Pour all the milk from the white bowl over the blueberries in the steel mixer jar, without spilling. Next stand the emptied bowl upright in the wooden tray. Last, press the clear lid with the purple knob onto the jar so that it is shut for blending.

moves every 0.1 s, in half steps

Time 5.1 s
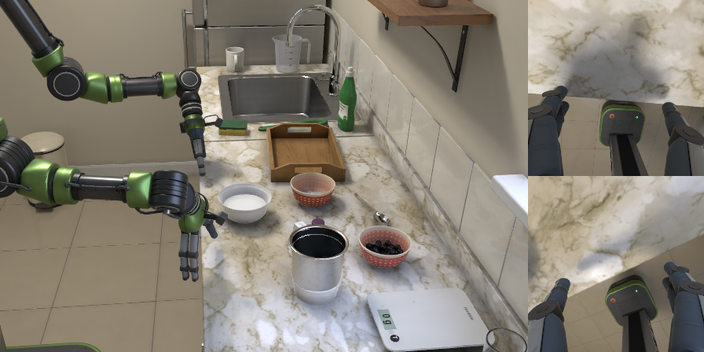C529 R463701530513599507472511405126t500425646i512574647m488574647e365638515 L450701645513599491516489402126t500575645i512426647m488426647e360634639

R498498499 L498498499
R503488495498500495500 L507490495500500496500
R512474486497498489500 L522478485502500488500
R523452472496496479500 L542458471506502478500
R532432459493494471500 L557442459506502469500
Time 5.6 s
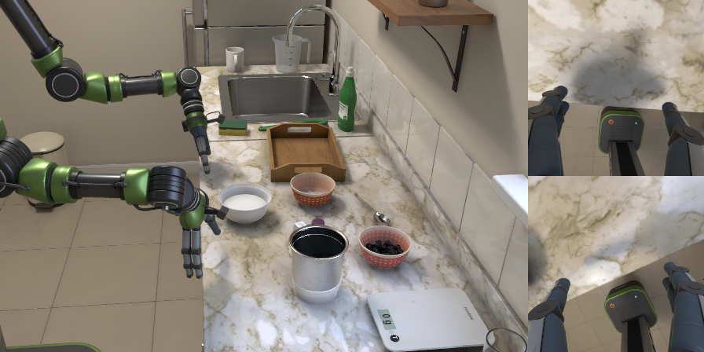C529 R465697528519598506474511404126t500425646i512574647m488574647e364638515 L454698643519598492515489402126t500575645i512426647m488426647e359634638

R532420447490494465500 L566428448506504464500
R528416438489494462500 L568422440505504462500
R517422429488494461500 L565420433503506458500
R506432423489494459500 L559422428501506457500
R491454414489494459500 L548436422499510456500
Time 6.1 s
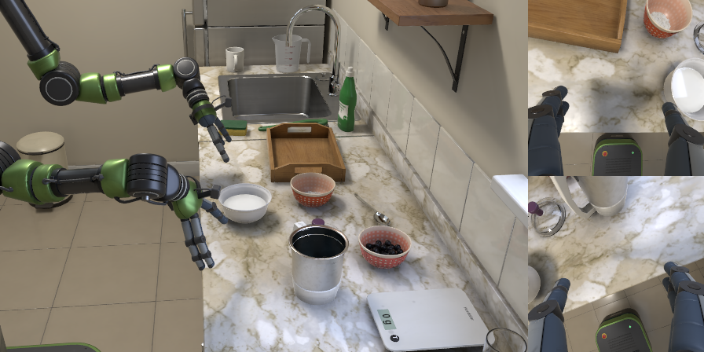C529 R472679512549587500482510402126t500425646i512574647m488574647e358639513 L471680628549587495508490401126t500575645i512426647m488426647e358636633

R473482409491494458500 L537456413498512458500
R457516409491496458500 L522494407497514460500
R444544416490498460500 L510528400499514461500
R443556429488500461500 L500550394503512463500
R451552445484502463500 L496550388505510462500
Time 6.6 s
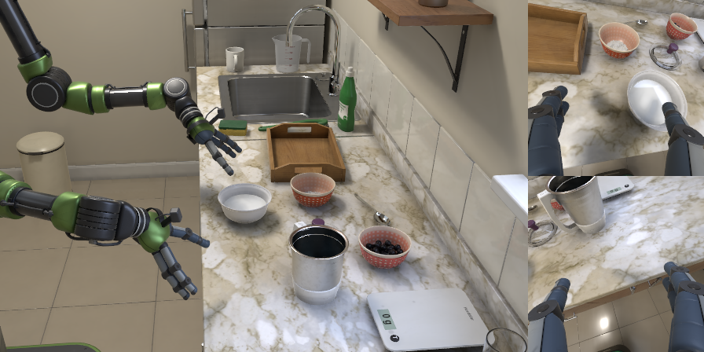C529 R463684493573568496487507401126t500425646i512574647m488574647e343641514 L476681606572569489495490401126t500575645i512426647m488426647e352638628

R464538462483502470500 L492534388508506461500
R477522476483500477500 L492514392511504460500
R487510486487500486500 L490498407511502465500
R492502493 L492486429507500472500
L491488454504500481500
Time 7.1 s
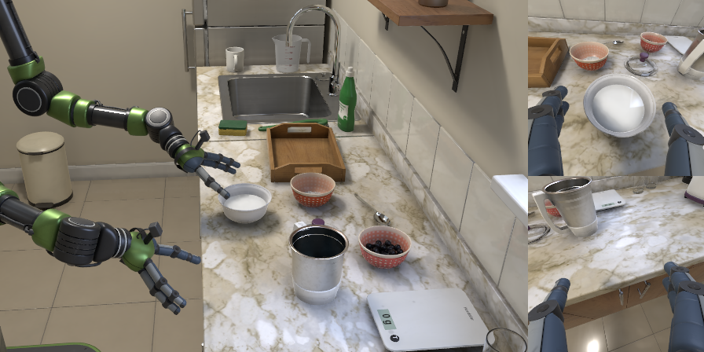C529 R459688489581557490488500401126t500425646i512574647m488574647e337641517 L475683585587549492491500400126t500575645i512426647m488426647e345639623

hold
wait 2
R499498502
hold
hold
L496496503
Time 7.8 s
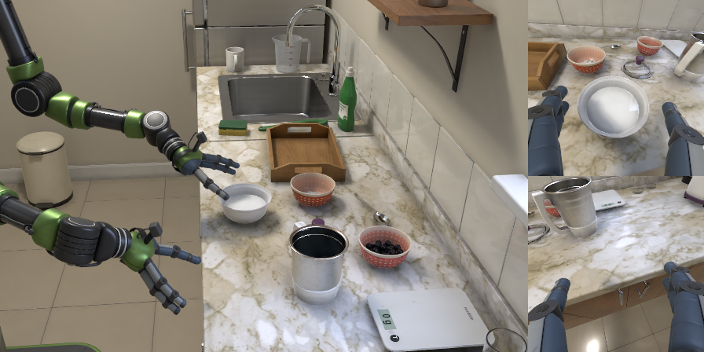C529 R459688489581557490488500401126t500425646i512574647m488574647e337641517 L475682584588547492491500400126t500575645i512426647m488426647e345639623

R497496501
hold
L497498501
hold
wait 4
Re500508500 Le500508500
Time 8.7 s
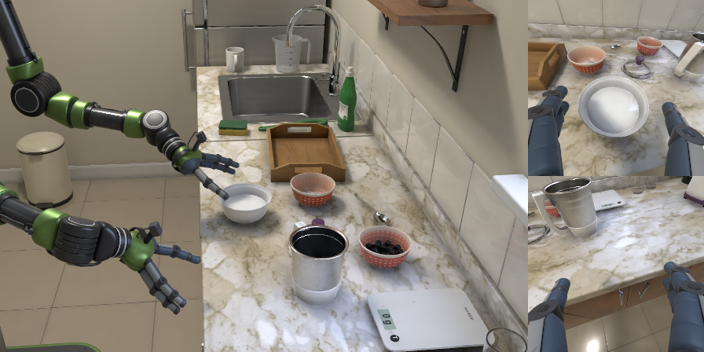C529 R459688489581557490488500401126t500425646i512574647m488574647e337641518 L475682584588547492491500400126t500575645i512426647m488426647e344639623

hold
Re499516502 Le500516500
R499496502e499518502 L497496501e500518500
Re499522502 L497498501e497522501
Re499524502 Le497524501
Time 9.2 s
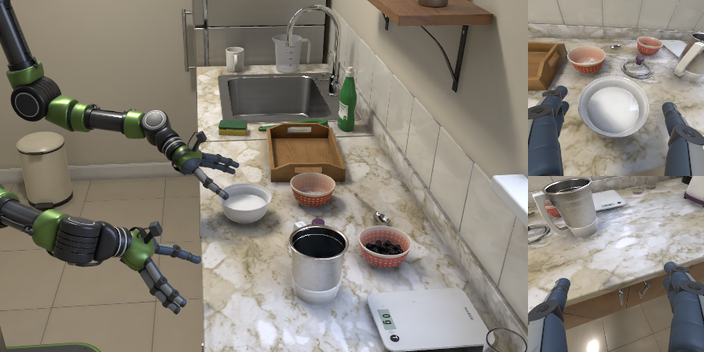C529 R460688489581557490487500401126t500425646i512574647m488574647e337645518 L475682584588547492491500400126t500575645i512426647m488426647e344643623

Re499526502 Le500526500
Re499528502 Le500528500
Re499530502 Le500530500
Re499534502 Le500534500
Re500536500 L497496501e500536500
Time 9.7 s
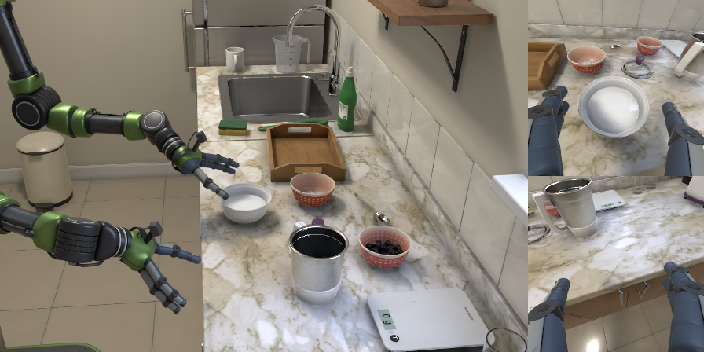C529 R460688489581557490487500401126t500425646i512574647m488574647e336651518 L475682584588547492491500400126t500575645i512426647m488426647e343649623

Re500540500 Le500540500
R497496501e500542500 Le502542501
Re501544498 Le503544499
Re503546499 Le504544500
Re504548497 L499498502e505546498
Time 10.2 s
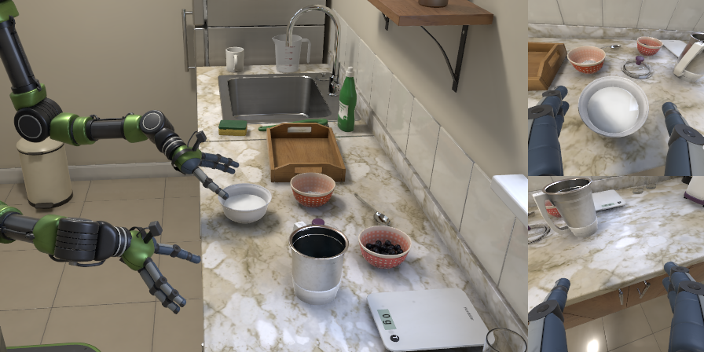C529 R459688489581557490487500401126t500425646i512574647m488574647e336660518 L475682584588547492491500400126t500575645i512426647m488426647e343659623

Re506550497 Le505548498
Re506550497 Le507550499
Re507550495 Le508550498
Re509550496 Le510548499
Re510550494 Le510548499
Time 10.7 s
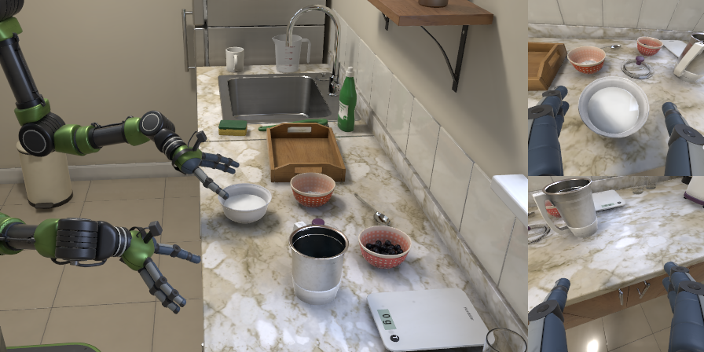C529 R459688489581558490488500401126t500425646i512574647m488574647e337671517 L475682584588547492491500400126t500575645i512426647m488426647e344669623

Re510550494 Le511548497
Re513550493 Le513548498
Re514550492 Le515548497
Re514550492 Le515548497
Re517550491 Le515546497
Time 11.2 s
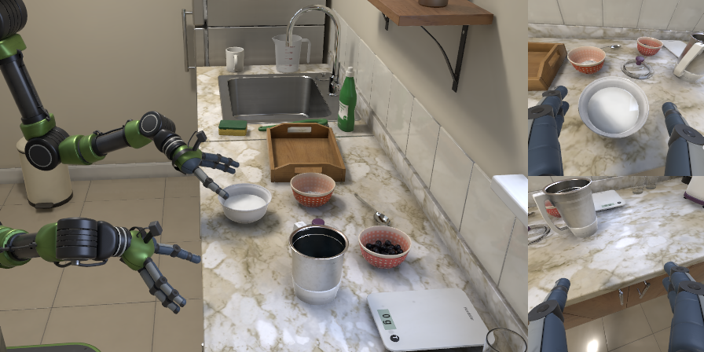C529 R459688489581557490487500401126t500425646i512574647m488574647e340682516 L475682584588547492491500400126t500575645i512426647m488426647e346680622

Re517550491 Le518546496
Re519550490 Le518546496
Re520550488 Le521546496
Re520550488 Le521546496
Re523550488 Le523544497
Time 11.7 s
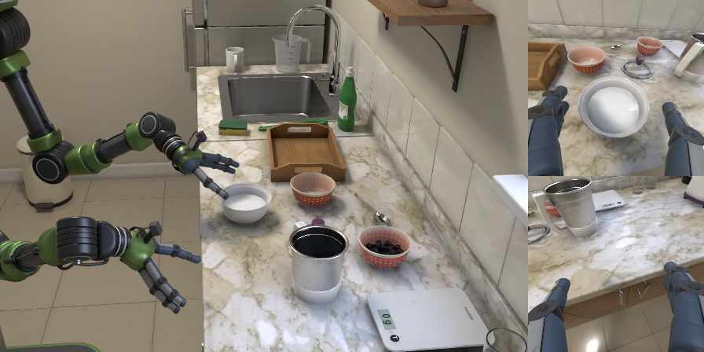C529 R459688489581557490487500401126t500425646i512574647m488574647e344693514 L475682584588547492491500400126t500575645i512426647m488426647e350690621

Re524548486 Le524544495
Re526548487 Le524544495
Re527548485 Le525542496
Re527546485 Le526542494
Re529546484 Le528540495
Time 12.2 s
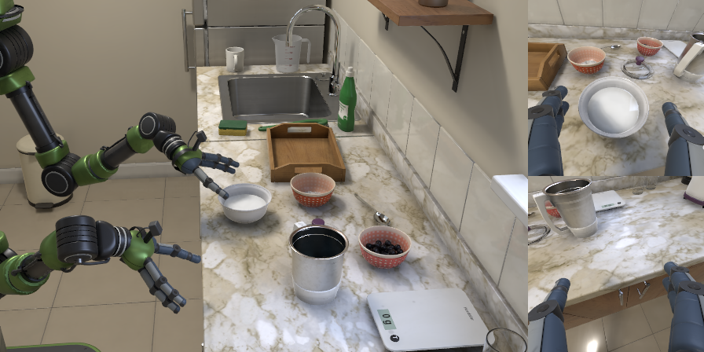C529 R459688489581557490487500401126t500425646i512574647m488574647e349704511 L475682584588547492491500400126t500575645i512426647m488426647e355700620

Re529546484 Le528540495
Re530544483 Le529540493
Re532544484 Le529538493
Re533542482 Le531538494
Re533542482 Le531536494
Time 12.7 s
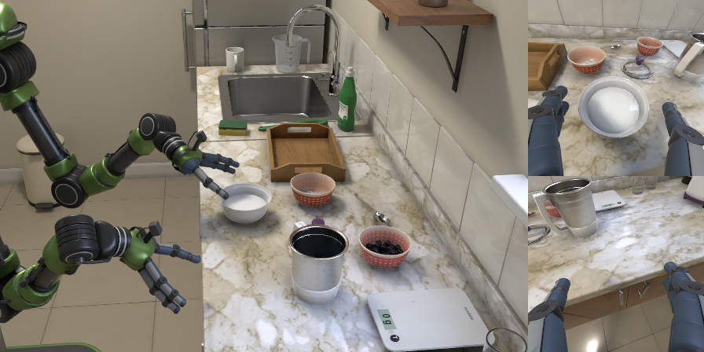C529 R459688489581557490487500401126t500425646i512574647m488574647e356714507 L475682584588547492491500400126t500575645i512426647m488426647e361709619

R497500501e534540480 Le531536494
Re536540481 Le532534493
Re536536481 L497500501e532534493
Re533532482 Le529528493
Re529526484 Le525524496
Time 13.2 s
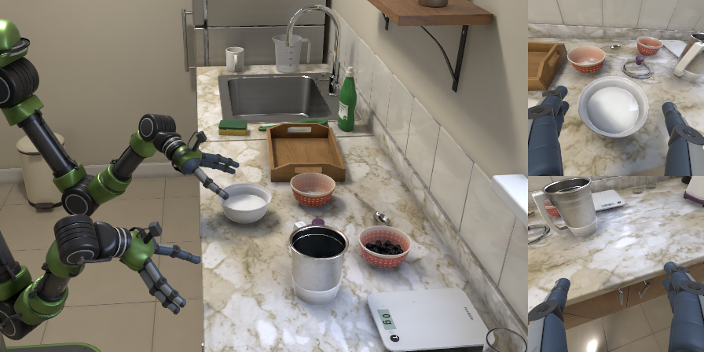C529 R459688488581557490487500401126t500425646i512574647m488574647e364722503 L475682584588547492491500400126t500575645i512426647m488426647e367716618

Re526522487 Le523520497
Re523520488 Le521518496
Re520518488 Le518516496
Re519516490 Le517514498
hold
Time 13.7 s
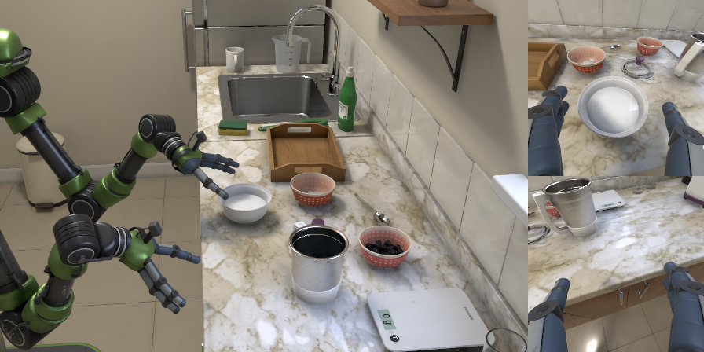C529 R459688488581557490488500401126t500425646i512574647m488574647e369726500 L475682584588547492491500400126t500575645i512426647m488426647e372720617

Re513512493 Le513510498
L499500502
Re510510494 Le510510499
hold
hold
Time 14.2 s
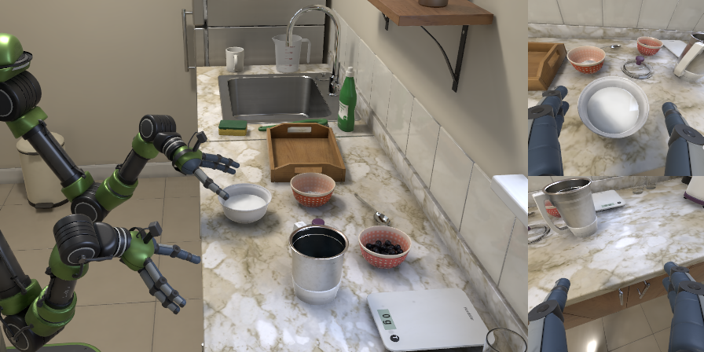C529 R459688488581557490488500401126t500425646i512574647m488574647e371728499 L475682584588547492491500400126t500575645i512426647m488426647e374722617

L496498503
hold
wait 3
Lt500504498i500496498m500496498
Lt500513493i500487493m500487493
Lt500522486i500478487m500478487
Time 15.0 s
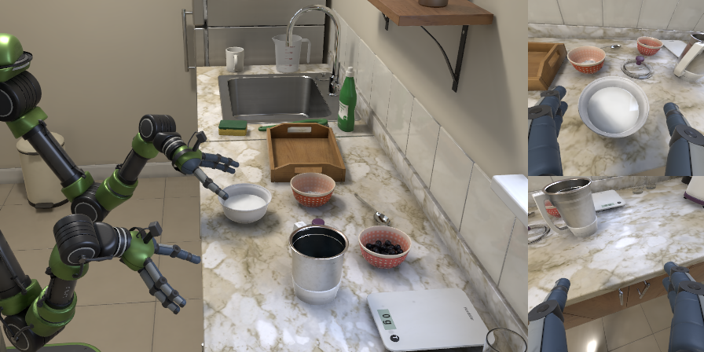C529 R459688488581557490488500401126t500425646i512574647m488574647e371728499 L475682584588547492491500400126t500579643i512422645m488422645e374722617

Lt500523483i500476484m500476484
Lt500517487
hold
Li500496497m500496497
hold
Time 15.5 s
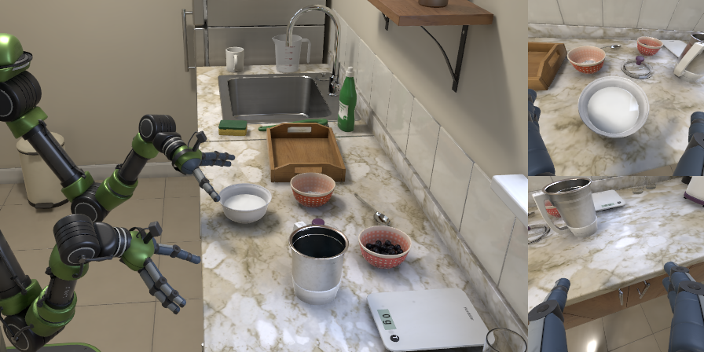C529 R459688488581557490488500401126t500425646i512574647m488574647e371728499 L475682584588547492491500400126t500603626i512398629m488398629e374722617

L499502502
L506520501499500493500
L514544499499500486500
L523570499498500478500
L530584501497500473500
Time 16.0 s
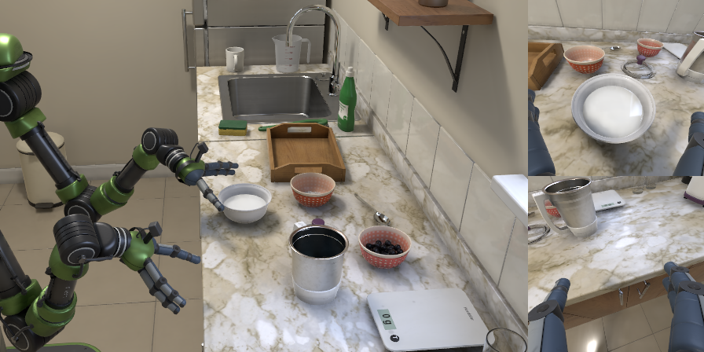C529 R459688488581557490488500401126t500425646i512574647m488574647e371728499 L478688583591541492491500400126t500604626i512398629m488398629e368726618

L530580501497500477500
L525566500499500486500
L515540502499500493500
hold
hold
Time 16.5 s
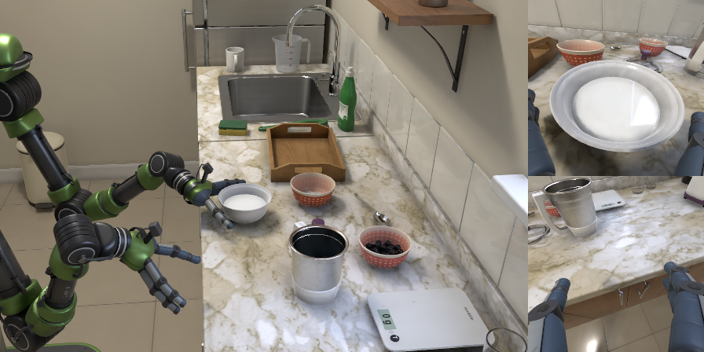C529 R459688488581557490488500401126t500425646i512574647m488574647e371728499 L483701583595531492491500400126t500604626i512398629m488398629e360729620

hold
Lt500496503i500504502m500504502
Lt500487509i500513508m500513508
Lt500487509
Lt500488508i500512508m500512508
Lt500490507i500511507m500511507
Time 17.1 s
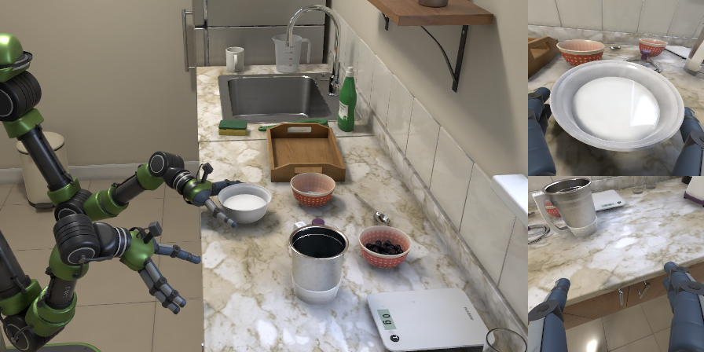C529 R459688488581557490488500401126t500425646i512574647m488574647e371728499 L483701583595531491491500400126t500589636i512411637m488411637e360729620

Lt500488508i500513508m500513508
Lt500489508i500512508m500512508
Lt500488506i500511506m500511506
Lt500487503i500511503m500511503
Lt500485501i500513501m500513501
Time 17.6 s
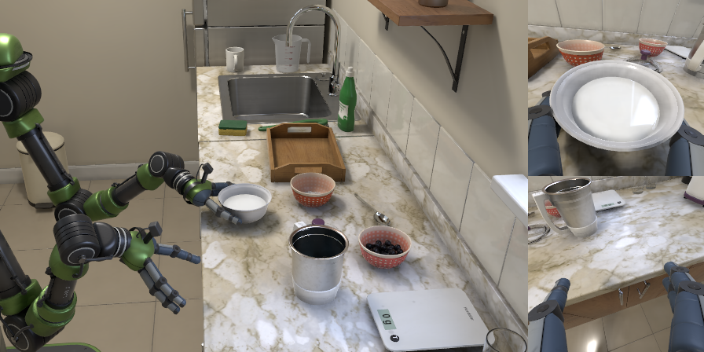C529 R459688488581557490488500401126t500425646i512574647m488574647e371728499 L483701583595531491491500400125t500571646i512429647m488429647e360729620

Lt500488500i500513500m500512500
Lt500489500i500512500m500512500
Lt500498501i500503501m500501500
L497498501t500491503i500509503m500503502
Lt500483503i500515504m500509502
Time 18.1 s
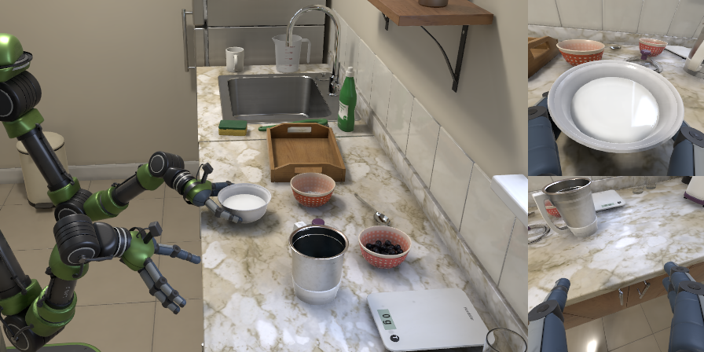C529 R459688489581557490488500401126t500425646i512574647m488574647e371728499 L483701583595531491491500400113t500565645i512433646m488438647e360729620

Lt500480503i500518504m500513503
Lt500480502i500520504m500513502
Li500521504m500514502
Li500521503
hold
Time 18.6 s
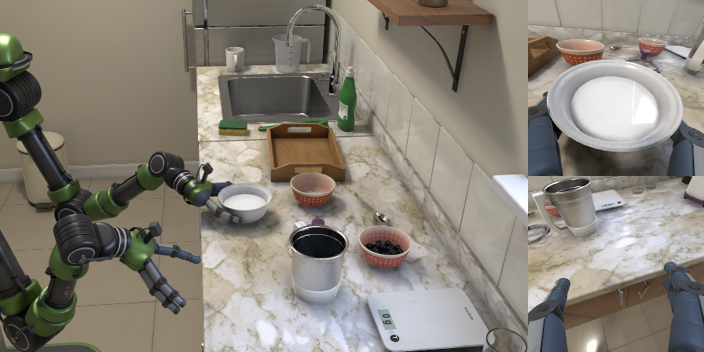C529 R459688488581557490488500401126t500425646i512574647m488574647e371728499 L483701583595531491491500400110t500563646i512433646m488439648e360729620

hold
L498482499
L500466496
L505442482
L509428468
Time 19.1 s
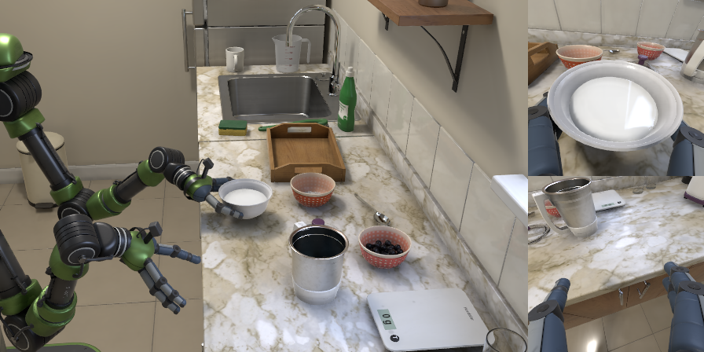C529 R459688489581557490488500401126t500425646i512574647m488574647e371728499 L484695582595531491491500400110t500563646i512433646m488439648e362728619

L512414454
L514410446500502500500
L517408441
L520408436
L522416428499502497500
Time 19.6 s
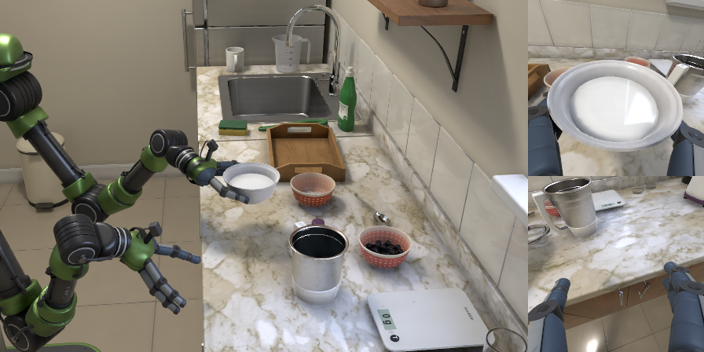C529 R459688488581557490488500401126t500425646i512574647m488574647e371728499 L488676569594531491490500400110t500563646i512433646m488439648e376720611

L523426419m500512501
L525440411
L528448406500504500500
L531460400
L533468397
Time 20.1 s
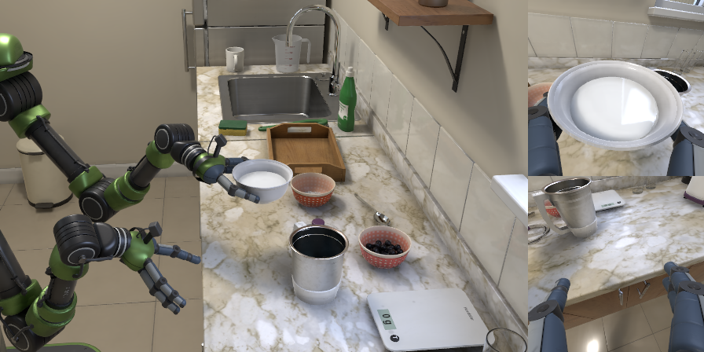C529 R459688488581557490487500401126t500425646i512574647m488574647e371728499 L496665548594531489488500401110t500563646i512433646m488439647e387708599

R498498503 L532480394
L531486391499504497500
L531492391
L533494392
L533498392500504500500
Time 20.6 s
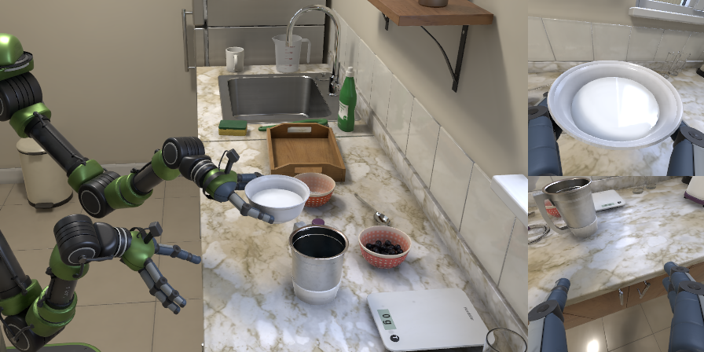C529 R460688489581557490487500401126t500425646i512574647m488574647e371728499 L504663523594531487487500401110t500563646i512433646m488439647e392696587

L534498391
L533498392
L532498394498504499500
L527498403
L524498417
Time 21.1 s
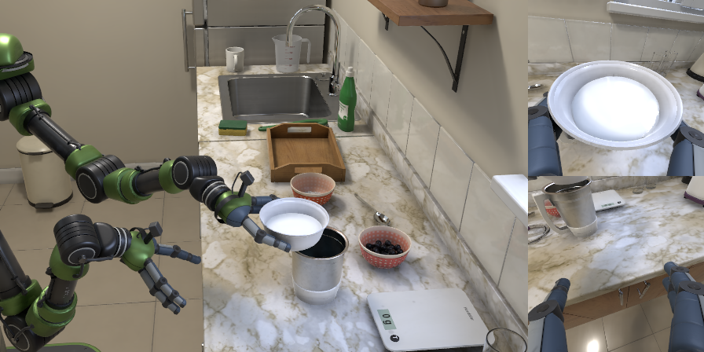C529 R460688489581557490487500401126t500425646i512574647m488574647e371728499 L511664502594531486485500401110t500564646i512433646m488439647e396677575

L517498436
L513498457
L506498478
hold
L497496501
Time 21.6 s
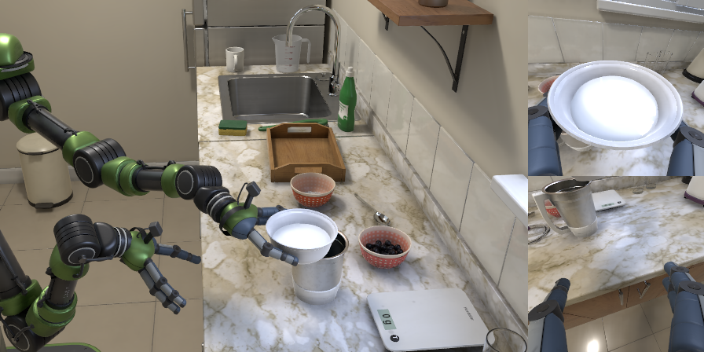C529 R460688489581557490488500401126t500425646i512574647m488574647e371728499 L515664492594531485484500401110t500564646i512433646m488439647e398663570

hold
Li500522503
hold
L495496504496502503500
L497494505490500506500
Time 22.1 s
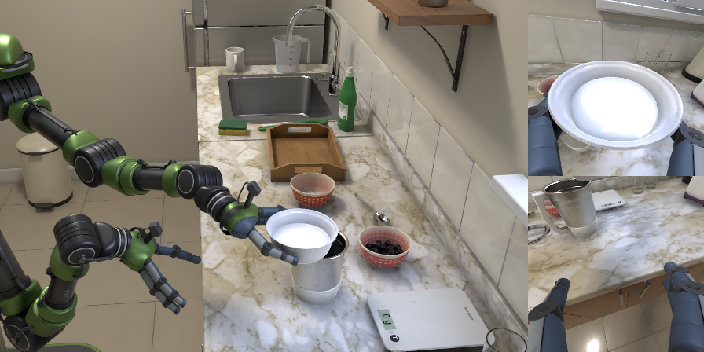C529 R460688489581557490488500401126t500425646i512574647m488574647e371728499 L515664492594531485484499401110t500564646i512433646m488439647e398663570

L499492506482500511500
L501490507476500514500
L500490509474500518500
L501490510474500518500
L501490510472500517500
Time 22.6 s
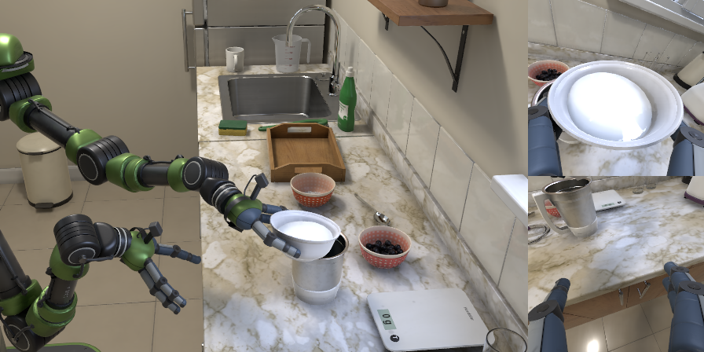C529 R460688489581557490488500401126t500425646i512574647m488574647e371728499 L516663492590539479485482403110t500564646i512433646m488439647e399662572

L501490510472500517500
L498492508475500516500t500479502i500519503m500513502
L496490507479500513500
L495490504480500512500
L495488504480500512500
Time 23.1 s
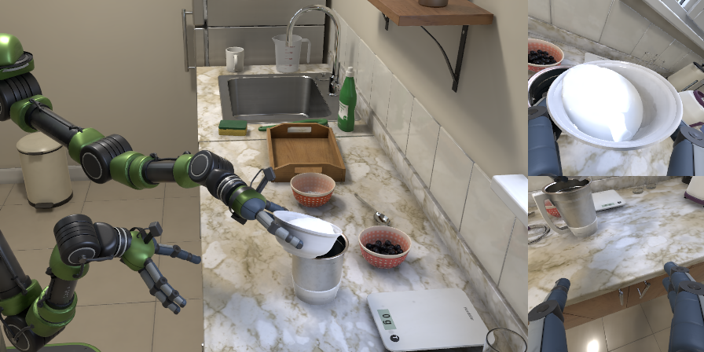C529 R460688489581557490488500401126t500425646i512574647m488574647e371728499 L516662493585544471488462408110t500563646i512433646m488439647e401662574

L495488504481500513500
L495486502481500513500
L493488501481500513500
L491488500480500512500
L491488500480500512500
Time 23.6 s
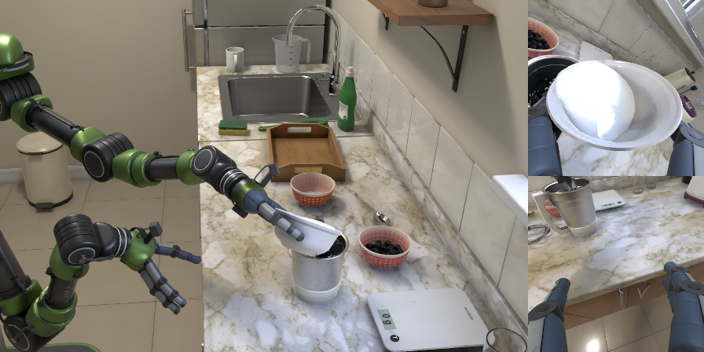C529 R460688489581557490488500401126t500425646i512574647m488574647e371728499 L516660493580548463493447416110t500563646i512432646m488439647e402662575

L493488501480500512500
L495488502481500513500
L495488502481500513500
L495488504481500513500
L497490505479500513500
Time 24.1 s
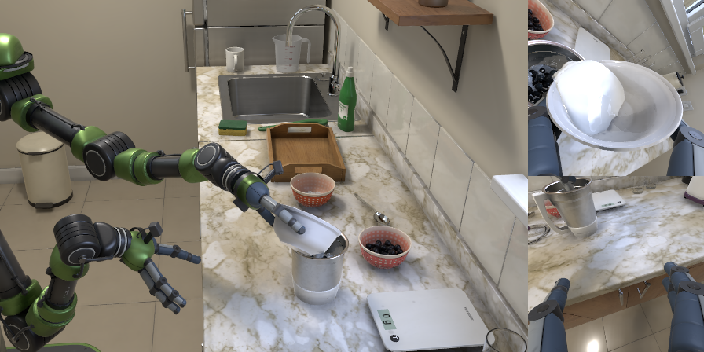C529 R459688489581557490488500401126t500425646i512574647m488574647e371728499 L515659492575549456499434425110t500563646i512432646m488439647e402661576

L498490508480500512500
L498490508480500512500
L498490508481500513500
L498492508481500514500
L498492508481500513500
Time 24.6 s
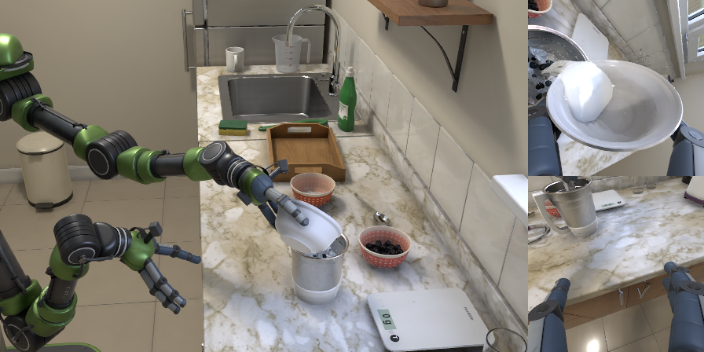C529 R459688489581557490488500401126t500425646i512574647m488574647e371728499 L516657493570550449507424435110t500563646i512432646m488439647e403661578

L499494511480500512500
L500494512480500512500
L502494513479500513500
L502494513481500514500
L501494514481500514500
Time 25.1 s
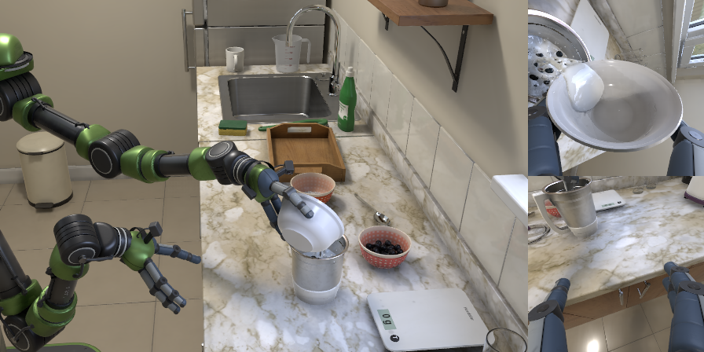C529 R460688489581557490488500401126t500425646i512574647m488574647e371728499 L517657494566548442514416447110t500563646i512432646m488439647e405661579

L502492517478500515500
L505490519475500516500
L508488523471500518500
L509488525471500518500
L509486525469500519500
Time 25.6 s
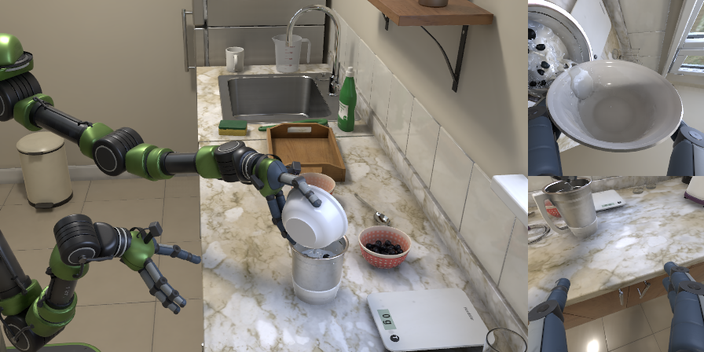C529 R459688489581557490488500401126t500425646i512574647m488574647e371728499 L519655498560544433525410464110t500563646i512432646m488439647e406661582

L509486525471500518500
L509486525471500518500
L509488525471500518500
L508490523470500520500
L508490523471498518500
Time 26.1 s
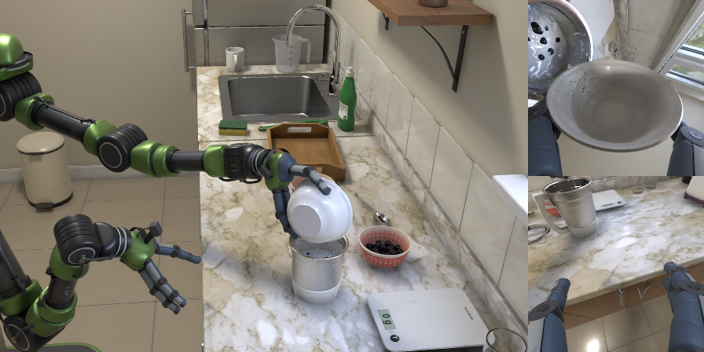C529 R459688489581557490488500401126t500425646i512574647m488574647e371728499 L522653502553536424538409484110t500563646i512432646m488439647e408660586

L504492518481498513500
L499494511490500506500
hold
L494496503
hold
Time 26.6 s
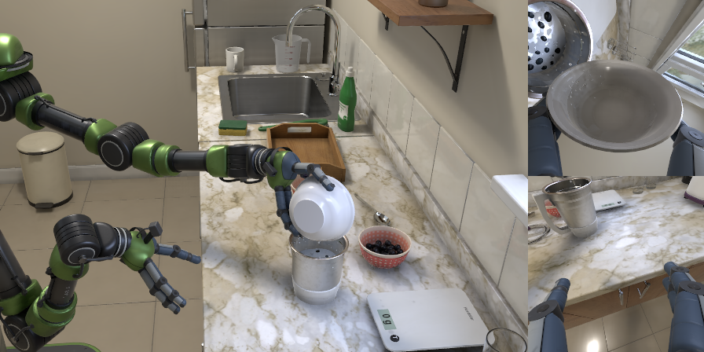C529 R459688489581557490488500401126t500425646i512574647m488574647e371728499 L523653504552532421544410492110t500563646i512432646m488439647e409660587

hold
hold
hold
hold
hold
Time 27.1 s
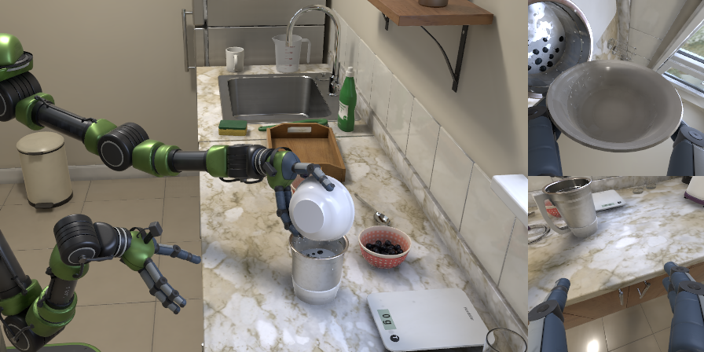C529 R459688489581557490488500401126t500425646i512574647m488574647e371728499 L523653504552532421543410492110t500563646i512432646m488439647e409660587

hold
hold
hold
hold
hold
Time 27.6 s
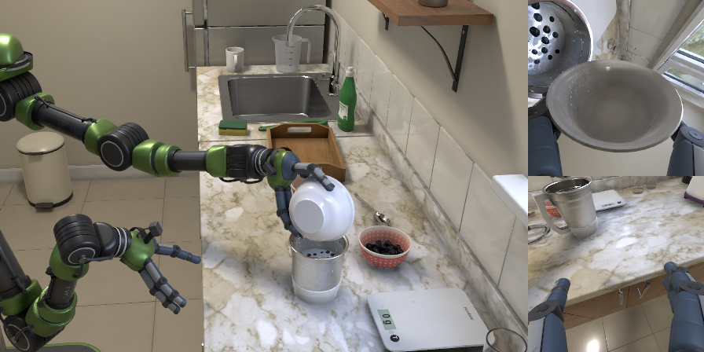C529 R459688489581557490488500401126t500425646i512574647m488574647e371728499 L523653504552532421543410492110t500563646i512432646m488439647e409660587

hold
hold
hold
hold
hold
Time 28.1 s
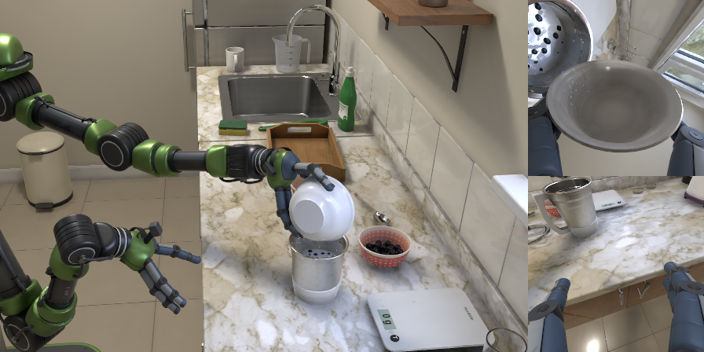C529 R459688489581557490488500401126t500425646i512574647m488574647e371728499 L523653504552532421543410492110t500563646i512432646m488439647e409660587

hold
hold
hold
hold
hold
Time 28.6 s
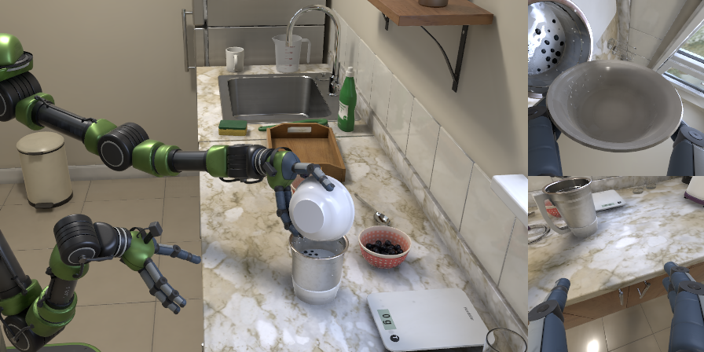C529 R459688489581557490488500401126t500425646i512574647m488574647e371728499 L523653504552532421543410492110t500563646i512432646m488439647e409660587

hold
hold
hold
hold
hold
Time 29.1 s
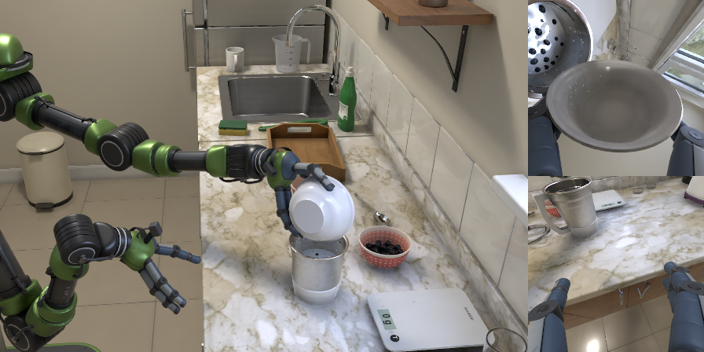C529 R459688489581557490488500401126t500425646i512574647m488574647e371728499 L523653504552532421543410492110t500563646i512432646m488439647e409660587

hold
hold
hold
hold
hold
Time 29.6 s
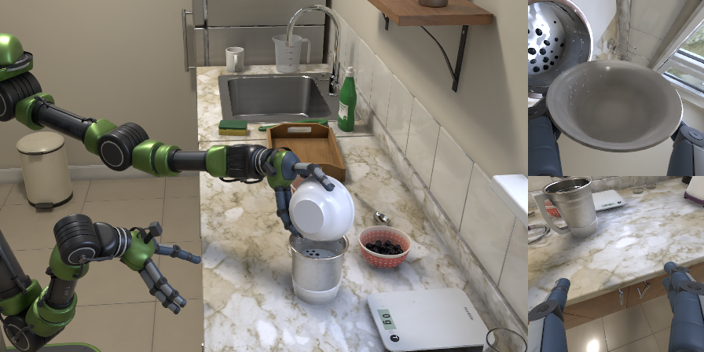C529 R459688489581557490488500401126t500425646i512574647m488574647e371728499 L523653504552532421543410492110t500563646i512432646m488439647e409660587

hold
hold
hold
hold
hold
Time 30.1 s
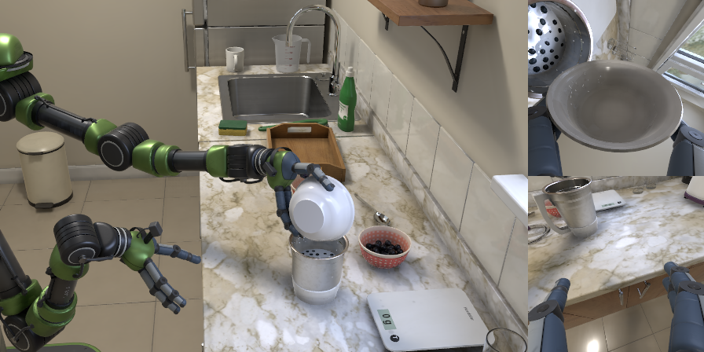C529 R459688489581557490488500401126t500425646i512574647m488574647e371728499 L523653504552532421543410492110t500563646i512432646m488439647e409660587

hold
hold
hold
hold
hold
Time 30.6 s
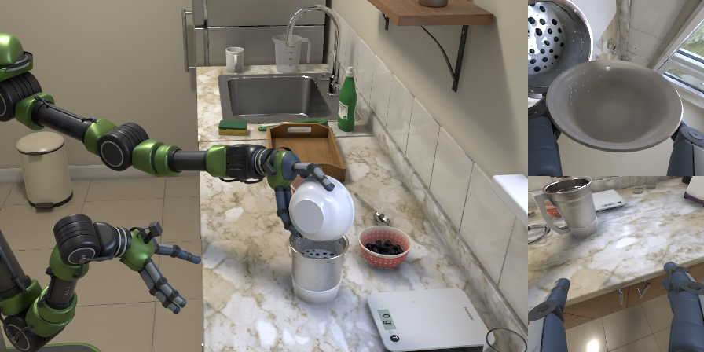C529 R459688489581557490488500401126t500425646i512574647m488574647e371728499 L523653504552532421543410492110t500563646i512432646m488439647e409660587

hold
L491498500507500495500
L488498493515500490500
L481500485525500484500
L479500481532500479500
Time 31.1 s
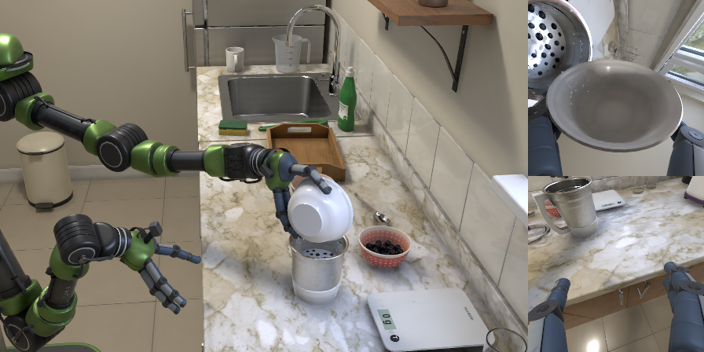C529 R460688489581557490488500401126t500425646i512574647m488574647e371728499 L522653502553536423539409485110t500563646i512432646m488439647e408660586

L476502482536500477500
L477502487537498475500
L480506512540496477500
L486508541540492481500
L495512582539486488500
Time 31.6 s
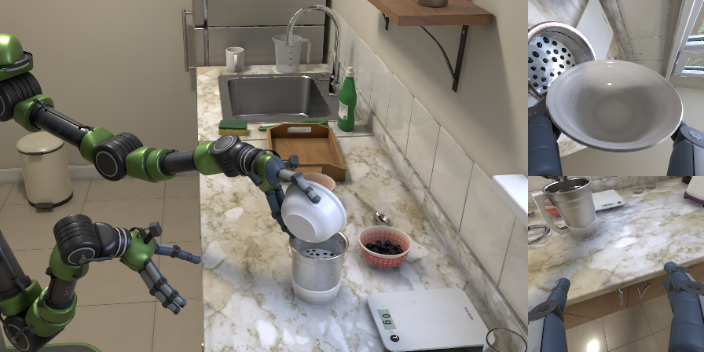C529 R459688489581557490488500401126t500425646i512574647m488574647e371728499 L519655503563548439524413457110t500563646i512432646m488439647e406666584

L502514611536482493500
L506516629534480496500
L506516632533480498500
L508516633531480497500
L508516633531480499500
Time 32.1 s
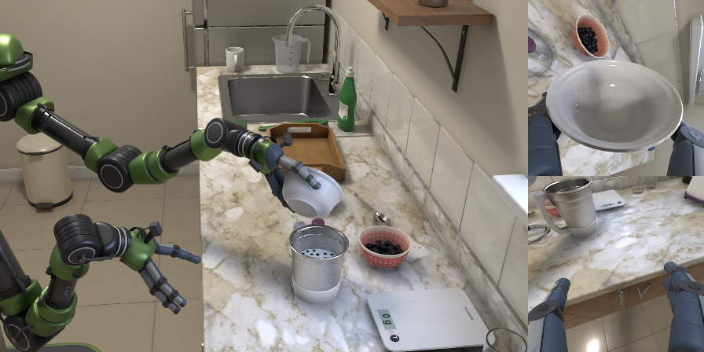C529 R459688489581557490488500401126t500425646i512574647m488574647e371728499 L521659531572558462529426440110t500563646i512432646m488439647e405679592

L508516633531478499500
L509514631531478499500
L509516631531480499500
L509516631531480497500
L509518631531480497500
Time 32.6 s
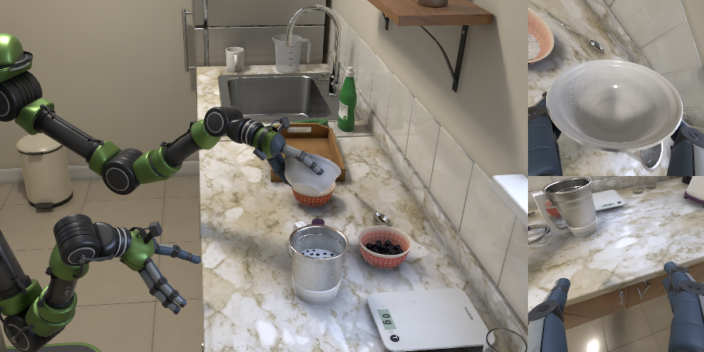C529 R459688489581557490488500401126t500425646i512574647m488574647e371728499 L523664561576563489539441429110t500563646i512432646m488439647e405685601

L509516631531478499500
L509516631531478499500
L510516629531480499500
L509516631531480497500
L509518631531480499500
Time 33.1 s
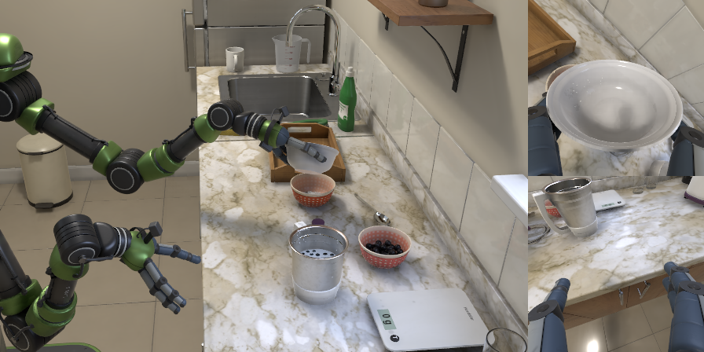C529 R459688489581557490488500401126t500425646i512574647m488574647e371728499 L526668590577562516550458424110t500563646i512432646m488439647e405690609

L509518631531478499500
L509516631531478499500
L510518629531480497500
L509520631531480497500
L509520631531480499500
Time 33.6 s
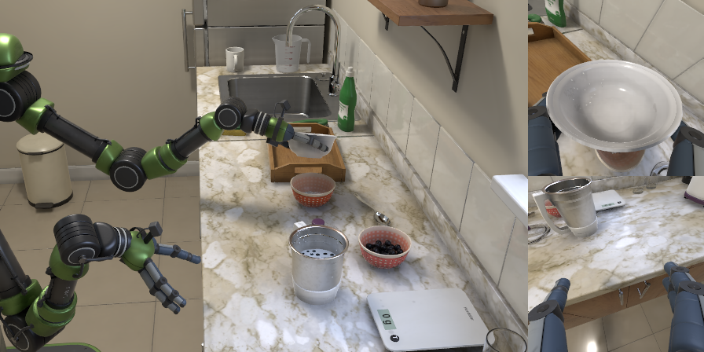C529 R459688489581557490488500401126t500425646i512574647m488574647e371728499 L528672617574555539560473424110t500563646i512432646m488439647e404693617

L510518629531480499500
L512516630531480499500
L510520629531480497500
L509520631530478496500
L508524628529480498500
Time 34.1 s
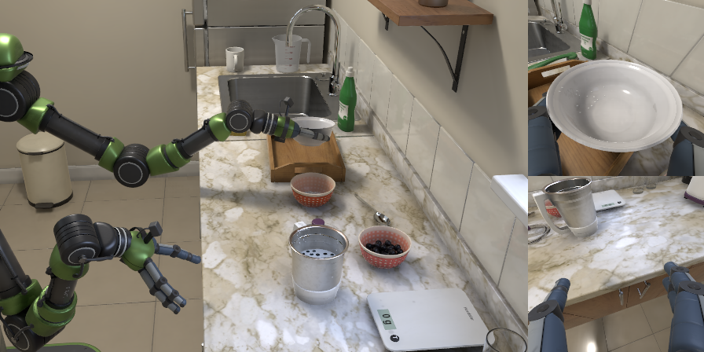C529 R459688489581557490488500401126t500425646i512574647m488574647e371728499 L531677649565541563572491431110t500563646i512432646m488439647e404694625

R497498501 L509532620527482497500
L507546602524484498500
L504564571517488498500
L501574539
L498574515504498500500
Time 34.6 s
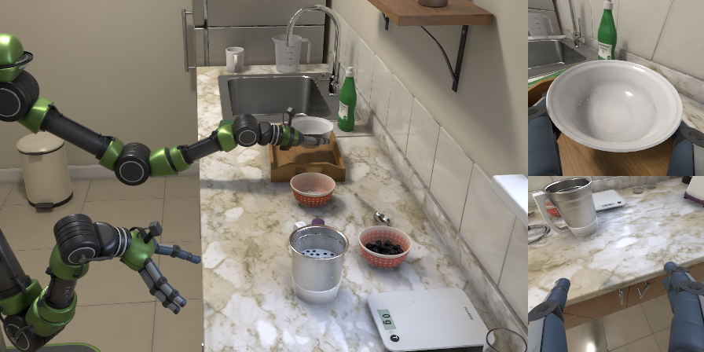C529 R459688489581557490488500401126t500425646i512574647m488574647e371728499 L532689667559531574578499438110t500563646i512432646m488439647e402696631

L497566505
L497554501
L497538501
L497520501
hold
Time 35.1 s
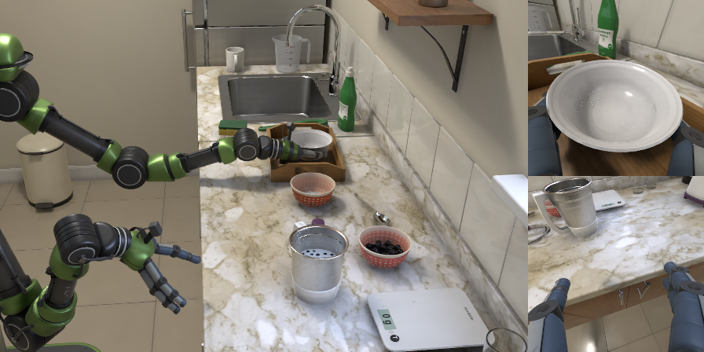C529 R459688489581557490488500401126t500425646i512574647m488574647e371728499 L532699667559531574578500438110t500563646i512432646m488439647e400699631

hold
hold
Lt500484502i500516503m500511502
Lt500494501i500506502m500504501
Lt500501500i500499500m500499500
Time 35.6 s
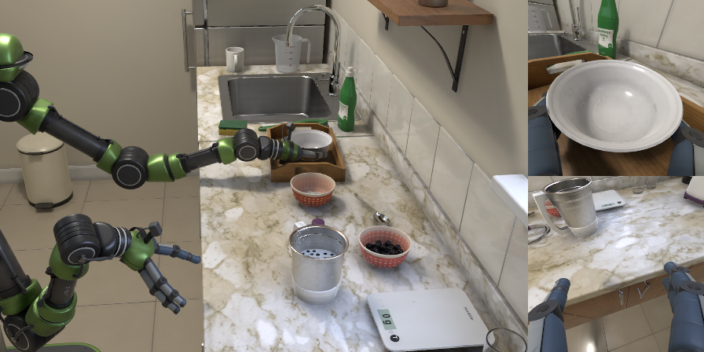C529 R459688489581557490488500401126t500425646i512574647m488574647e371728499 L532699667559531574578500438111t500563646i512432646m488438647e400699631

Lt500502500i500498500m500498500
Lt500503500i500497500m500497500
Lt500504500i500496500m500496500
Lt500511499i500491498m500489499
Lt500514497i500490497m500486497
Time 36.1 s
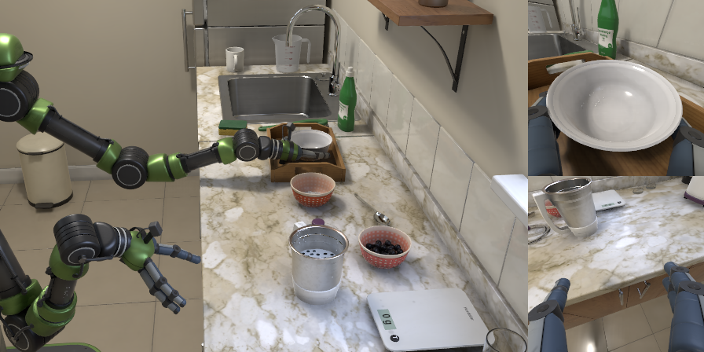C529 R459688489581557490488500401126t500425646i512574647m488574647e371728499 L532699667559531574578500438124t500570645i512426645m488432647e400699631

Li500494498m500489496
Lm500494497
hold
hold
hold
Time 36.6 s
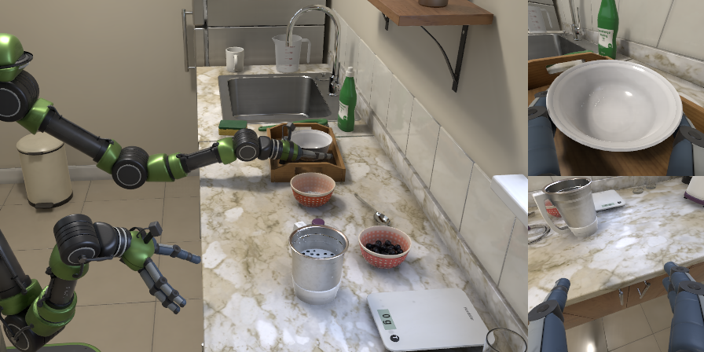C529 R459688489581557490488500401126t500425646i512574647m488574647e371728499 L532699667559531574578500438126t500580642i512420643m488421643e400699631

hold
hold
hold
hold
hold
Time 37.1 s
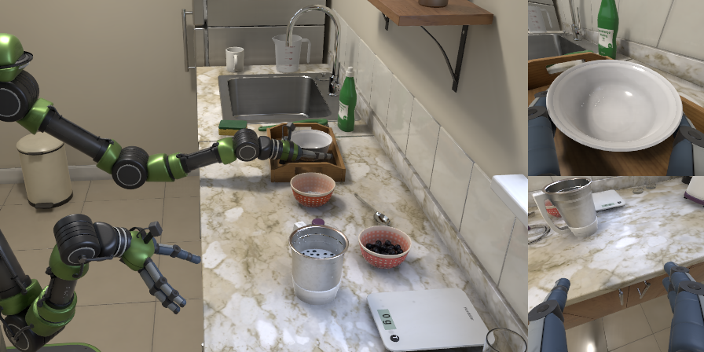C529 R459688489581557490488500401126t500425646i512574647m488574647e371728499 L532699667559531574578500438126t500580642i512420643m488421643e400699631

L497498498
L490486490
L481472480
L474454472
L470444467
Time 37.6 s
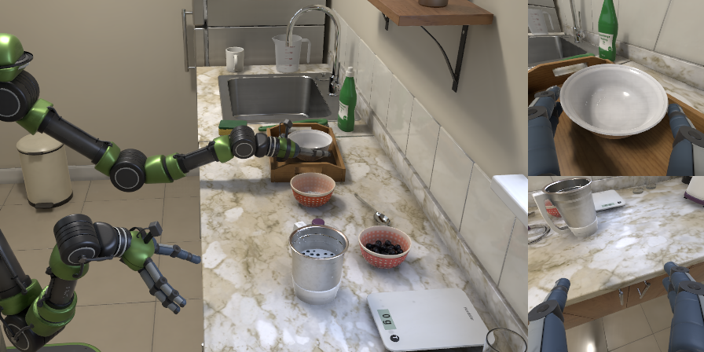C529 R459688489581557490488500401126t500425646i512574647m488574647e371728499 L530695664559531574578500438126t500580642i512420643m488421643e399700630

L472428468
L476420473
L482424483
L487438490
L491460495
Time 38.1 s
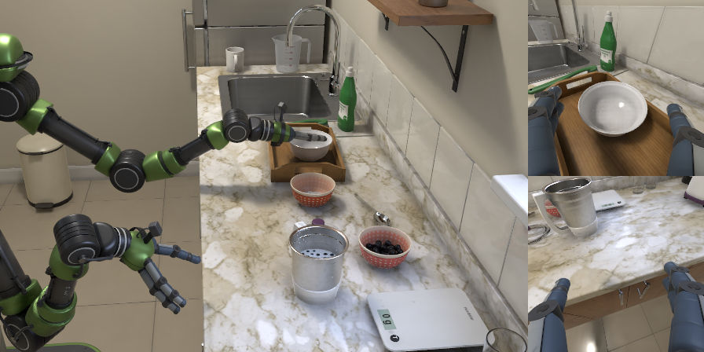C529 R459688489581557490488500401126t500425646i512574647m488574647e371728499 L525679658559531574578500438126t500580642i512420643m488421643e400699627

hold
hold
hold
hold
hold
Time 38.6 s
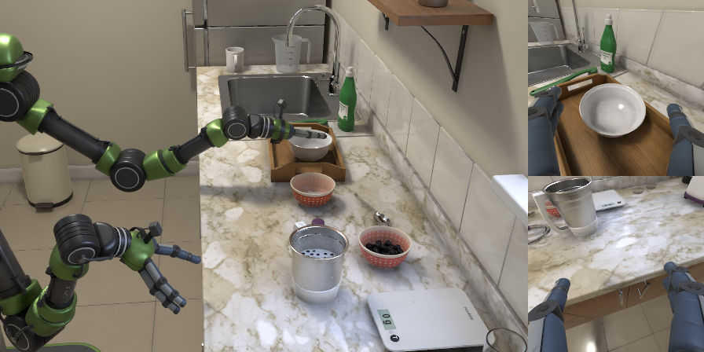C529 R459688489581557490488500401126t500425646i512574647m488574647e371728499 L525678658559531574578500438126t500580642i512420643m488421643e400699627

hold
hold
hold
hold
hold
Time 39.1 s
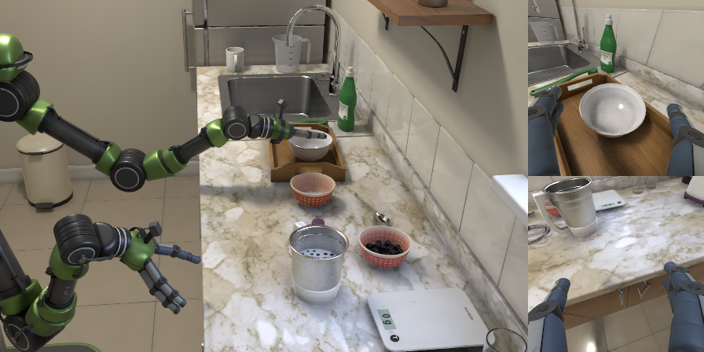C529 R459688489581557490488500401126t500425646i512574647m488574647e371728499 L525678658559531574578500438126t500580642i512420643m488421643e400699627

hold
hold
hold
hold
hold
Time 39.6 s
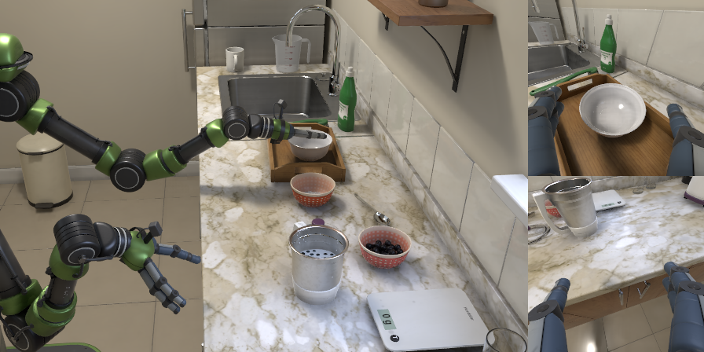C529 R459688489581557490488500401126t500425646i512574647m488574647e371728499 L525678658559531574578500438126t500580642i512420643m488421643e400699627

hold
hold
hold
hold
hold
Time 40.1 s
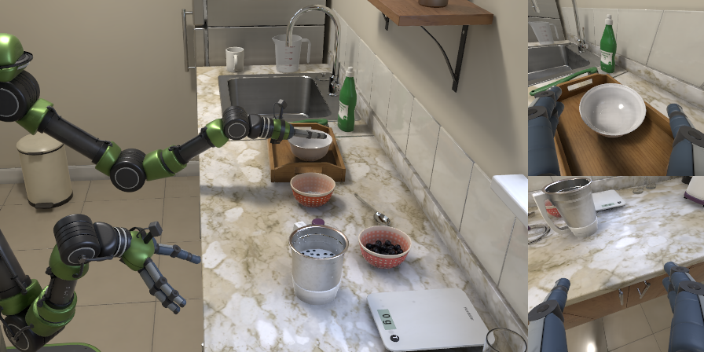C529 R459688489581557490488500401126t500425646i512574647m488574647e371728499 L525678658559531574578500438126t500580642i512420643m488421643e400699627

hold
hold
hold
hold
hold
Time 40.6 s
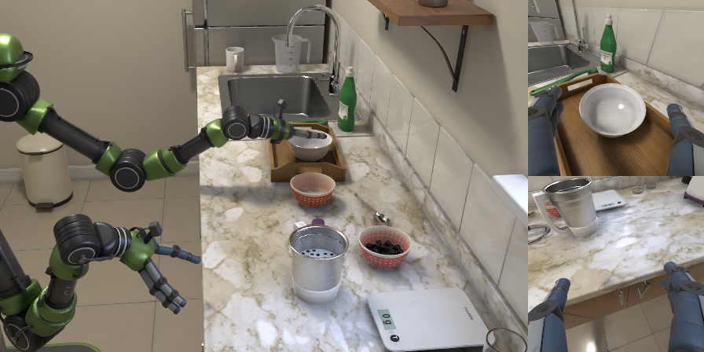C529 R459688489581557490488500401126t500425646i512574647m488574647e371728499 L525678658559531574578500438126t500580642i512420643m488421643e400699627

hold
hold
hold
hold
hold
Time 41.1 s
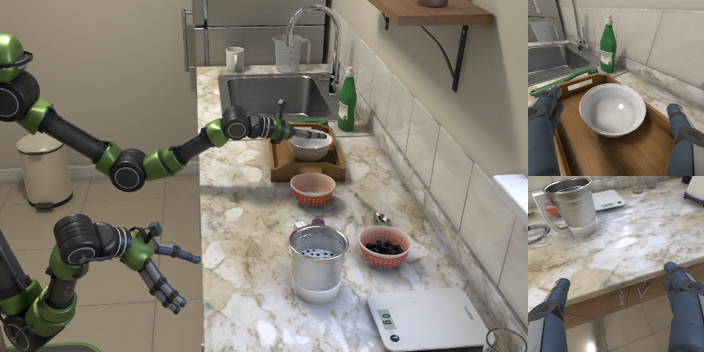C529 R459688489581557490488500401126t500425646i512574647m488574647e371728499 L525678658559531574578500438126t500580642i512420643m488421643e400699627

hold
hold
hold
hold
hold
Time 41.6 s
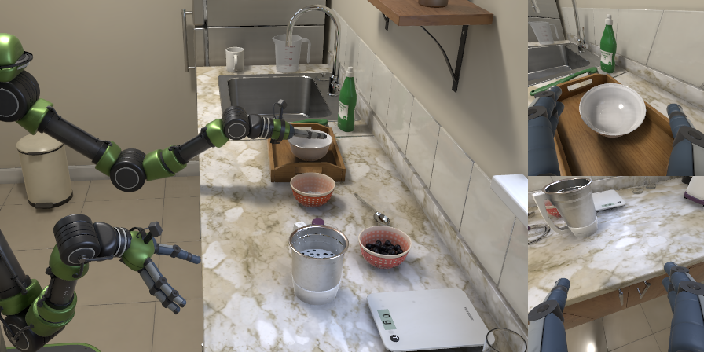C529 R459688489581557490488500401126t500425646i512574647m488574647e371728499 L525678658559531574578500438126t500580642i512420643m488421643e400699627

hold
hold
hold
hold
hold
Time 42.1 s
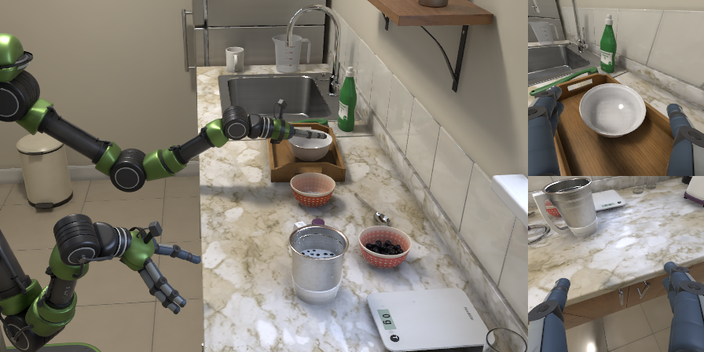C529 R459688489581557490488500401126t500425646i512574647m488574647e371728499 L525678658559531574578500438126t500580642i512420643m488421643e400699627

hold
hold
hold
hold
hold
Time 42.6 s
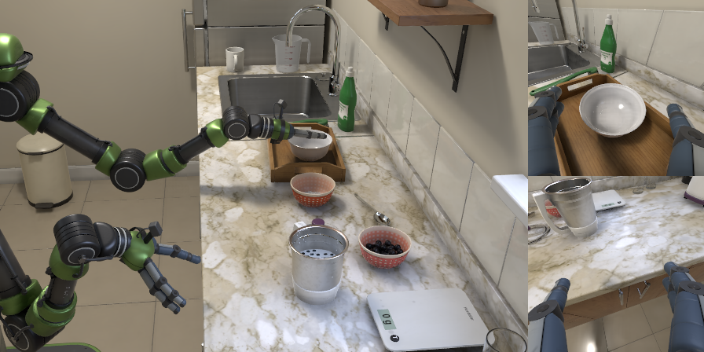C529 R459688489581557490488500401126t500425646i512574647m488574647e371728499 L525678658559531574578500438126t500580642i512420643m488421643e400699627

hold
hold
hold
hold
hold
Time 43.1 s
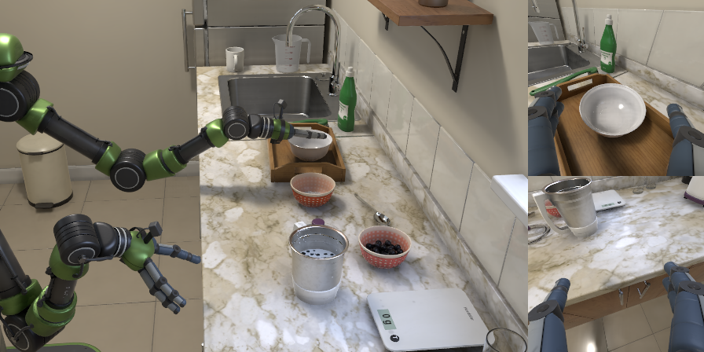C529 R459688489581557490488500401126t500425646i512574647m488574647e371728499 L525678658559531574578500438126t500580642i512420643m488421643e400699627

hold
hold
hold
hold
hold
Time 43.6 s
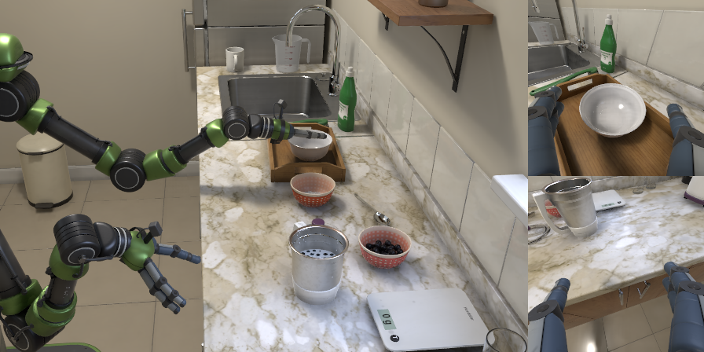C529 R459688489581557490488500401126t500425646i512574647m488574647e371728499 L525678658559531574578500438126t500580642i512420643m488421643e400699627

hold
hold
hold
hold
hold
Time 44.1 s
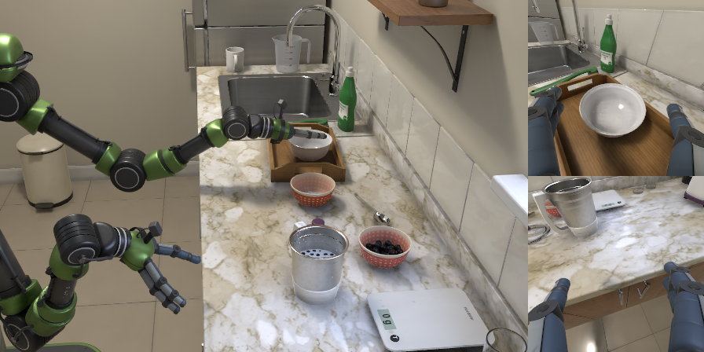C529 R459688489581557490488500401126t500425646i512574647m488574647e371728499 L525678658559531574578500438126t500580642i512420643m488421643e400699627

hold
hold
hold
hold
hold
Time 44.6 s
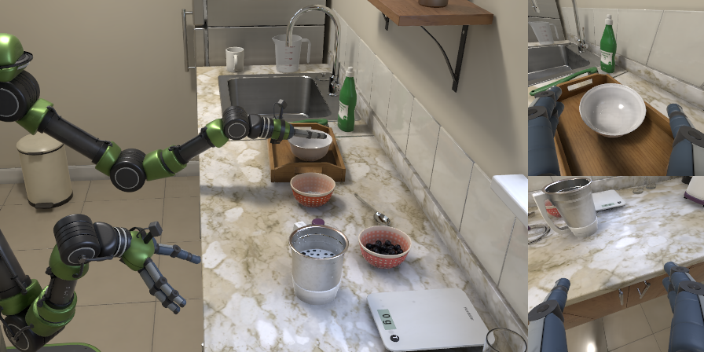C529 R459688489581557490488500401126t500425646i512574647m488574647e371728499 L525678658559531574578500438126t500580642i512420643m488421643e400699627

hold
hold
hold
hold
hold
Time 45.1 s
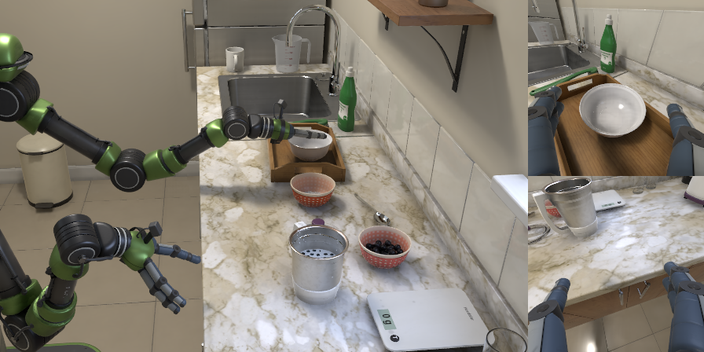C529 R459688489581557490488500401126t500425646i512574647m488574647e371728499 L525678658559531574578500438126t500580642i512420643m488421643e400699627

hold
hold
hold
hold
hold
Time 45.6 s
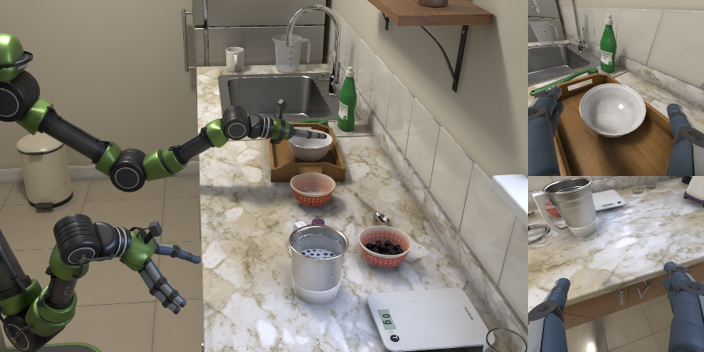C529 R459688489581557490488500401126t500425646i512574647m488574647e371728499 L525678658559531574578500438126t500580642i512420643m488421643e400699627

hold
hold
hold
hold
hold
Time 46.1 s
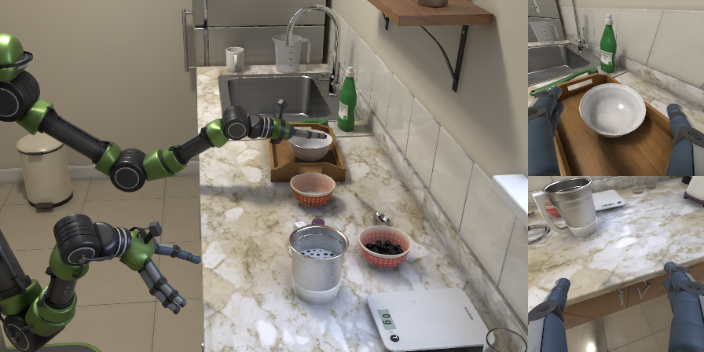C529 R459688489581557490488500401126t500425646i512574647m488574647e371728499 L525678658559531574578500438126t500580642i512420643m488421643e400699627

hold
hold
hold
hold
hold
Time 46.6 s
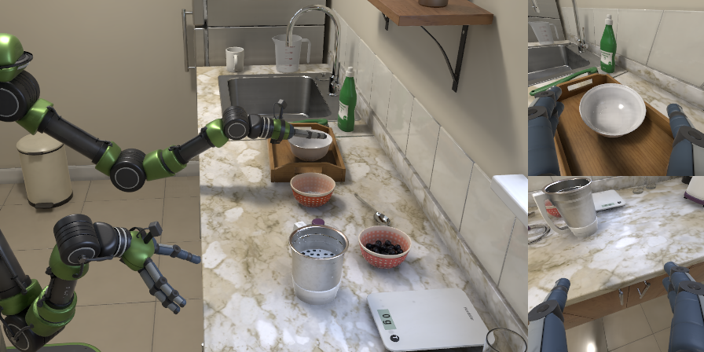C529 R459688489581557490488500401126t500425646i512574647m488574647e371728499 L525678658559531574578500438126t500580642i512420643m488421643e400699627

hold
hold
hold
hold
hold
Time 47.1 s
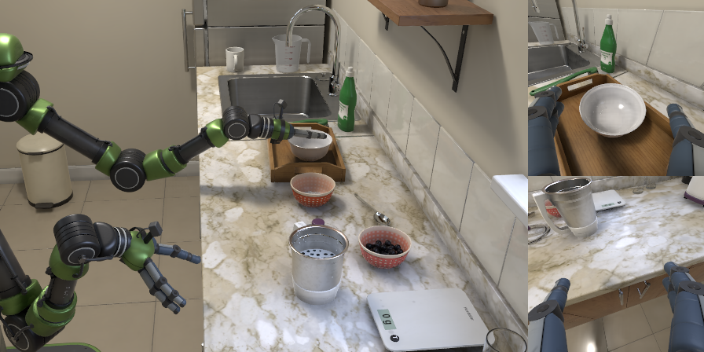C529 R459688489581557490488500401126t500425646i512574647m488574647e371728499 L525678658559531574578500438126t500580642i512420643m488421643e400699627

R503496523500498500500t500501500i500499500m500499500
R510492547t500510500i500490500m500490500
R520488578501494498500t500512500i500488500m500488500
R528486601501492498500t500511500i500489500m500489500
R538486613500492500500t500510499i500490499m500490499
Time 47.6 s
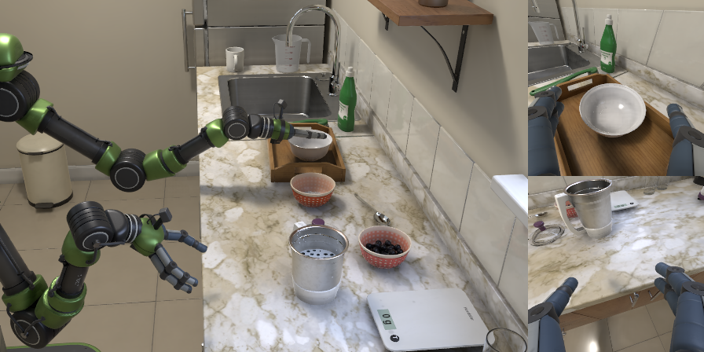C529 R464686502582557493491500400106t500438646i512561647m488561647e374728503 L525678658559531574578500438126t500580642i512420643m488421643e400699627

R545486617500492500500t500511500i500489500m500489500
R553486614500490500500t500511500i500489500m500489500
R559486611501490498500t500512500i500488500m500488500
R568490604501490498500t500511500i500489500m500489500
R572492600501490498500t500511500i500489500m500489500
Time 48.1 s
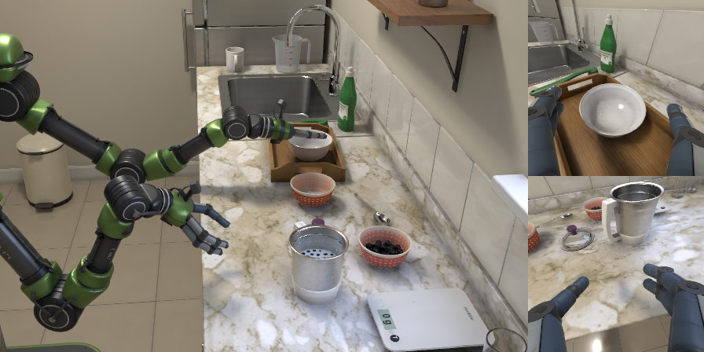C529 R477684527582557498497500400073t500455646i512544647m488544647e383725513 L525678658559531574578500438126t500580642i512420643m488421643e400699627

R580494595500490500500t500511500i500488500m500488500
R585496589500490500500t500504500i500497500m500497500
R594496582500490500500t500513498i500490499m500490499
R599498576501488498500t500502500i500498500m500498500
R604500568501490498500t500513497i500489498m500489498
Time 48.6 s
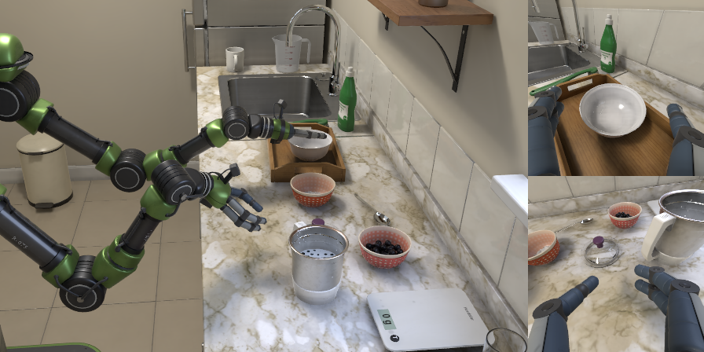C529 R497684546582558504505500400050t500467645i512534646m488534646e395717521 L525678658559531574578500438126t500580642i512420643m488421643e400699627

R606502560501490498500t500498500i500501500m500501500
R608504553501492498500i500501500m500501500
R604504544501492498500
R587504533501492498500t500497501
R566502521
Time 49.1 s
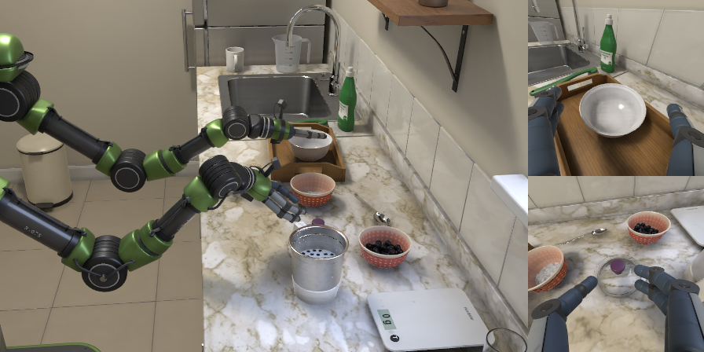C529 R518685557581558509511500401051t500465645i512533646m488533646e407706526 L525678658559531574578500438126t500580642i512420643m488421643e400699627

R536500509
R514498503
hold
hold
hold
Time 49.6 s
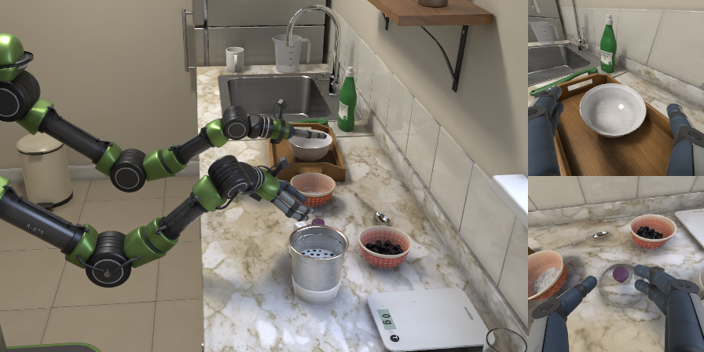C529 R523685558581557510512501401052t500464646i512533646m488533646e409703526 L525678658559531574578500438126t500580642i512420643m488421643e400699627

hold
hold
R497498496
hold
hold
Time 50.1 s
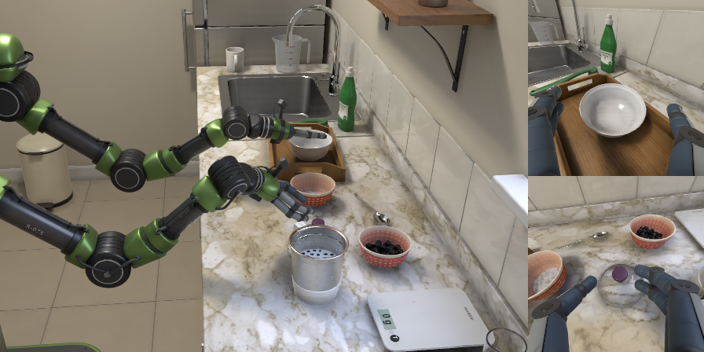C529 R523685558582557510512501401052t500465646i512533646m488533646e409703526 L525678658559531574578500438126t500580642i512420643m488421643e400699627

hold
hold
hold
R499500502
R508512502
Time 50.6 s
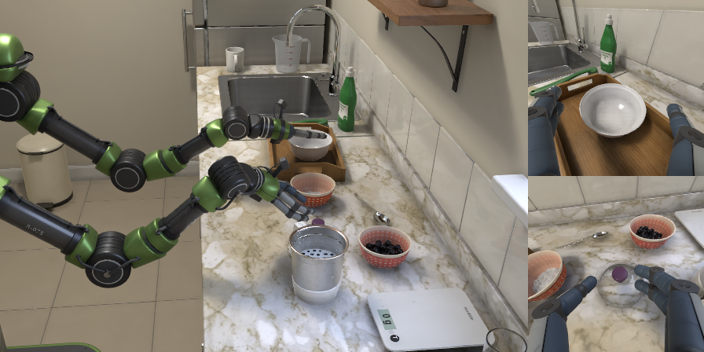C529 R523685558581557510512501401052t500465646i512533646m488533646e409703526 L525678658559531574578500438126t500580642i512420643m488421643e400699627

R519528504
R530542503
R535550503
R532544504
R526532503
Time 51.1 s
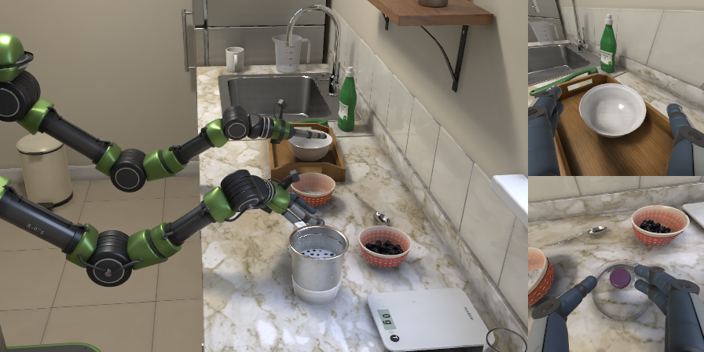C529 R530695559581557510512501401052t500465646i512533646m488533646e410702526 L525678658559531574578500438126t500580642i512420643m488421643e400699627

R514516503
R506506501
hold
hold
hold
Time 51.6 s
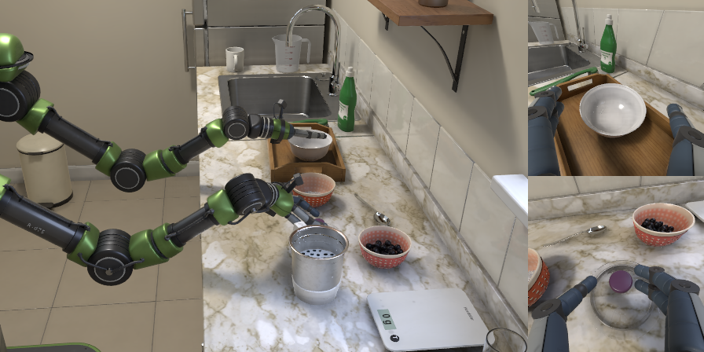C529 R532696559582557510512501401052t500465646i512533646m488533646e410702526 L525678658559531574578500438126t500580642i512420643m488421643e400699627

hold
hold
Rt500505500i500495500m500495500
hold
Rt500505500
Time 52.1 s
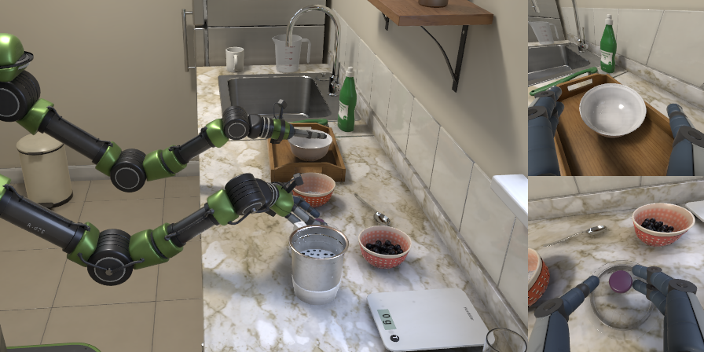C529 R532696559582557510512501401044t500468646i512530646m488530646e410702526 L525678658559531574578500438126t500580642i512420643m488421643e400699627

Rt500505500i500495500m500495500
Rt500505500i500496500m500496500
Rt500505500i500496500m500496500
Rt500505500i500496500m500496500
Rt500505500i500496500m500496500
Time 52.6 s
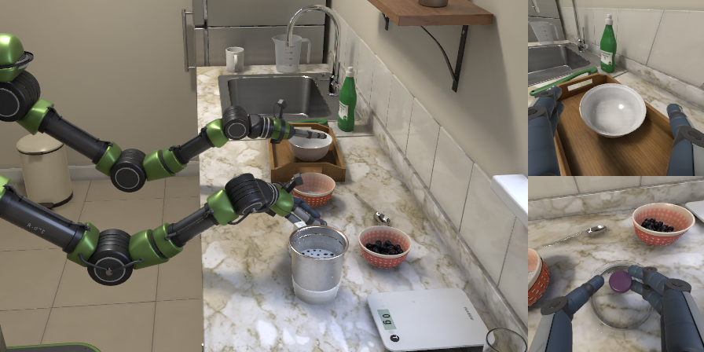C529 R532696559581557510512501401032t500475646i512524646m488524646e410702526 L525678658559531574578500438126t500580642i512420643m488421643e400699627

Rt500505500i500496500m500496500
Rt500505500i500496500m500496500
Rt500505500i500496500m500496500
Rt500505500i500496500m500496500
Rt500500499i500501500m500499500
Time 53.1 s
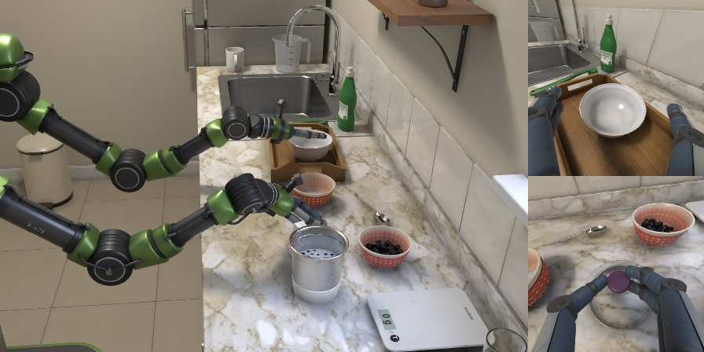C529 R532696559582557510512501401023t500481646i512521647m488520647e410702526 L525678658559531574578500438126t500580642i512420643m488421643e400699627

Rt500504498i500498499m500498499
Rt500507497i500495498m500496498
hold
hold
Rm500495499
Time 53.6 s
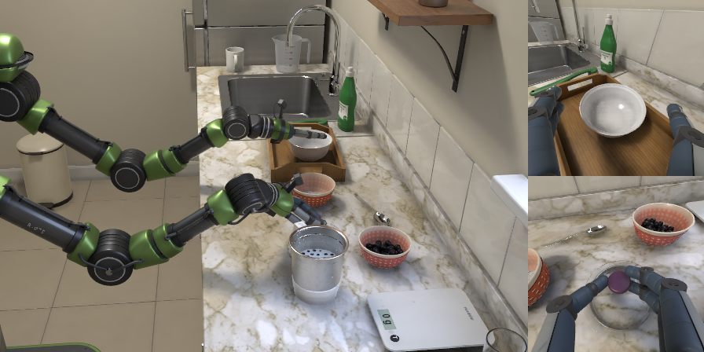C529 R532696559581557510512501401022t500482645i512521646m488520646e410702526 L525678658559531574578500438126t500580642i512420643m488421643e400699627

hold
hold
R497494501
R497474498
R497446496
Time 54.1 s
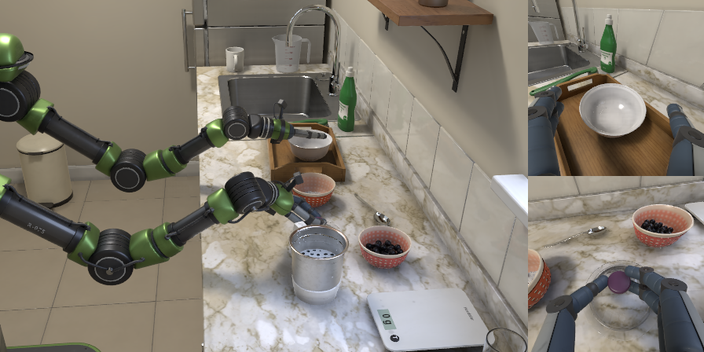C529 R531696559581557510512501401022t500482645i512521646m488520646e411701526 L525678658559531574578500438126t500580642i512420643m488421643e400699627

R498412492
R495390488500502500500
R495376481
R494372474500504500500
R493378455498506499500
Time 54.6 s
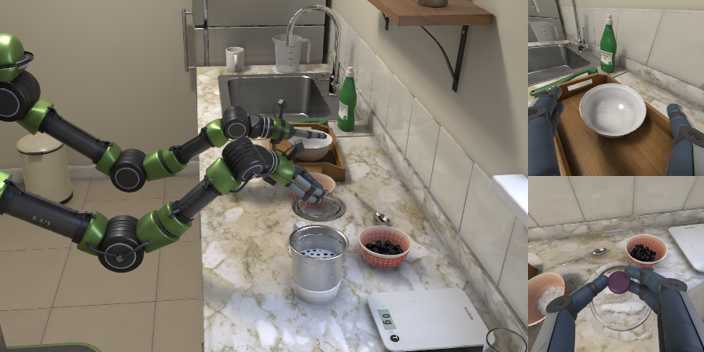C529 R531673556582557509511501401022t500482645i512521646m488520646e418692526 L525678658559531574578500438126t500580642i512420643m488421643e400699627

R491394435499510497500
R488422406499514497500
R487450387499518497500
R485478375499518497500
R485494372500518496500
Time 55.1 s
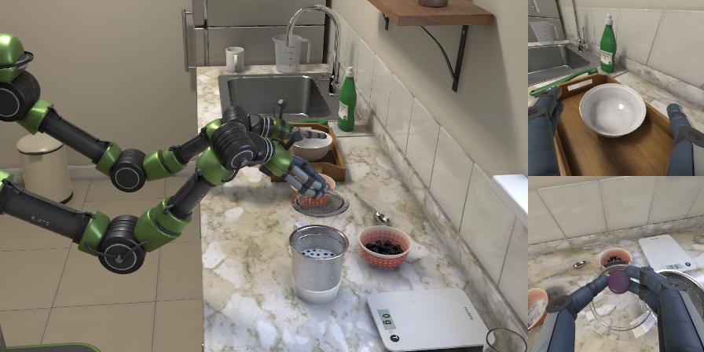C529 R529657533583555499499500400022t500482645i512521646m488520646e421686517 L525678658559531574578500438126t500580642i512420643m488421643e400699627

R485504375500518496500
R486508382499518497500
R489506402499516497500
R490504428501512498500
R493502459
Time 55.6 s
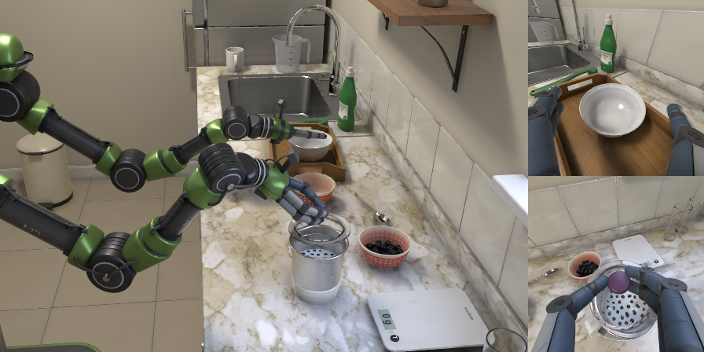C529 R527659510584554490488501401022t500482645i512521646m488520646e419690507 L525678658559531574578500438126t500580642i512420643m488421643e400699627

R496500482500504500500
hold
hold
hold
hold
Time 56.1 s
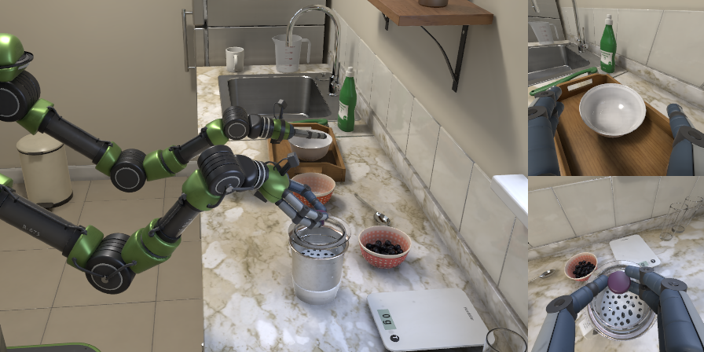C529 R527659509584554489486501401022t500482645i512521646m488520646e418690506 L525678658559531574578500438126t500580642i512420643m488421643e400699627

R496496503
R495496504
hold
hold
hold
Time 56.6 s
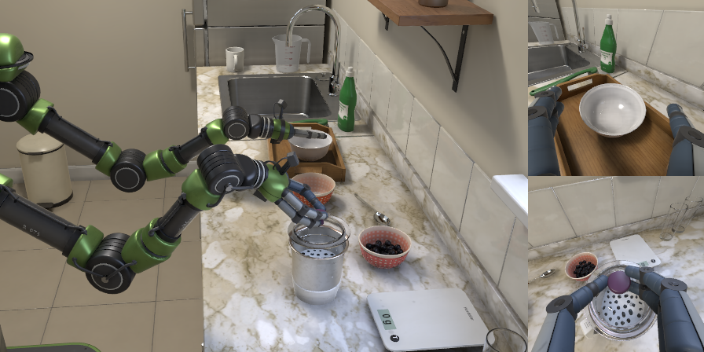C529 R527659509584554489486500401022t500482645i512521646m488520646e418690506 L525678658559531574578500438126t500580642i512420643m488421643e400699627

hold
hold
hold
hold
hold
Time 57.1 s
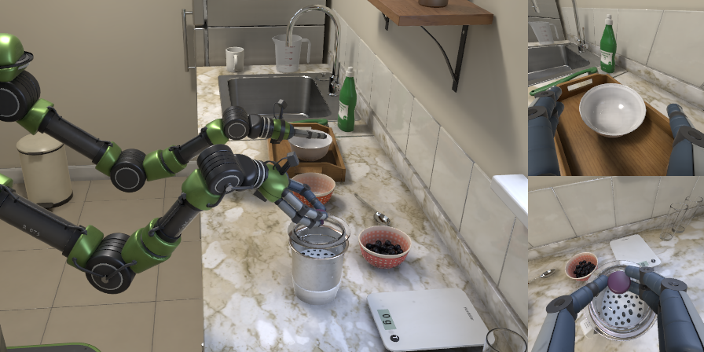C529 R527659509584554489486501401022t500482645i512521646m488520646e418690506 L525678658559531574578500438126t500580642i512420643m488421643e400699627

hold
Rt500505499i500495499
hold
hold
hold
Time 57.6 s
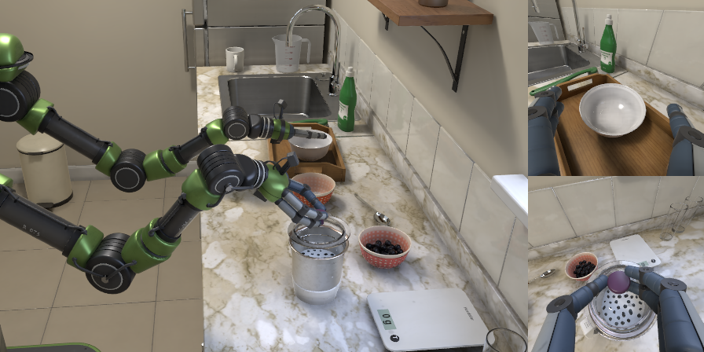C529 R527659509584554489486501401022t500481645i512520646m488520646e418690506 L525678658559531574578500438126t500580642i512420643m488421643e400699627

hold
hold
hold
hold
hold
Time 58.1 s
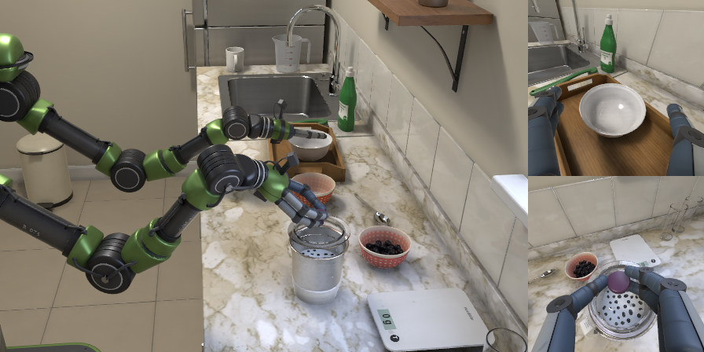C529 R527659509584554489486501401022t500481645i512520646m488520646e418690506 L525678658559531574578500438126t500580642i512420643m488421643e400699627

hold
hold
hold
hold
hold
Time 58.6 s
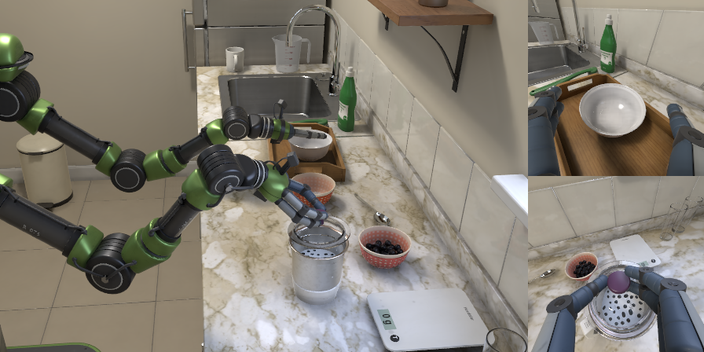C529 R527659509584554489486501401022t500481645i512520646m488520646e418690506 L525678658559531574578500438126t500580642i512420643m488421643e400699627

hold
hold
hold
hold
hold
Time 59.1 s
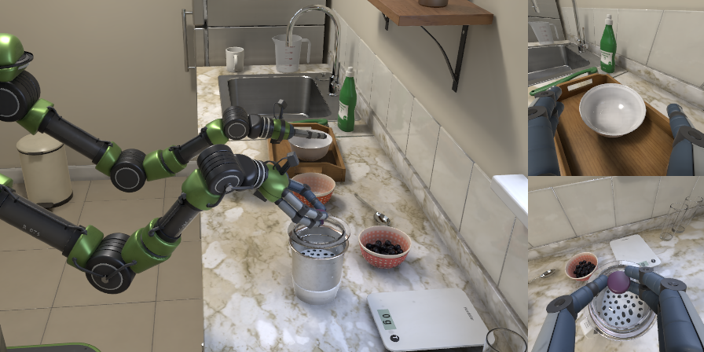C529 R527659509584554489486501401022t500481645i512520646m488520646e418690506 L525678658559531574578500438126t500580642i512420643m488421643e400699627

hold
hold
hold
hold
hold
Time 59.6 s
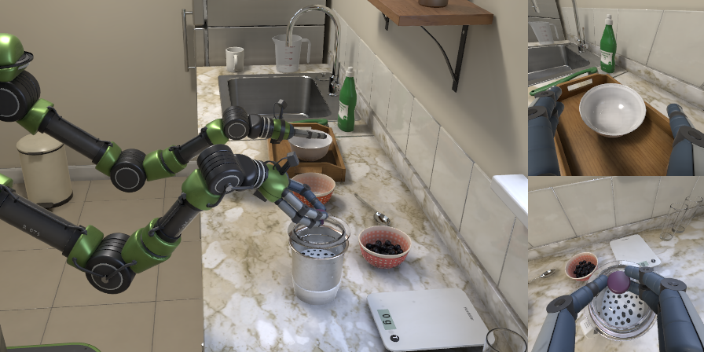C529 R527659509584554489486501401022t500481645i512520646m488520646e418690506 L525678658559531574578500438126t500580642i512420643m488421643e400699627

hold
hold
hold
hold
hold
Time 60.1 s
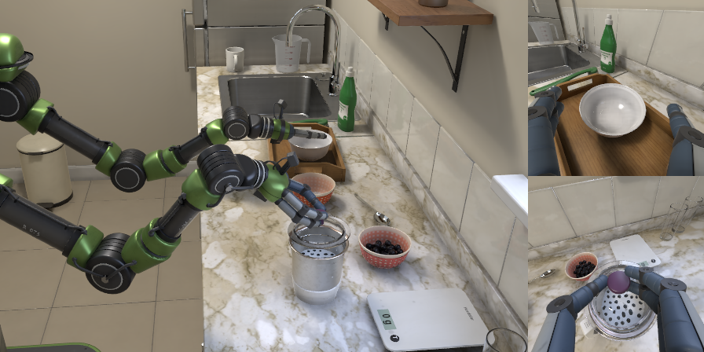C529 R527659509584554489486501401022t500481645i512520646m488520646e418690506 L525678658559531574578500438126t500580642i512420643m488421643e400699627

hold
hold
hold
hold
hold
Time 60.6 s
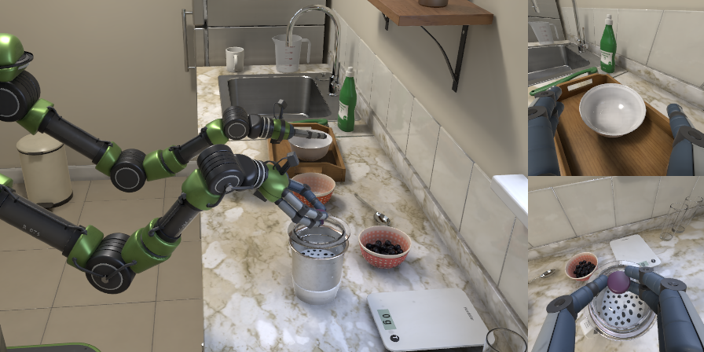C529 R527659509584554489486501401022t500481645i512520646m488520646e418690506 L525678658559531574578500438126t500580642i512420643m488421643e400699627

hold
R499498502
R500508500499500502500
R503518499500500504500
R503522499
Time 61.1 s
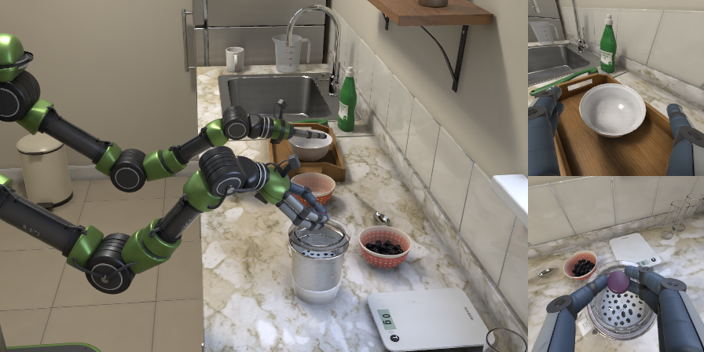C529 R528661509583555489486500401022t500481645i512520646m488520646e418691506 L525678658559531574578500438126t500580642i512420643m488421643e400699627

R500520500
R497518501
R497516501
R497510501
hold
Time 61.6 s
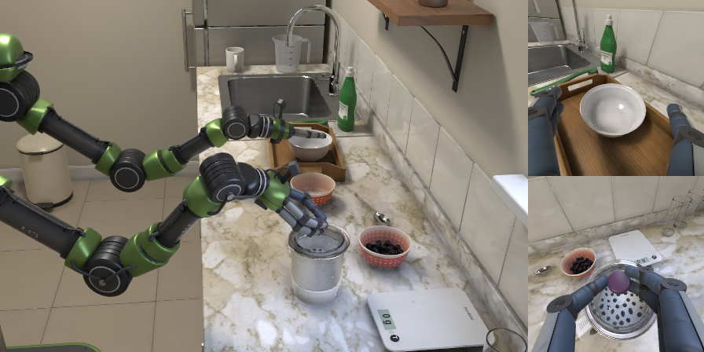C529 R527664509583555489486500401021t500482645i512520646m488520646e417692506 L525678658559531574578500438126t500580642i512420643m488421643e400699627

hold
hold
hold
hold
hold
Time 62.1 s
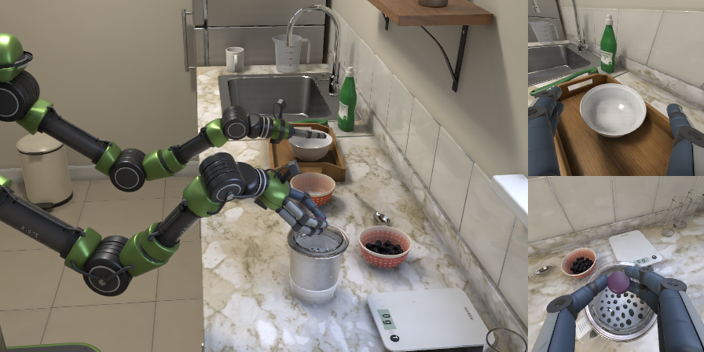C529 R527664509583555489486500401021t500482645i512520646m488519646e417693506 L525678658559531574578500438126t500580642i512420643m488421643e400699627

hold
hold
hold
hold
hold
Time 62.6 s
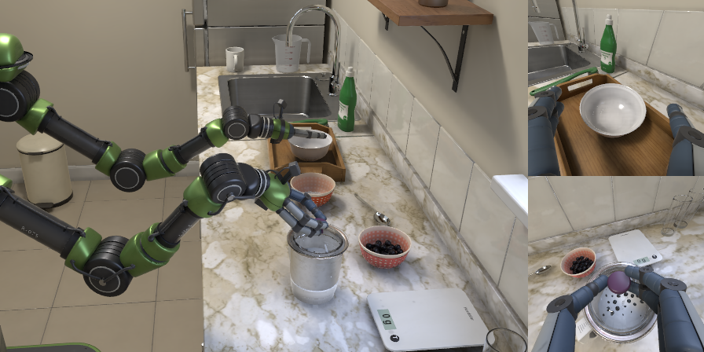C529 R528664509582555489486500401021t500482645i512520646m488519646e417693506 L525678658559531574578500438126t500580642i512420643m488421643e400699627

hold
hold
hold
hold
hold
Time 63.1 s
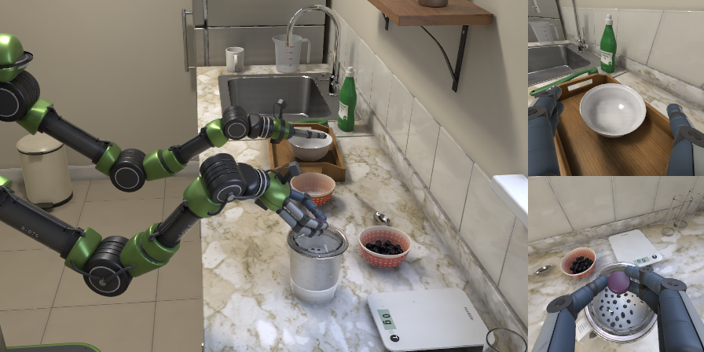C529 R528664509582555489486500401021t500482645i512520646m488519646e417693506 L525678658559531574578500438126t500580642i512420643m488421643e400699627

hold
hold
hold
hold
R499506502
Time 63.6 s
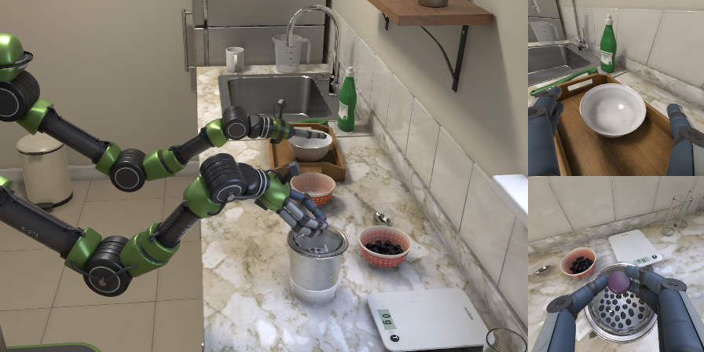C529 R528664509582555489486500401021t500482645i512520646m488519646e417693506 L525678658559531574578500438126t500580642i512420643m488421643e400699627

R498510503
R499514502
R502516501
R504520500
R504524500
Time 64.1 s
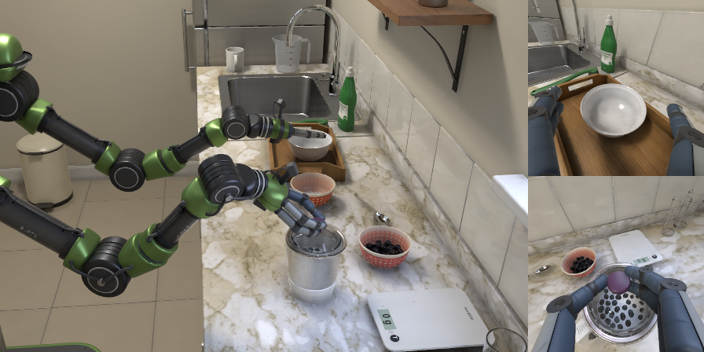C529 R527665509583555489486500401021t500481645i512520646m488519645e416694506 L525678658559531574578500438126t500580642i512420643m488421643e400699627

R505526498
R506530497
hold
hold
R506526494
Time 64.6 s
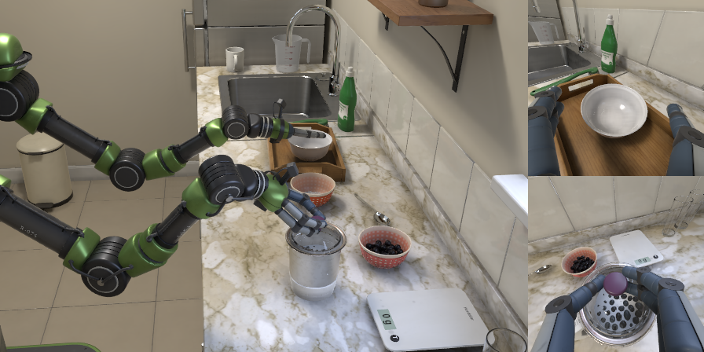C529 R527665510583554488487499401020t500479646i512517645m488516643e416694507 L525678659559531574578500438126t500580642i512420643m488421643e400699627

Rt500509497i500499500m500500502
hold
hold
R505528491
R507532492
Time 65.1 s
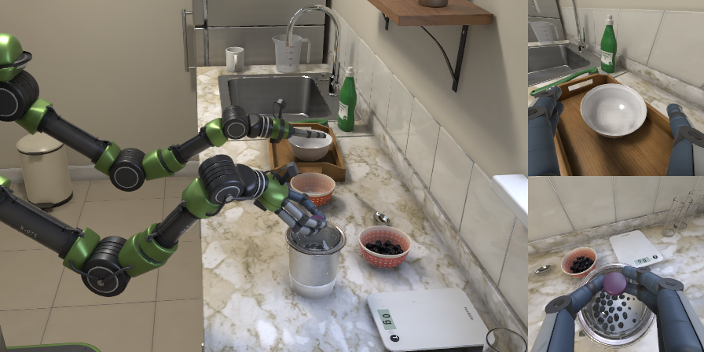C529 R527665510583554488487499401020t500479646i512516646m488515643e416694507 L525678658559531574578500438126t500580642i512420643m488421643e400699627

R507536492
R507538492
hold
hold
hold
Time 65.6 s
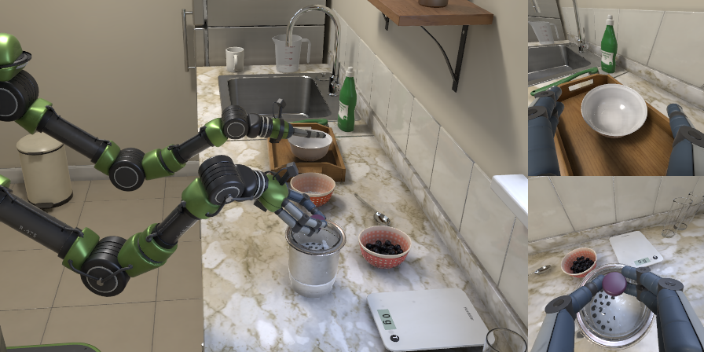C529 R527665510584553488487499401019t500479646i512516645m488514642e416694507 L524678658559531574578500438126t500580642i512420643m488421643e400699627

hold
hold
hold
hold
hold
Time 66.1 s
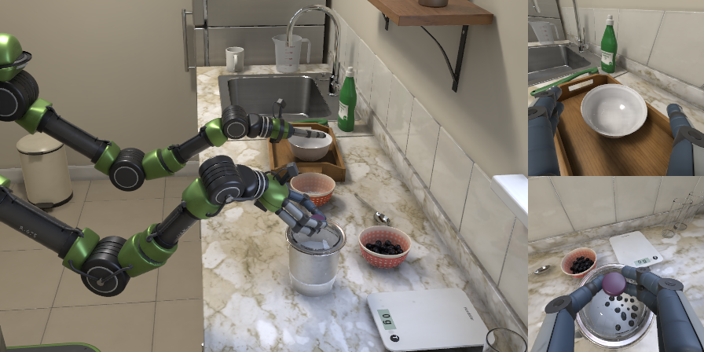C529 R527665510584553488487499401019t500479646i512516645m488514642e416694507 L524678658559531574578500438126t500580642i512420643m488421643e400699627

hold
hold
hold
hold
hold
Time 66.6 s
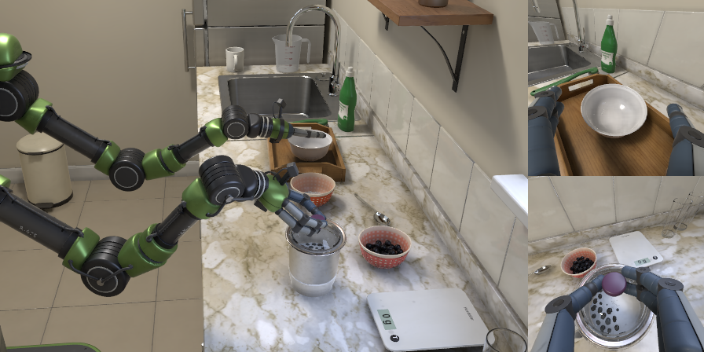C529 R527665510584553488487499401019t500479646i512516645m488514642e416694507 L524678658559531574578500438126t500580642i512420643m488421643e400699627

hold
hold
hold
hold
hold
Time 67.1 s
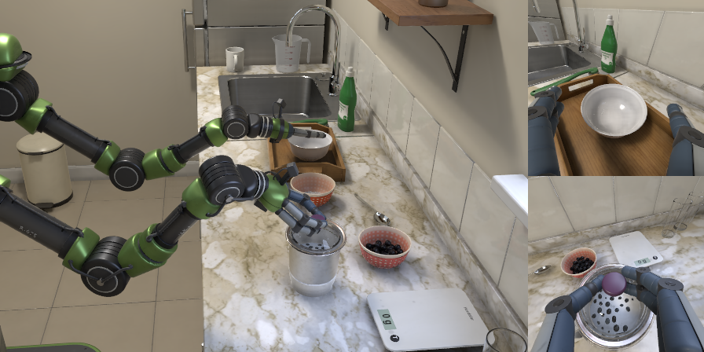C529 R527665510584553488487499401019t500479646i512516645m488514642e416694507 L524678658559531574578500438126t500580642i512420643m488421643e400699627

hold
hold
hold
hold
hold
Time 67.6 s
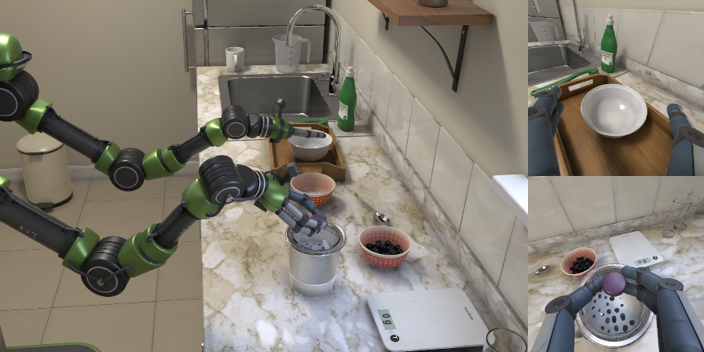C529 R527665510584553488487499401019t500479646i512516645m488514642e416694507 L524678658559531574578500438126t500580642i512420643m488421643e400699627

hold
hold
hold
hold
hold
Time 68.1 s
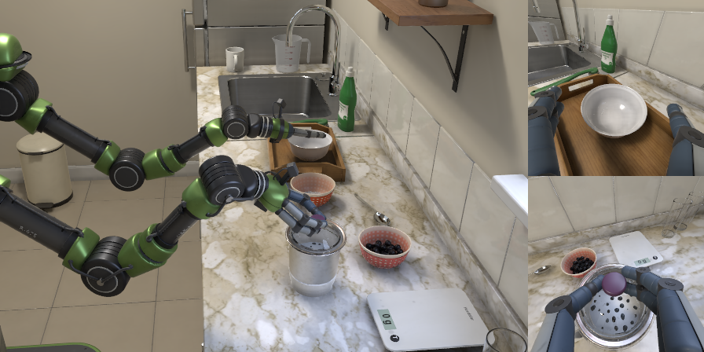C529 R527665510584553488487499401019t500479646i512516645m488514642e416694507 L524678658559531574578500438126t500580642i512420643m488421643e400699627

hold
hold
hold
hold
hold
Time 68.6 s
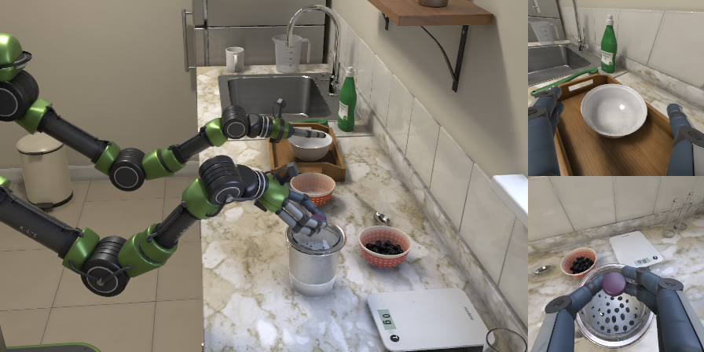C529 R527665510584553488487499401019t500479646i512516645m488514642e416694507 L524678658559531574578500438126t500580642i512420643m488421643e400699627

hold
hold
hold
hold
hold
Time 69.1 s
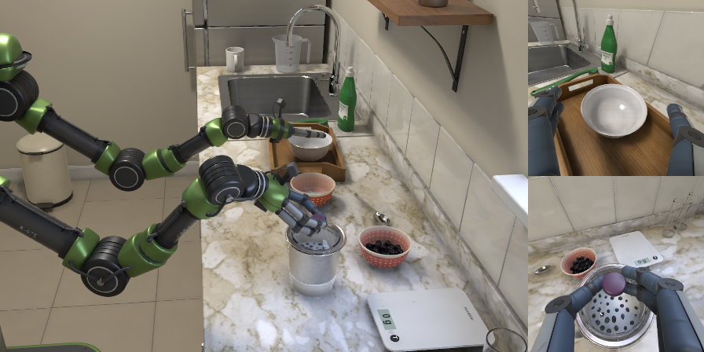C529 R527665510584553488487499401019t500479646i512516645m488514642e416694507 L524678658559531574578500438126t500580642i512420643m488421643e400699627

hold
hold
hold
hold
hold
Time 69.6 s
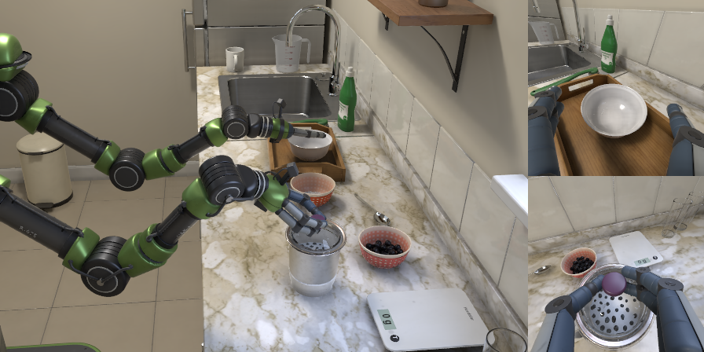C529 R527665510584553488487499401019t500479646i512516645m488514642e416694507 L524678658559531574578500438126t500580642i512420643m488421643e400699627

hold
hold
hold
R503532495
R501526498
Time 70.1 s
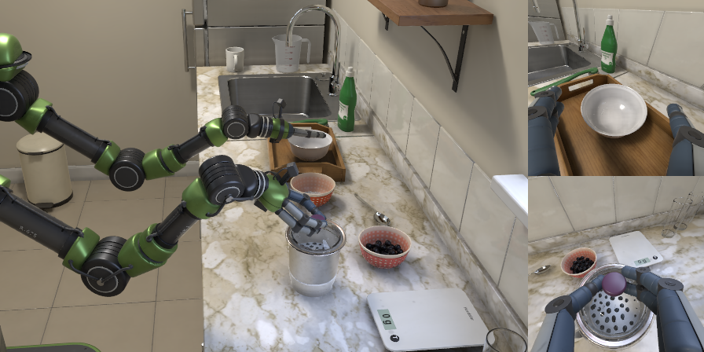C529 R527665510584553488487499401019t500479646i512516645m488514642e416694507 L524678658559531574578500438126t500580642i512420643m488421643e400699627

R499520502
R497514505
R494510506
R492506509
R492502509
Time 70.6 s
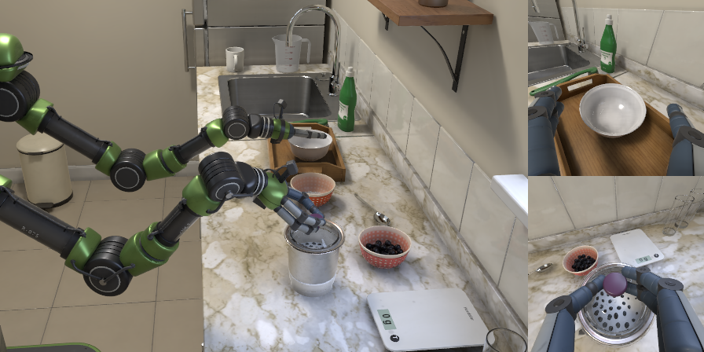C529 R527665512583555488486499401019t500479646i512516645m488515644e416694508 L525678658559531574578500438126t500580642i512420643m488421643e401699627

R492500509
R492500509
R493498508
hold
hold
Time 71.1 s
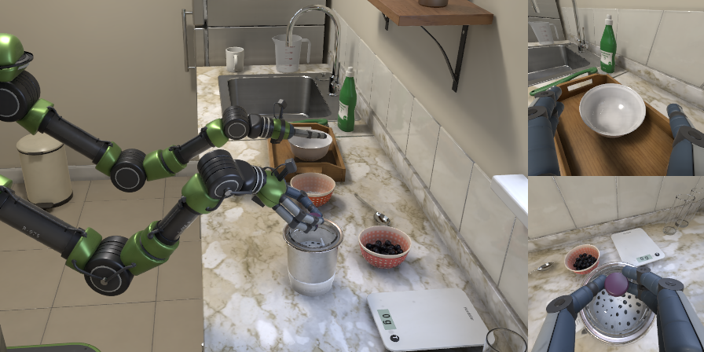C529 R526665513582556488486498401019t500481646i512517646m488517645e416694509 L525678658559531574578500438126t500580642i512420643m488421643e400699627

hold
hold
R497500501
hold
hold
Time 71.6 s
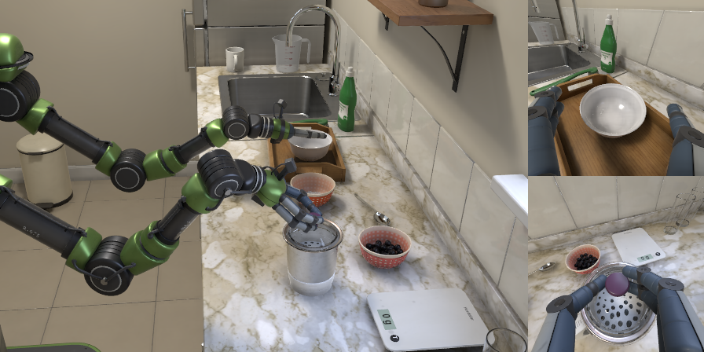C529 R526665514582556488486499401020t500481646i512517646m488518645e416694509 L525678658559531574578500438126t500580642i512420643m488421643e400699627

hold
Rt500504499
Rt500501500i500499500m500499500
Rt500499500i500501500m500501500
R498498499t500498499i500503500m500503500
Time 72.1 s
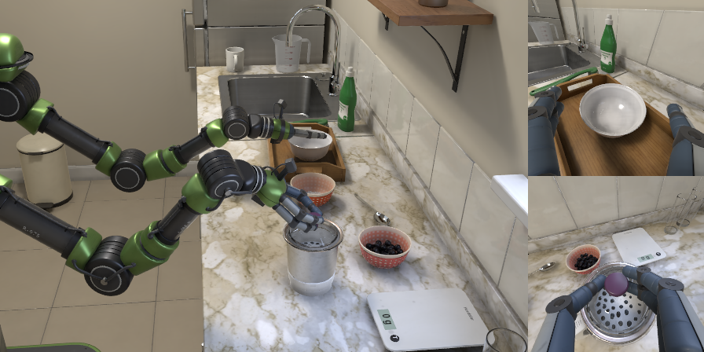C529 R526665514582556489487500401022t500478646i512518646m488517645e416694509 L525678658559531574578500438126t500580642i512420643m488421643e400699627

Rt500497499i500505500m500505500
Rt500494499i500507500m500509501
Rt500485499i500515500m500520501
Rt500479498i500519500m500521501
Rt500483499m500515501
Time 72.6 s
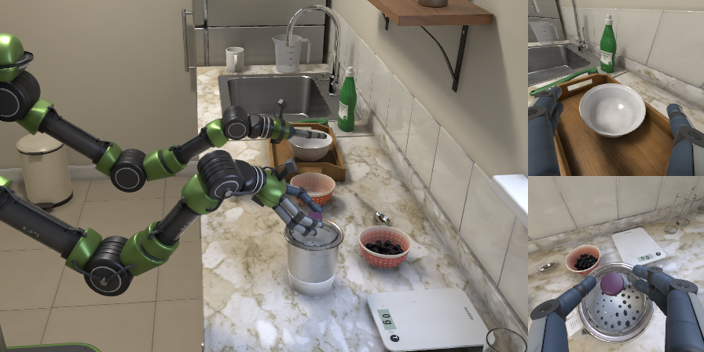C529 R526665513582556489486500401059t500460645i512534646m488537646e416694509 L525678658559531574578500438126t500580642i512420643m488421643e400699627

Rt500494500i500509500
Rt500501501
hold
L497498501
hold
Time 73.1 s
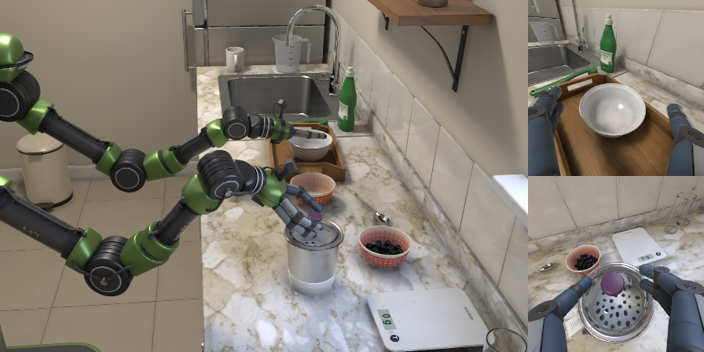C529 R526665513582556489486500401065t500458646i512540646m488540647e416694509 L525678658559531574578500438126t500580642i512420643m488421643e400699627

R497496501
hold
hold
hold
hold
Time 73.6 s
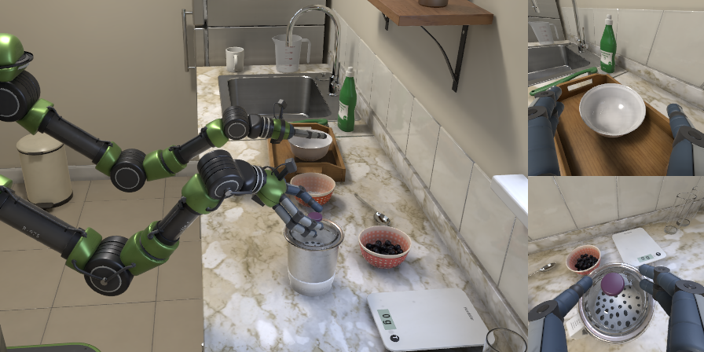C529 R526665513582556489486500401065t500458646i512540646m488540647e416694509 L525678658559531574578500438126t500580642i512420643m488421643e400699627

hold
R495492502
R486476504
R472456505
R452436508
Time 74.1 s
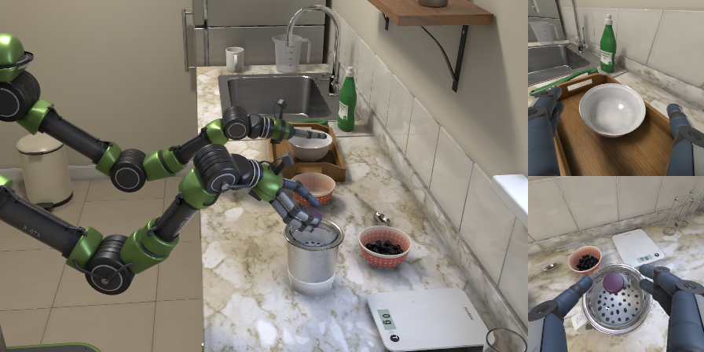C529 R523660514582556489486500401065t500458646i512540646m488540647e417693509 L525678658559531574578500438126t500580642i512420643m488421643e400699627

R435426509
R422428512
R422438512
R432452510
R450466507
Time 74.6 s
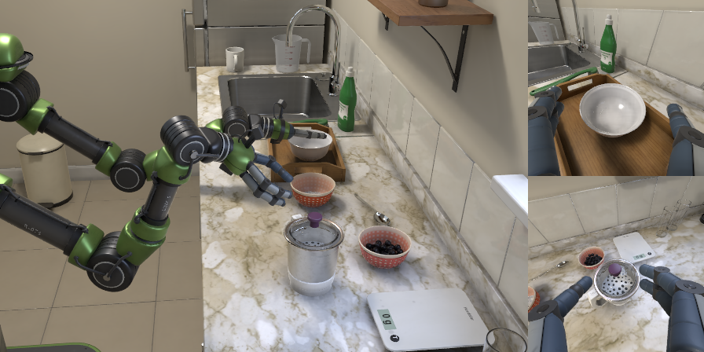C529 R508647516583555489486500401065t500458646i512540646m488540647e418691509 L525678658559531574578500438126t500580642i512420643m488421643e400699627

R472480505
hold
hold
R497498501
hold
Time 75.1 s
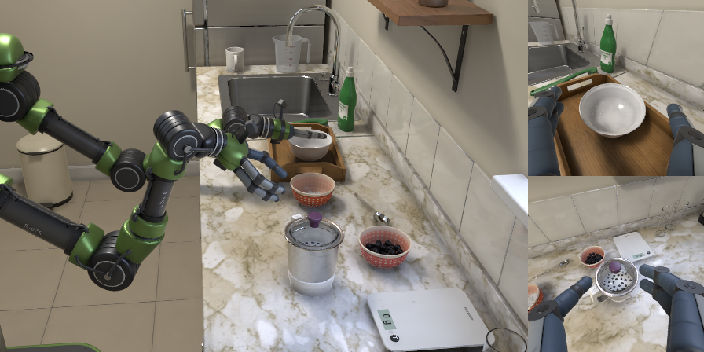C529 R506645516582556489486500401065t500458646i512540646m488540647e418691509 L525678658559531574578500438126t500580642i512420643m488421643e400699627

hold
hold
hold
hold
hold
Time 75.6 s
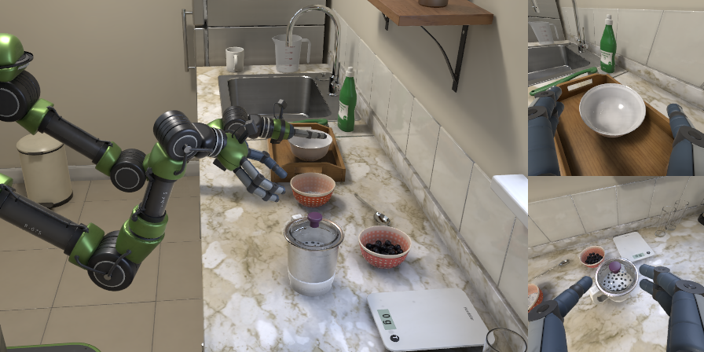C529 R506645516582556489486500401065t500458646i512540646m488540647e418691509 L525678658559531574578500438126t500580642i512420643m488421643e400699627

hold
hold
hold
hold
hold
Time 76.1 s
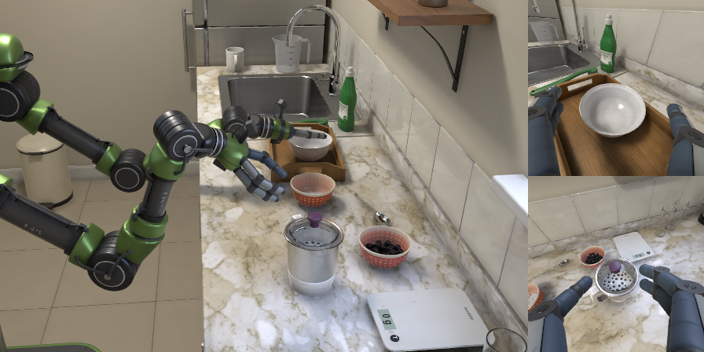C529 R506645516582556489486500401065t500458646i512540646m488540647e418691509 L525678658559531574578500438126t500580642i512420643m488421643e400699627

hold
hold
hold
hold
hold
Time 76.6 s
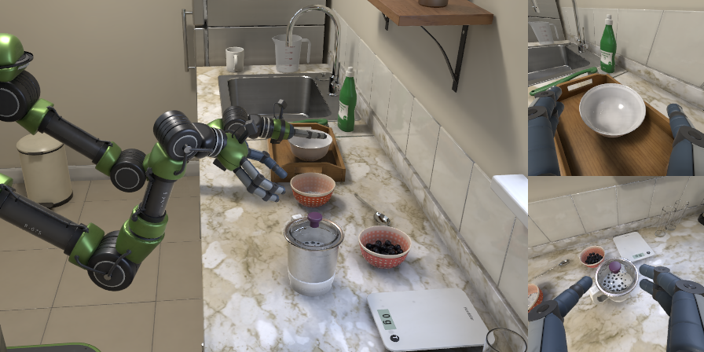C529 R506645516582556489486500401065t500458646i512540646m488540647e418691509 L525678658559531574578500438126t500580642i512420643m488421643e400699627

hold
hold
hold
hold
hold
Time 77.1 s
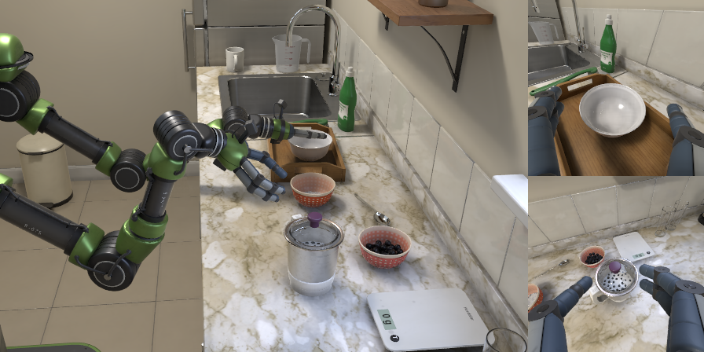C529 R506645516582556489486500401065t500458646i512540646m488540647e418691509 L525678658559531574578500438126t500580642i512420643m488421643e400699627

hold
hold
hold
hold
hold
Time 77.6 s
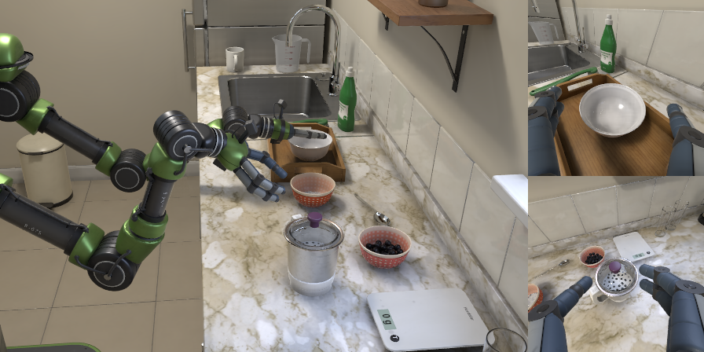C529 R506645516582556489486500401065t500458646i512540646m488540647e418691509 L525678658559531574578500438126t500580642i512420643m488421643e400699627

hold
hold
hold
hold
hold
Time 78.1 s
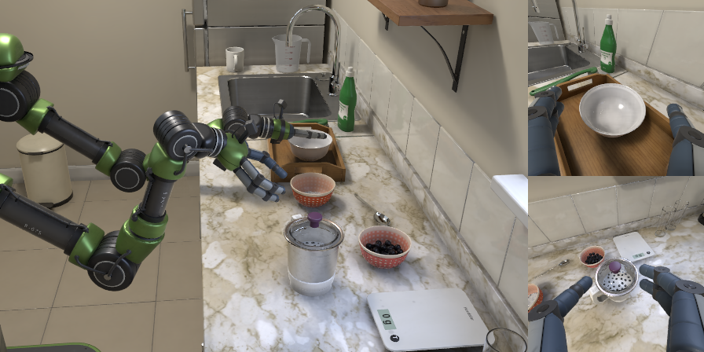C529 R506645516582556489486500401065t500458646i512540646m488540647e418691509 L525678658559531574578500438126t500580642i512420643m488421643e400699627

hold
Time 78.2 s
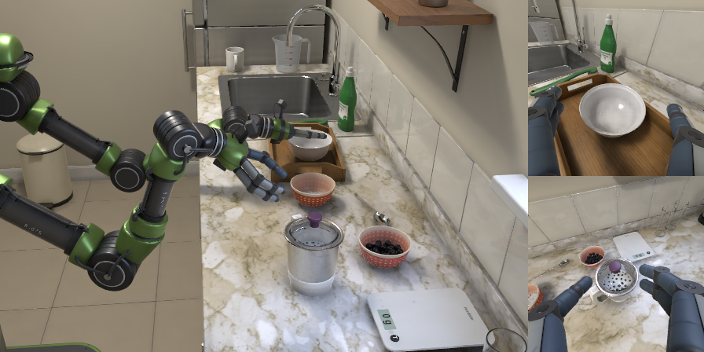C529 R506645516582556489486500401065t500458646i512540646m488540647e418691509 L525678658559531574578500438126t500580642i512420643m488421643e400699627

hold
hold
hold
hold
hold
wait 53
done
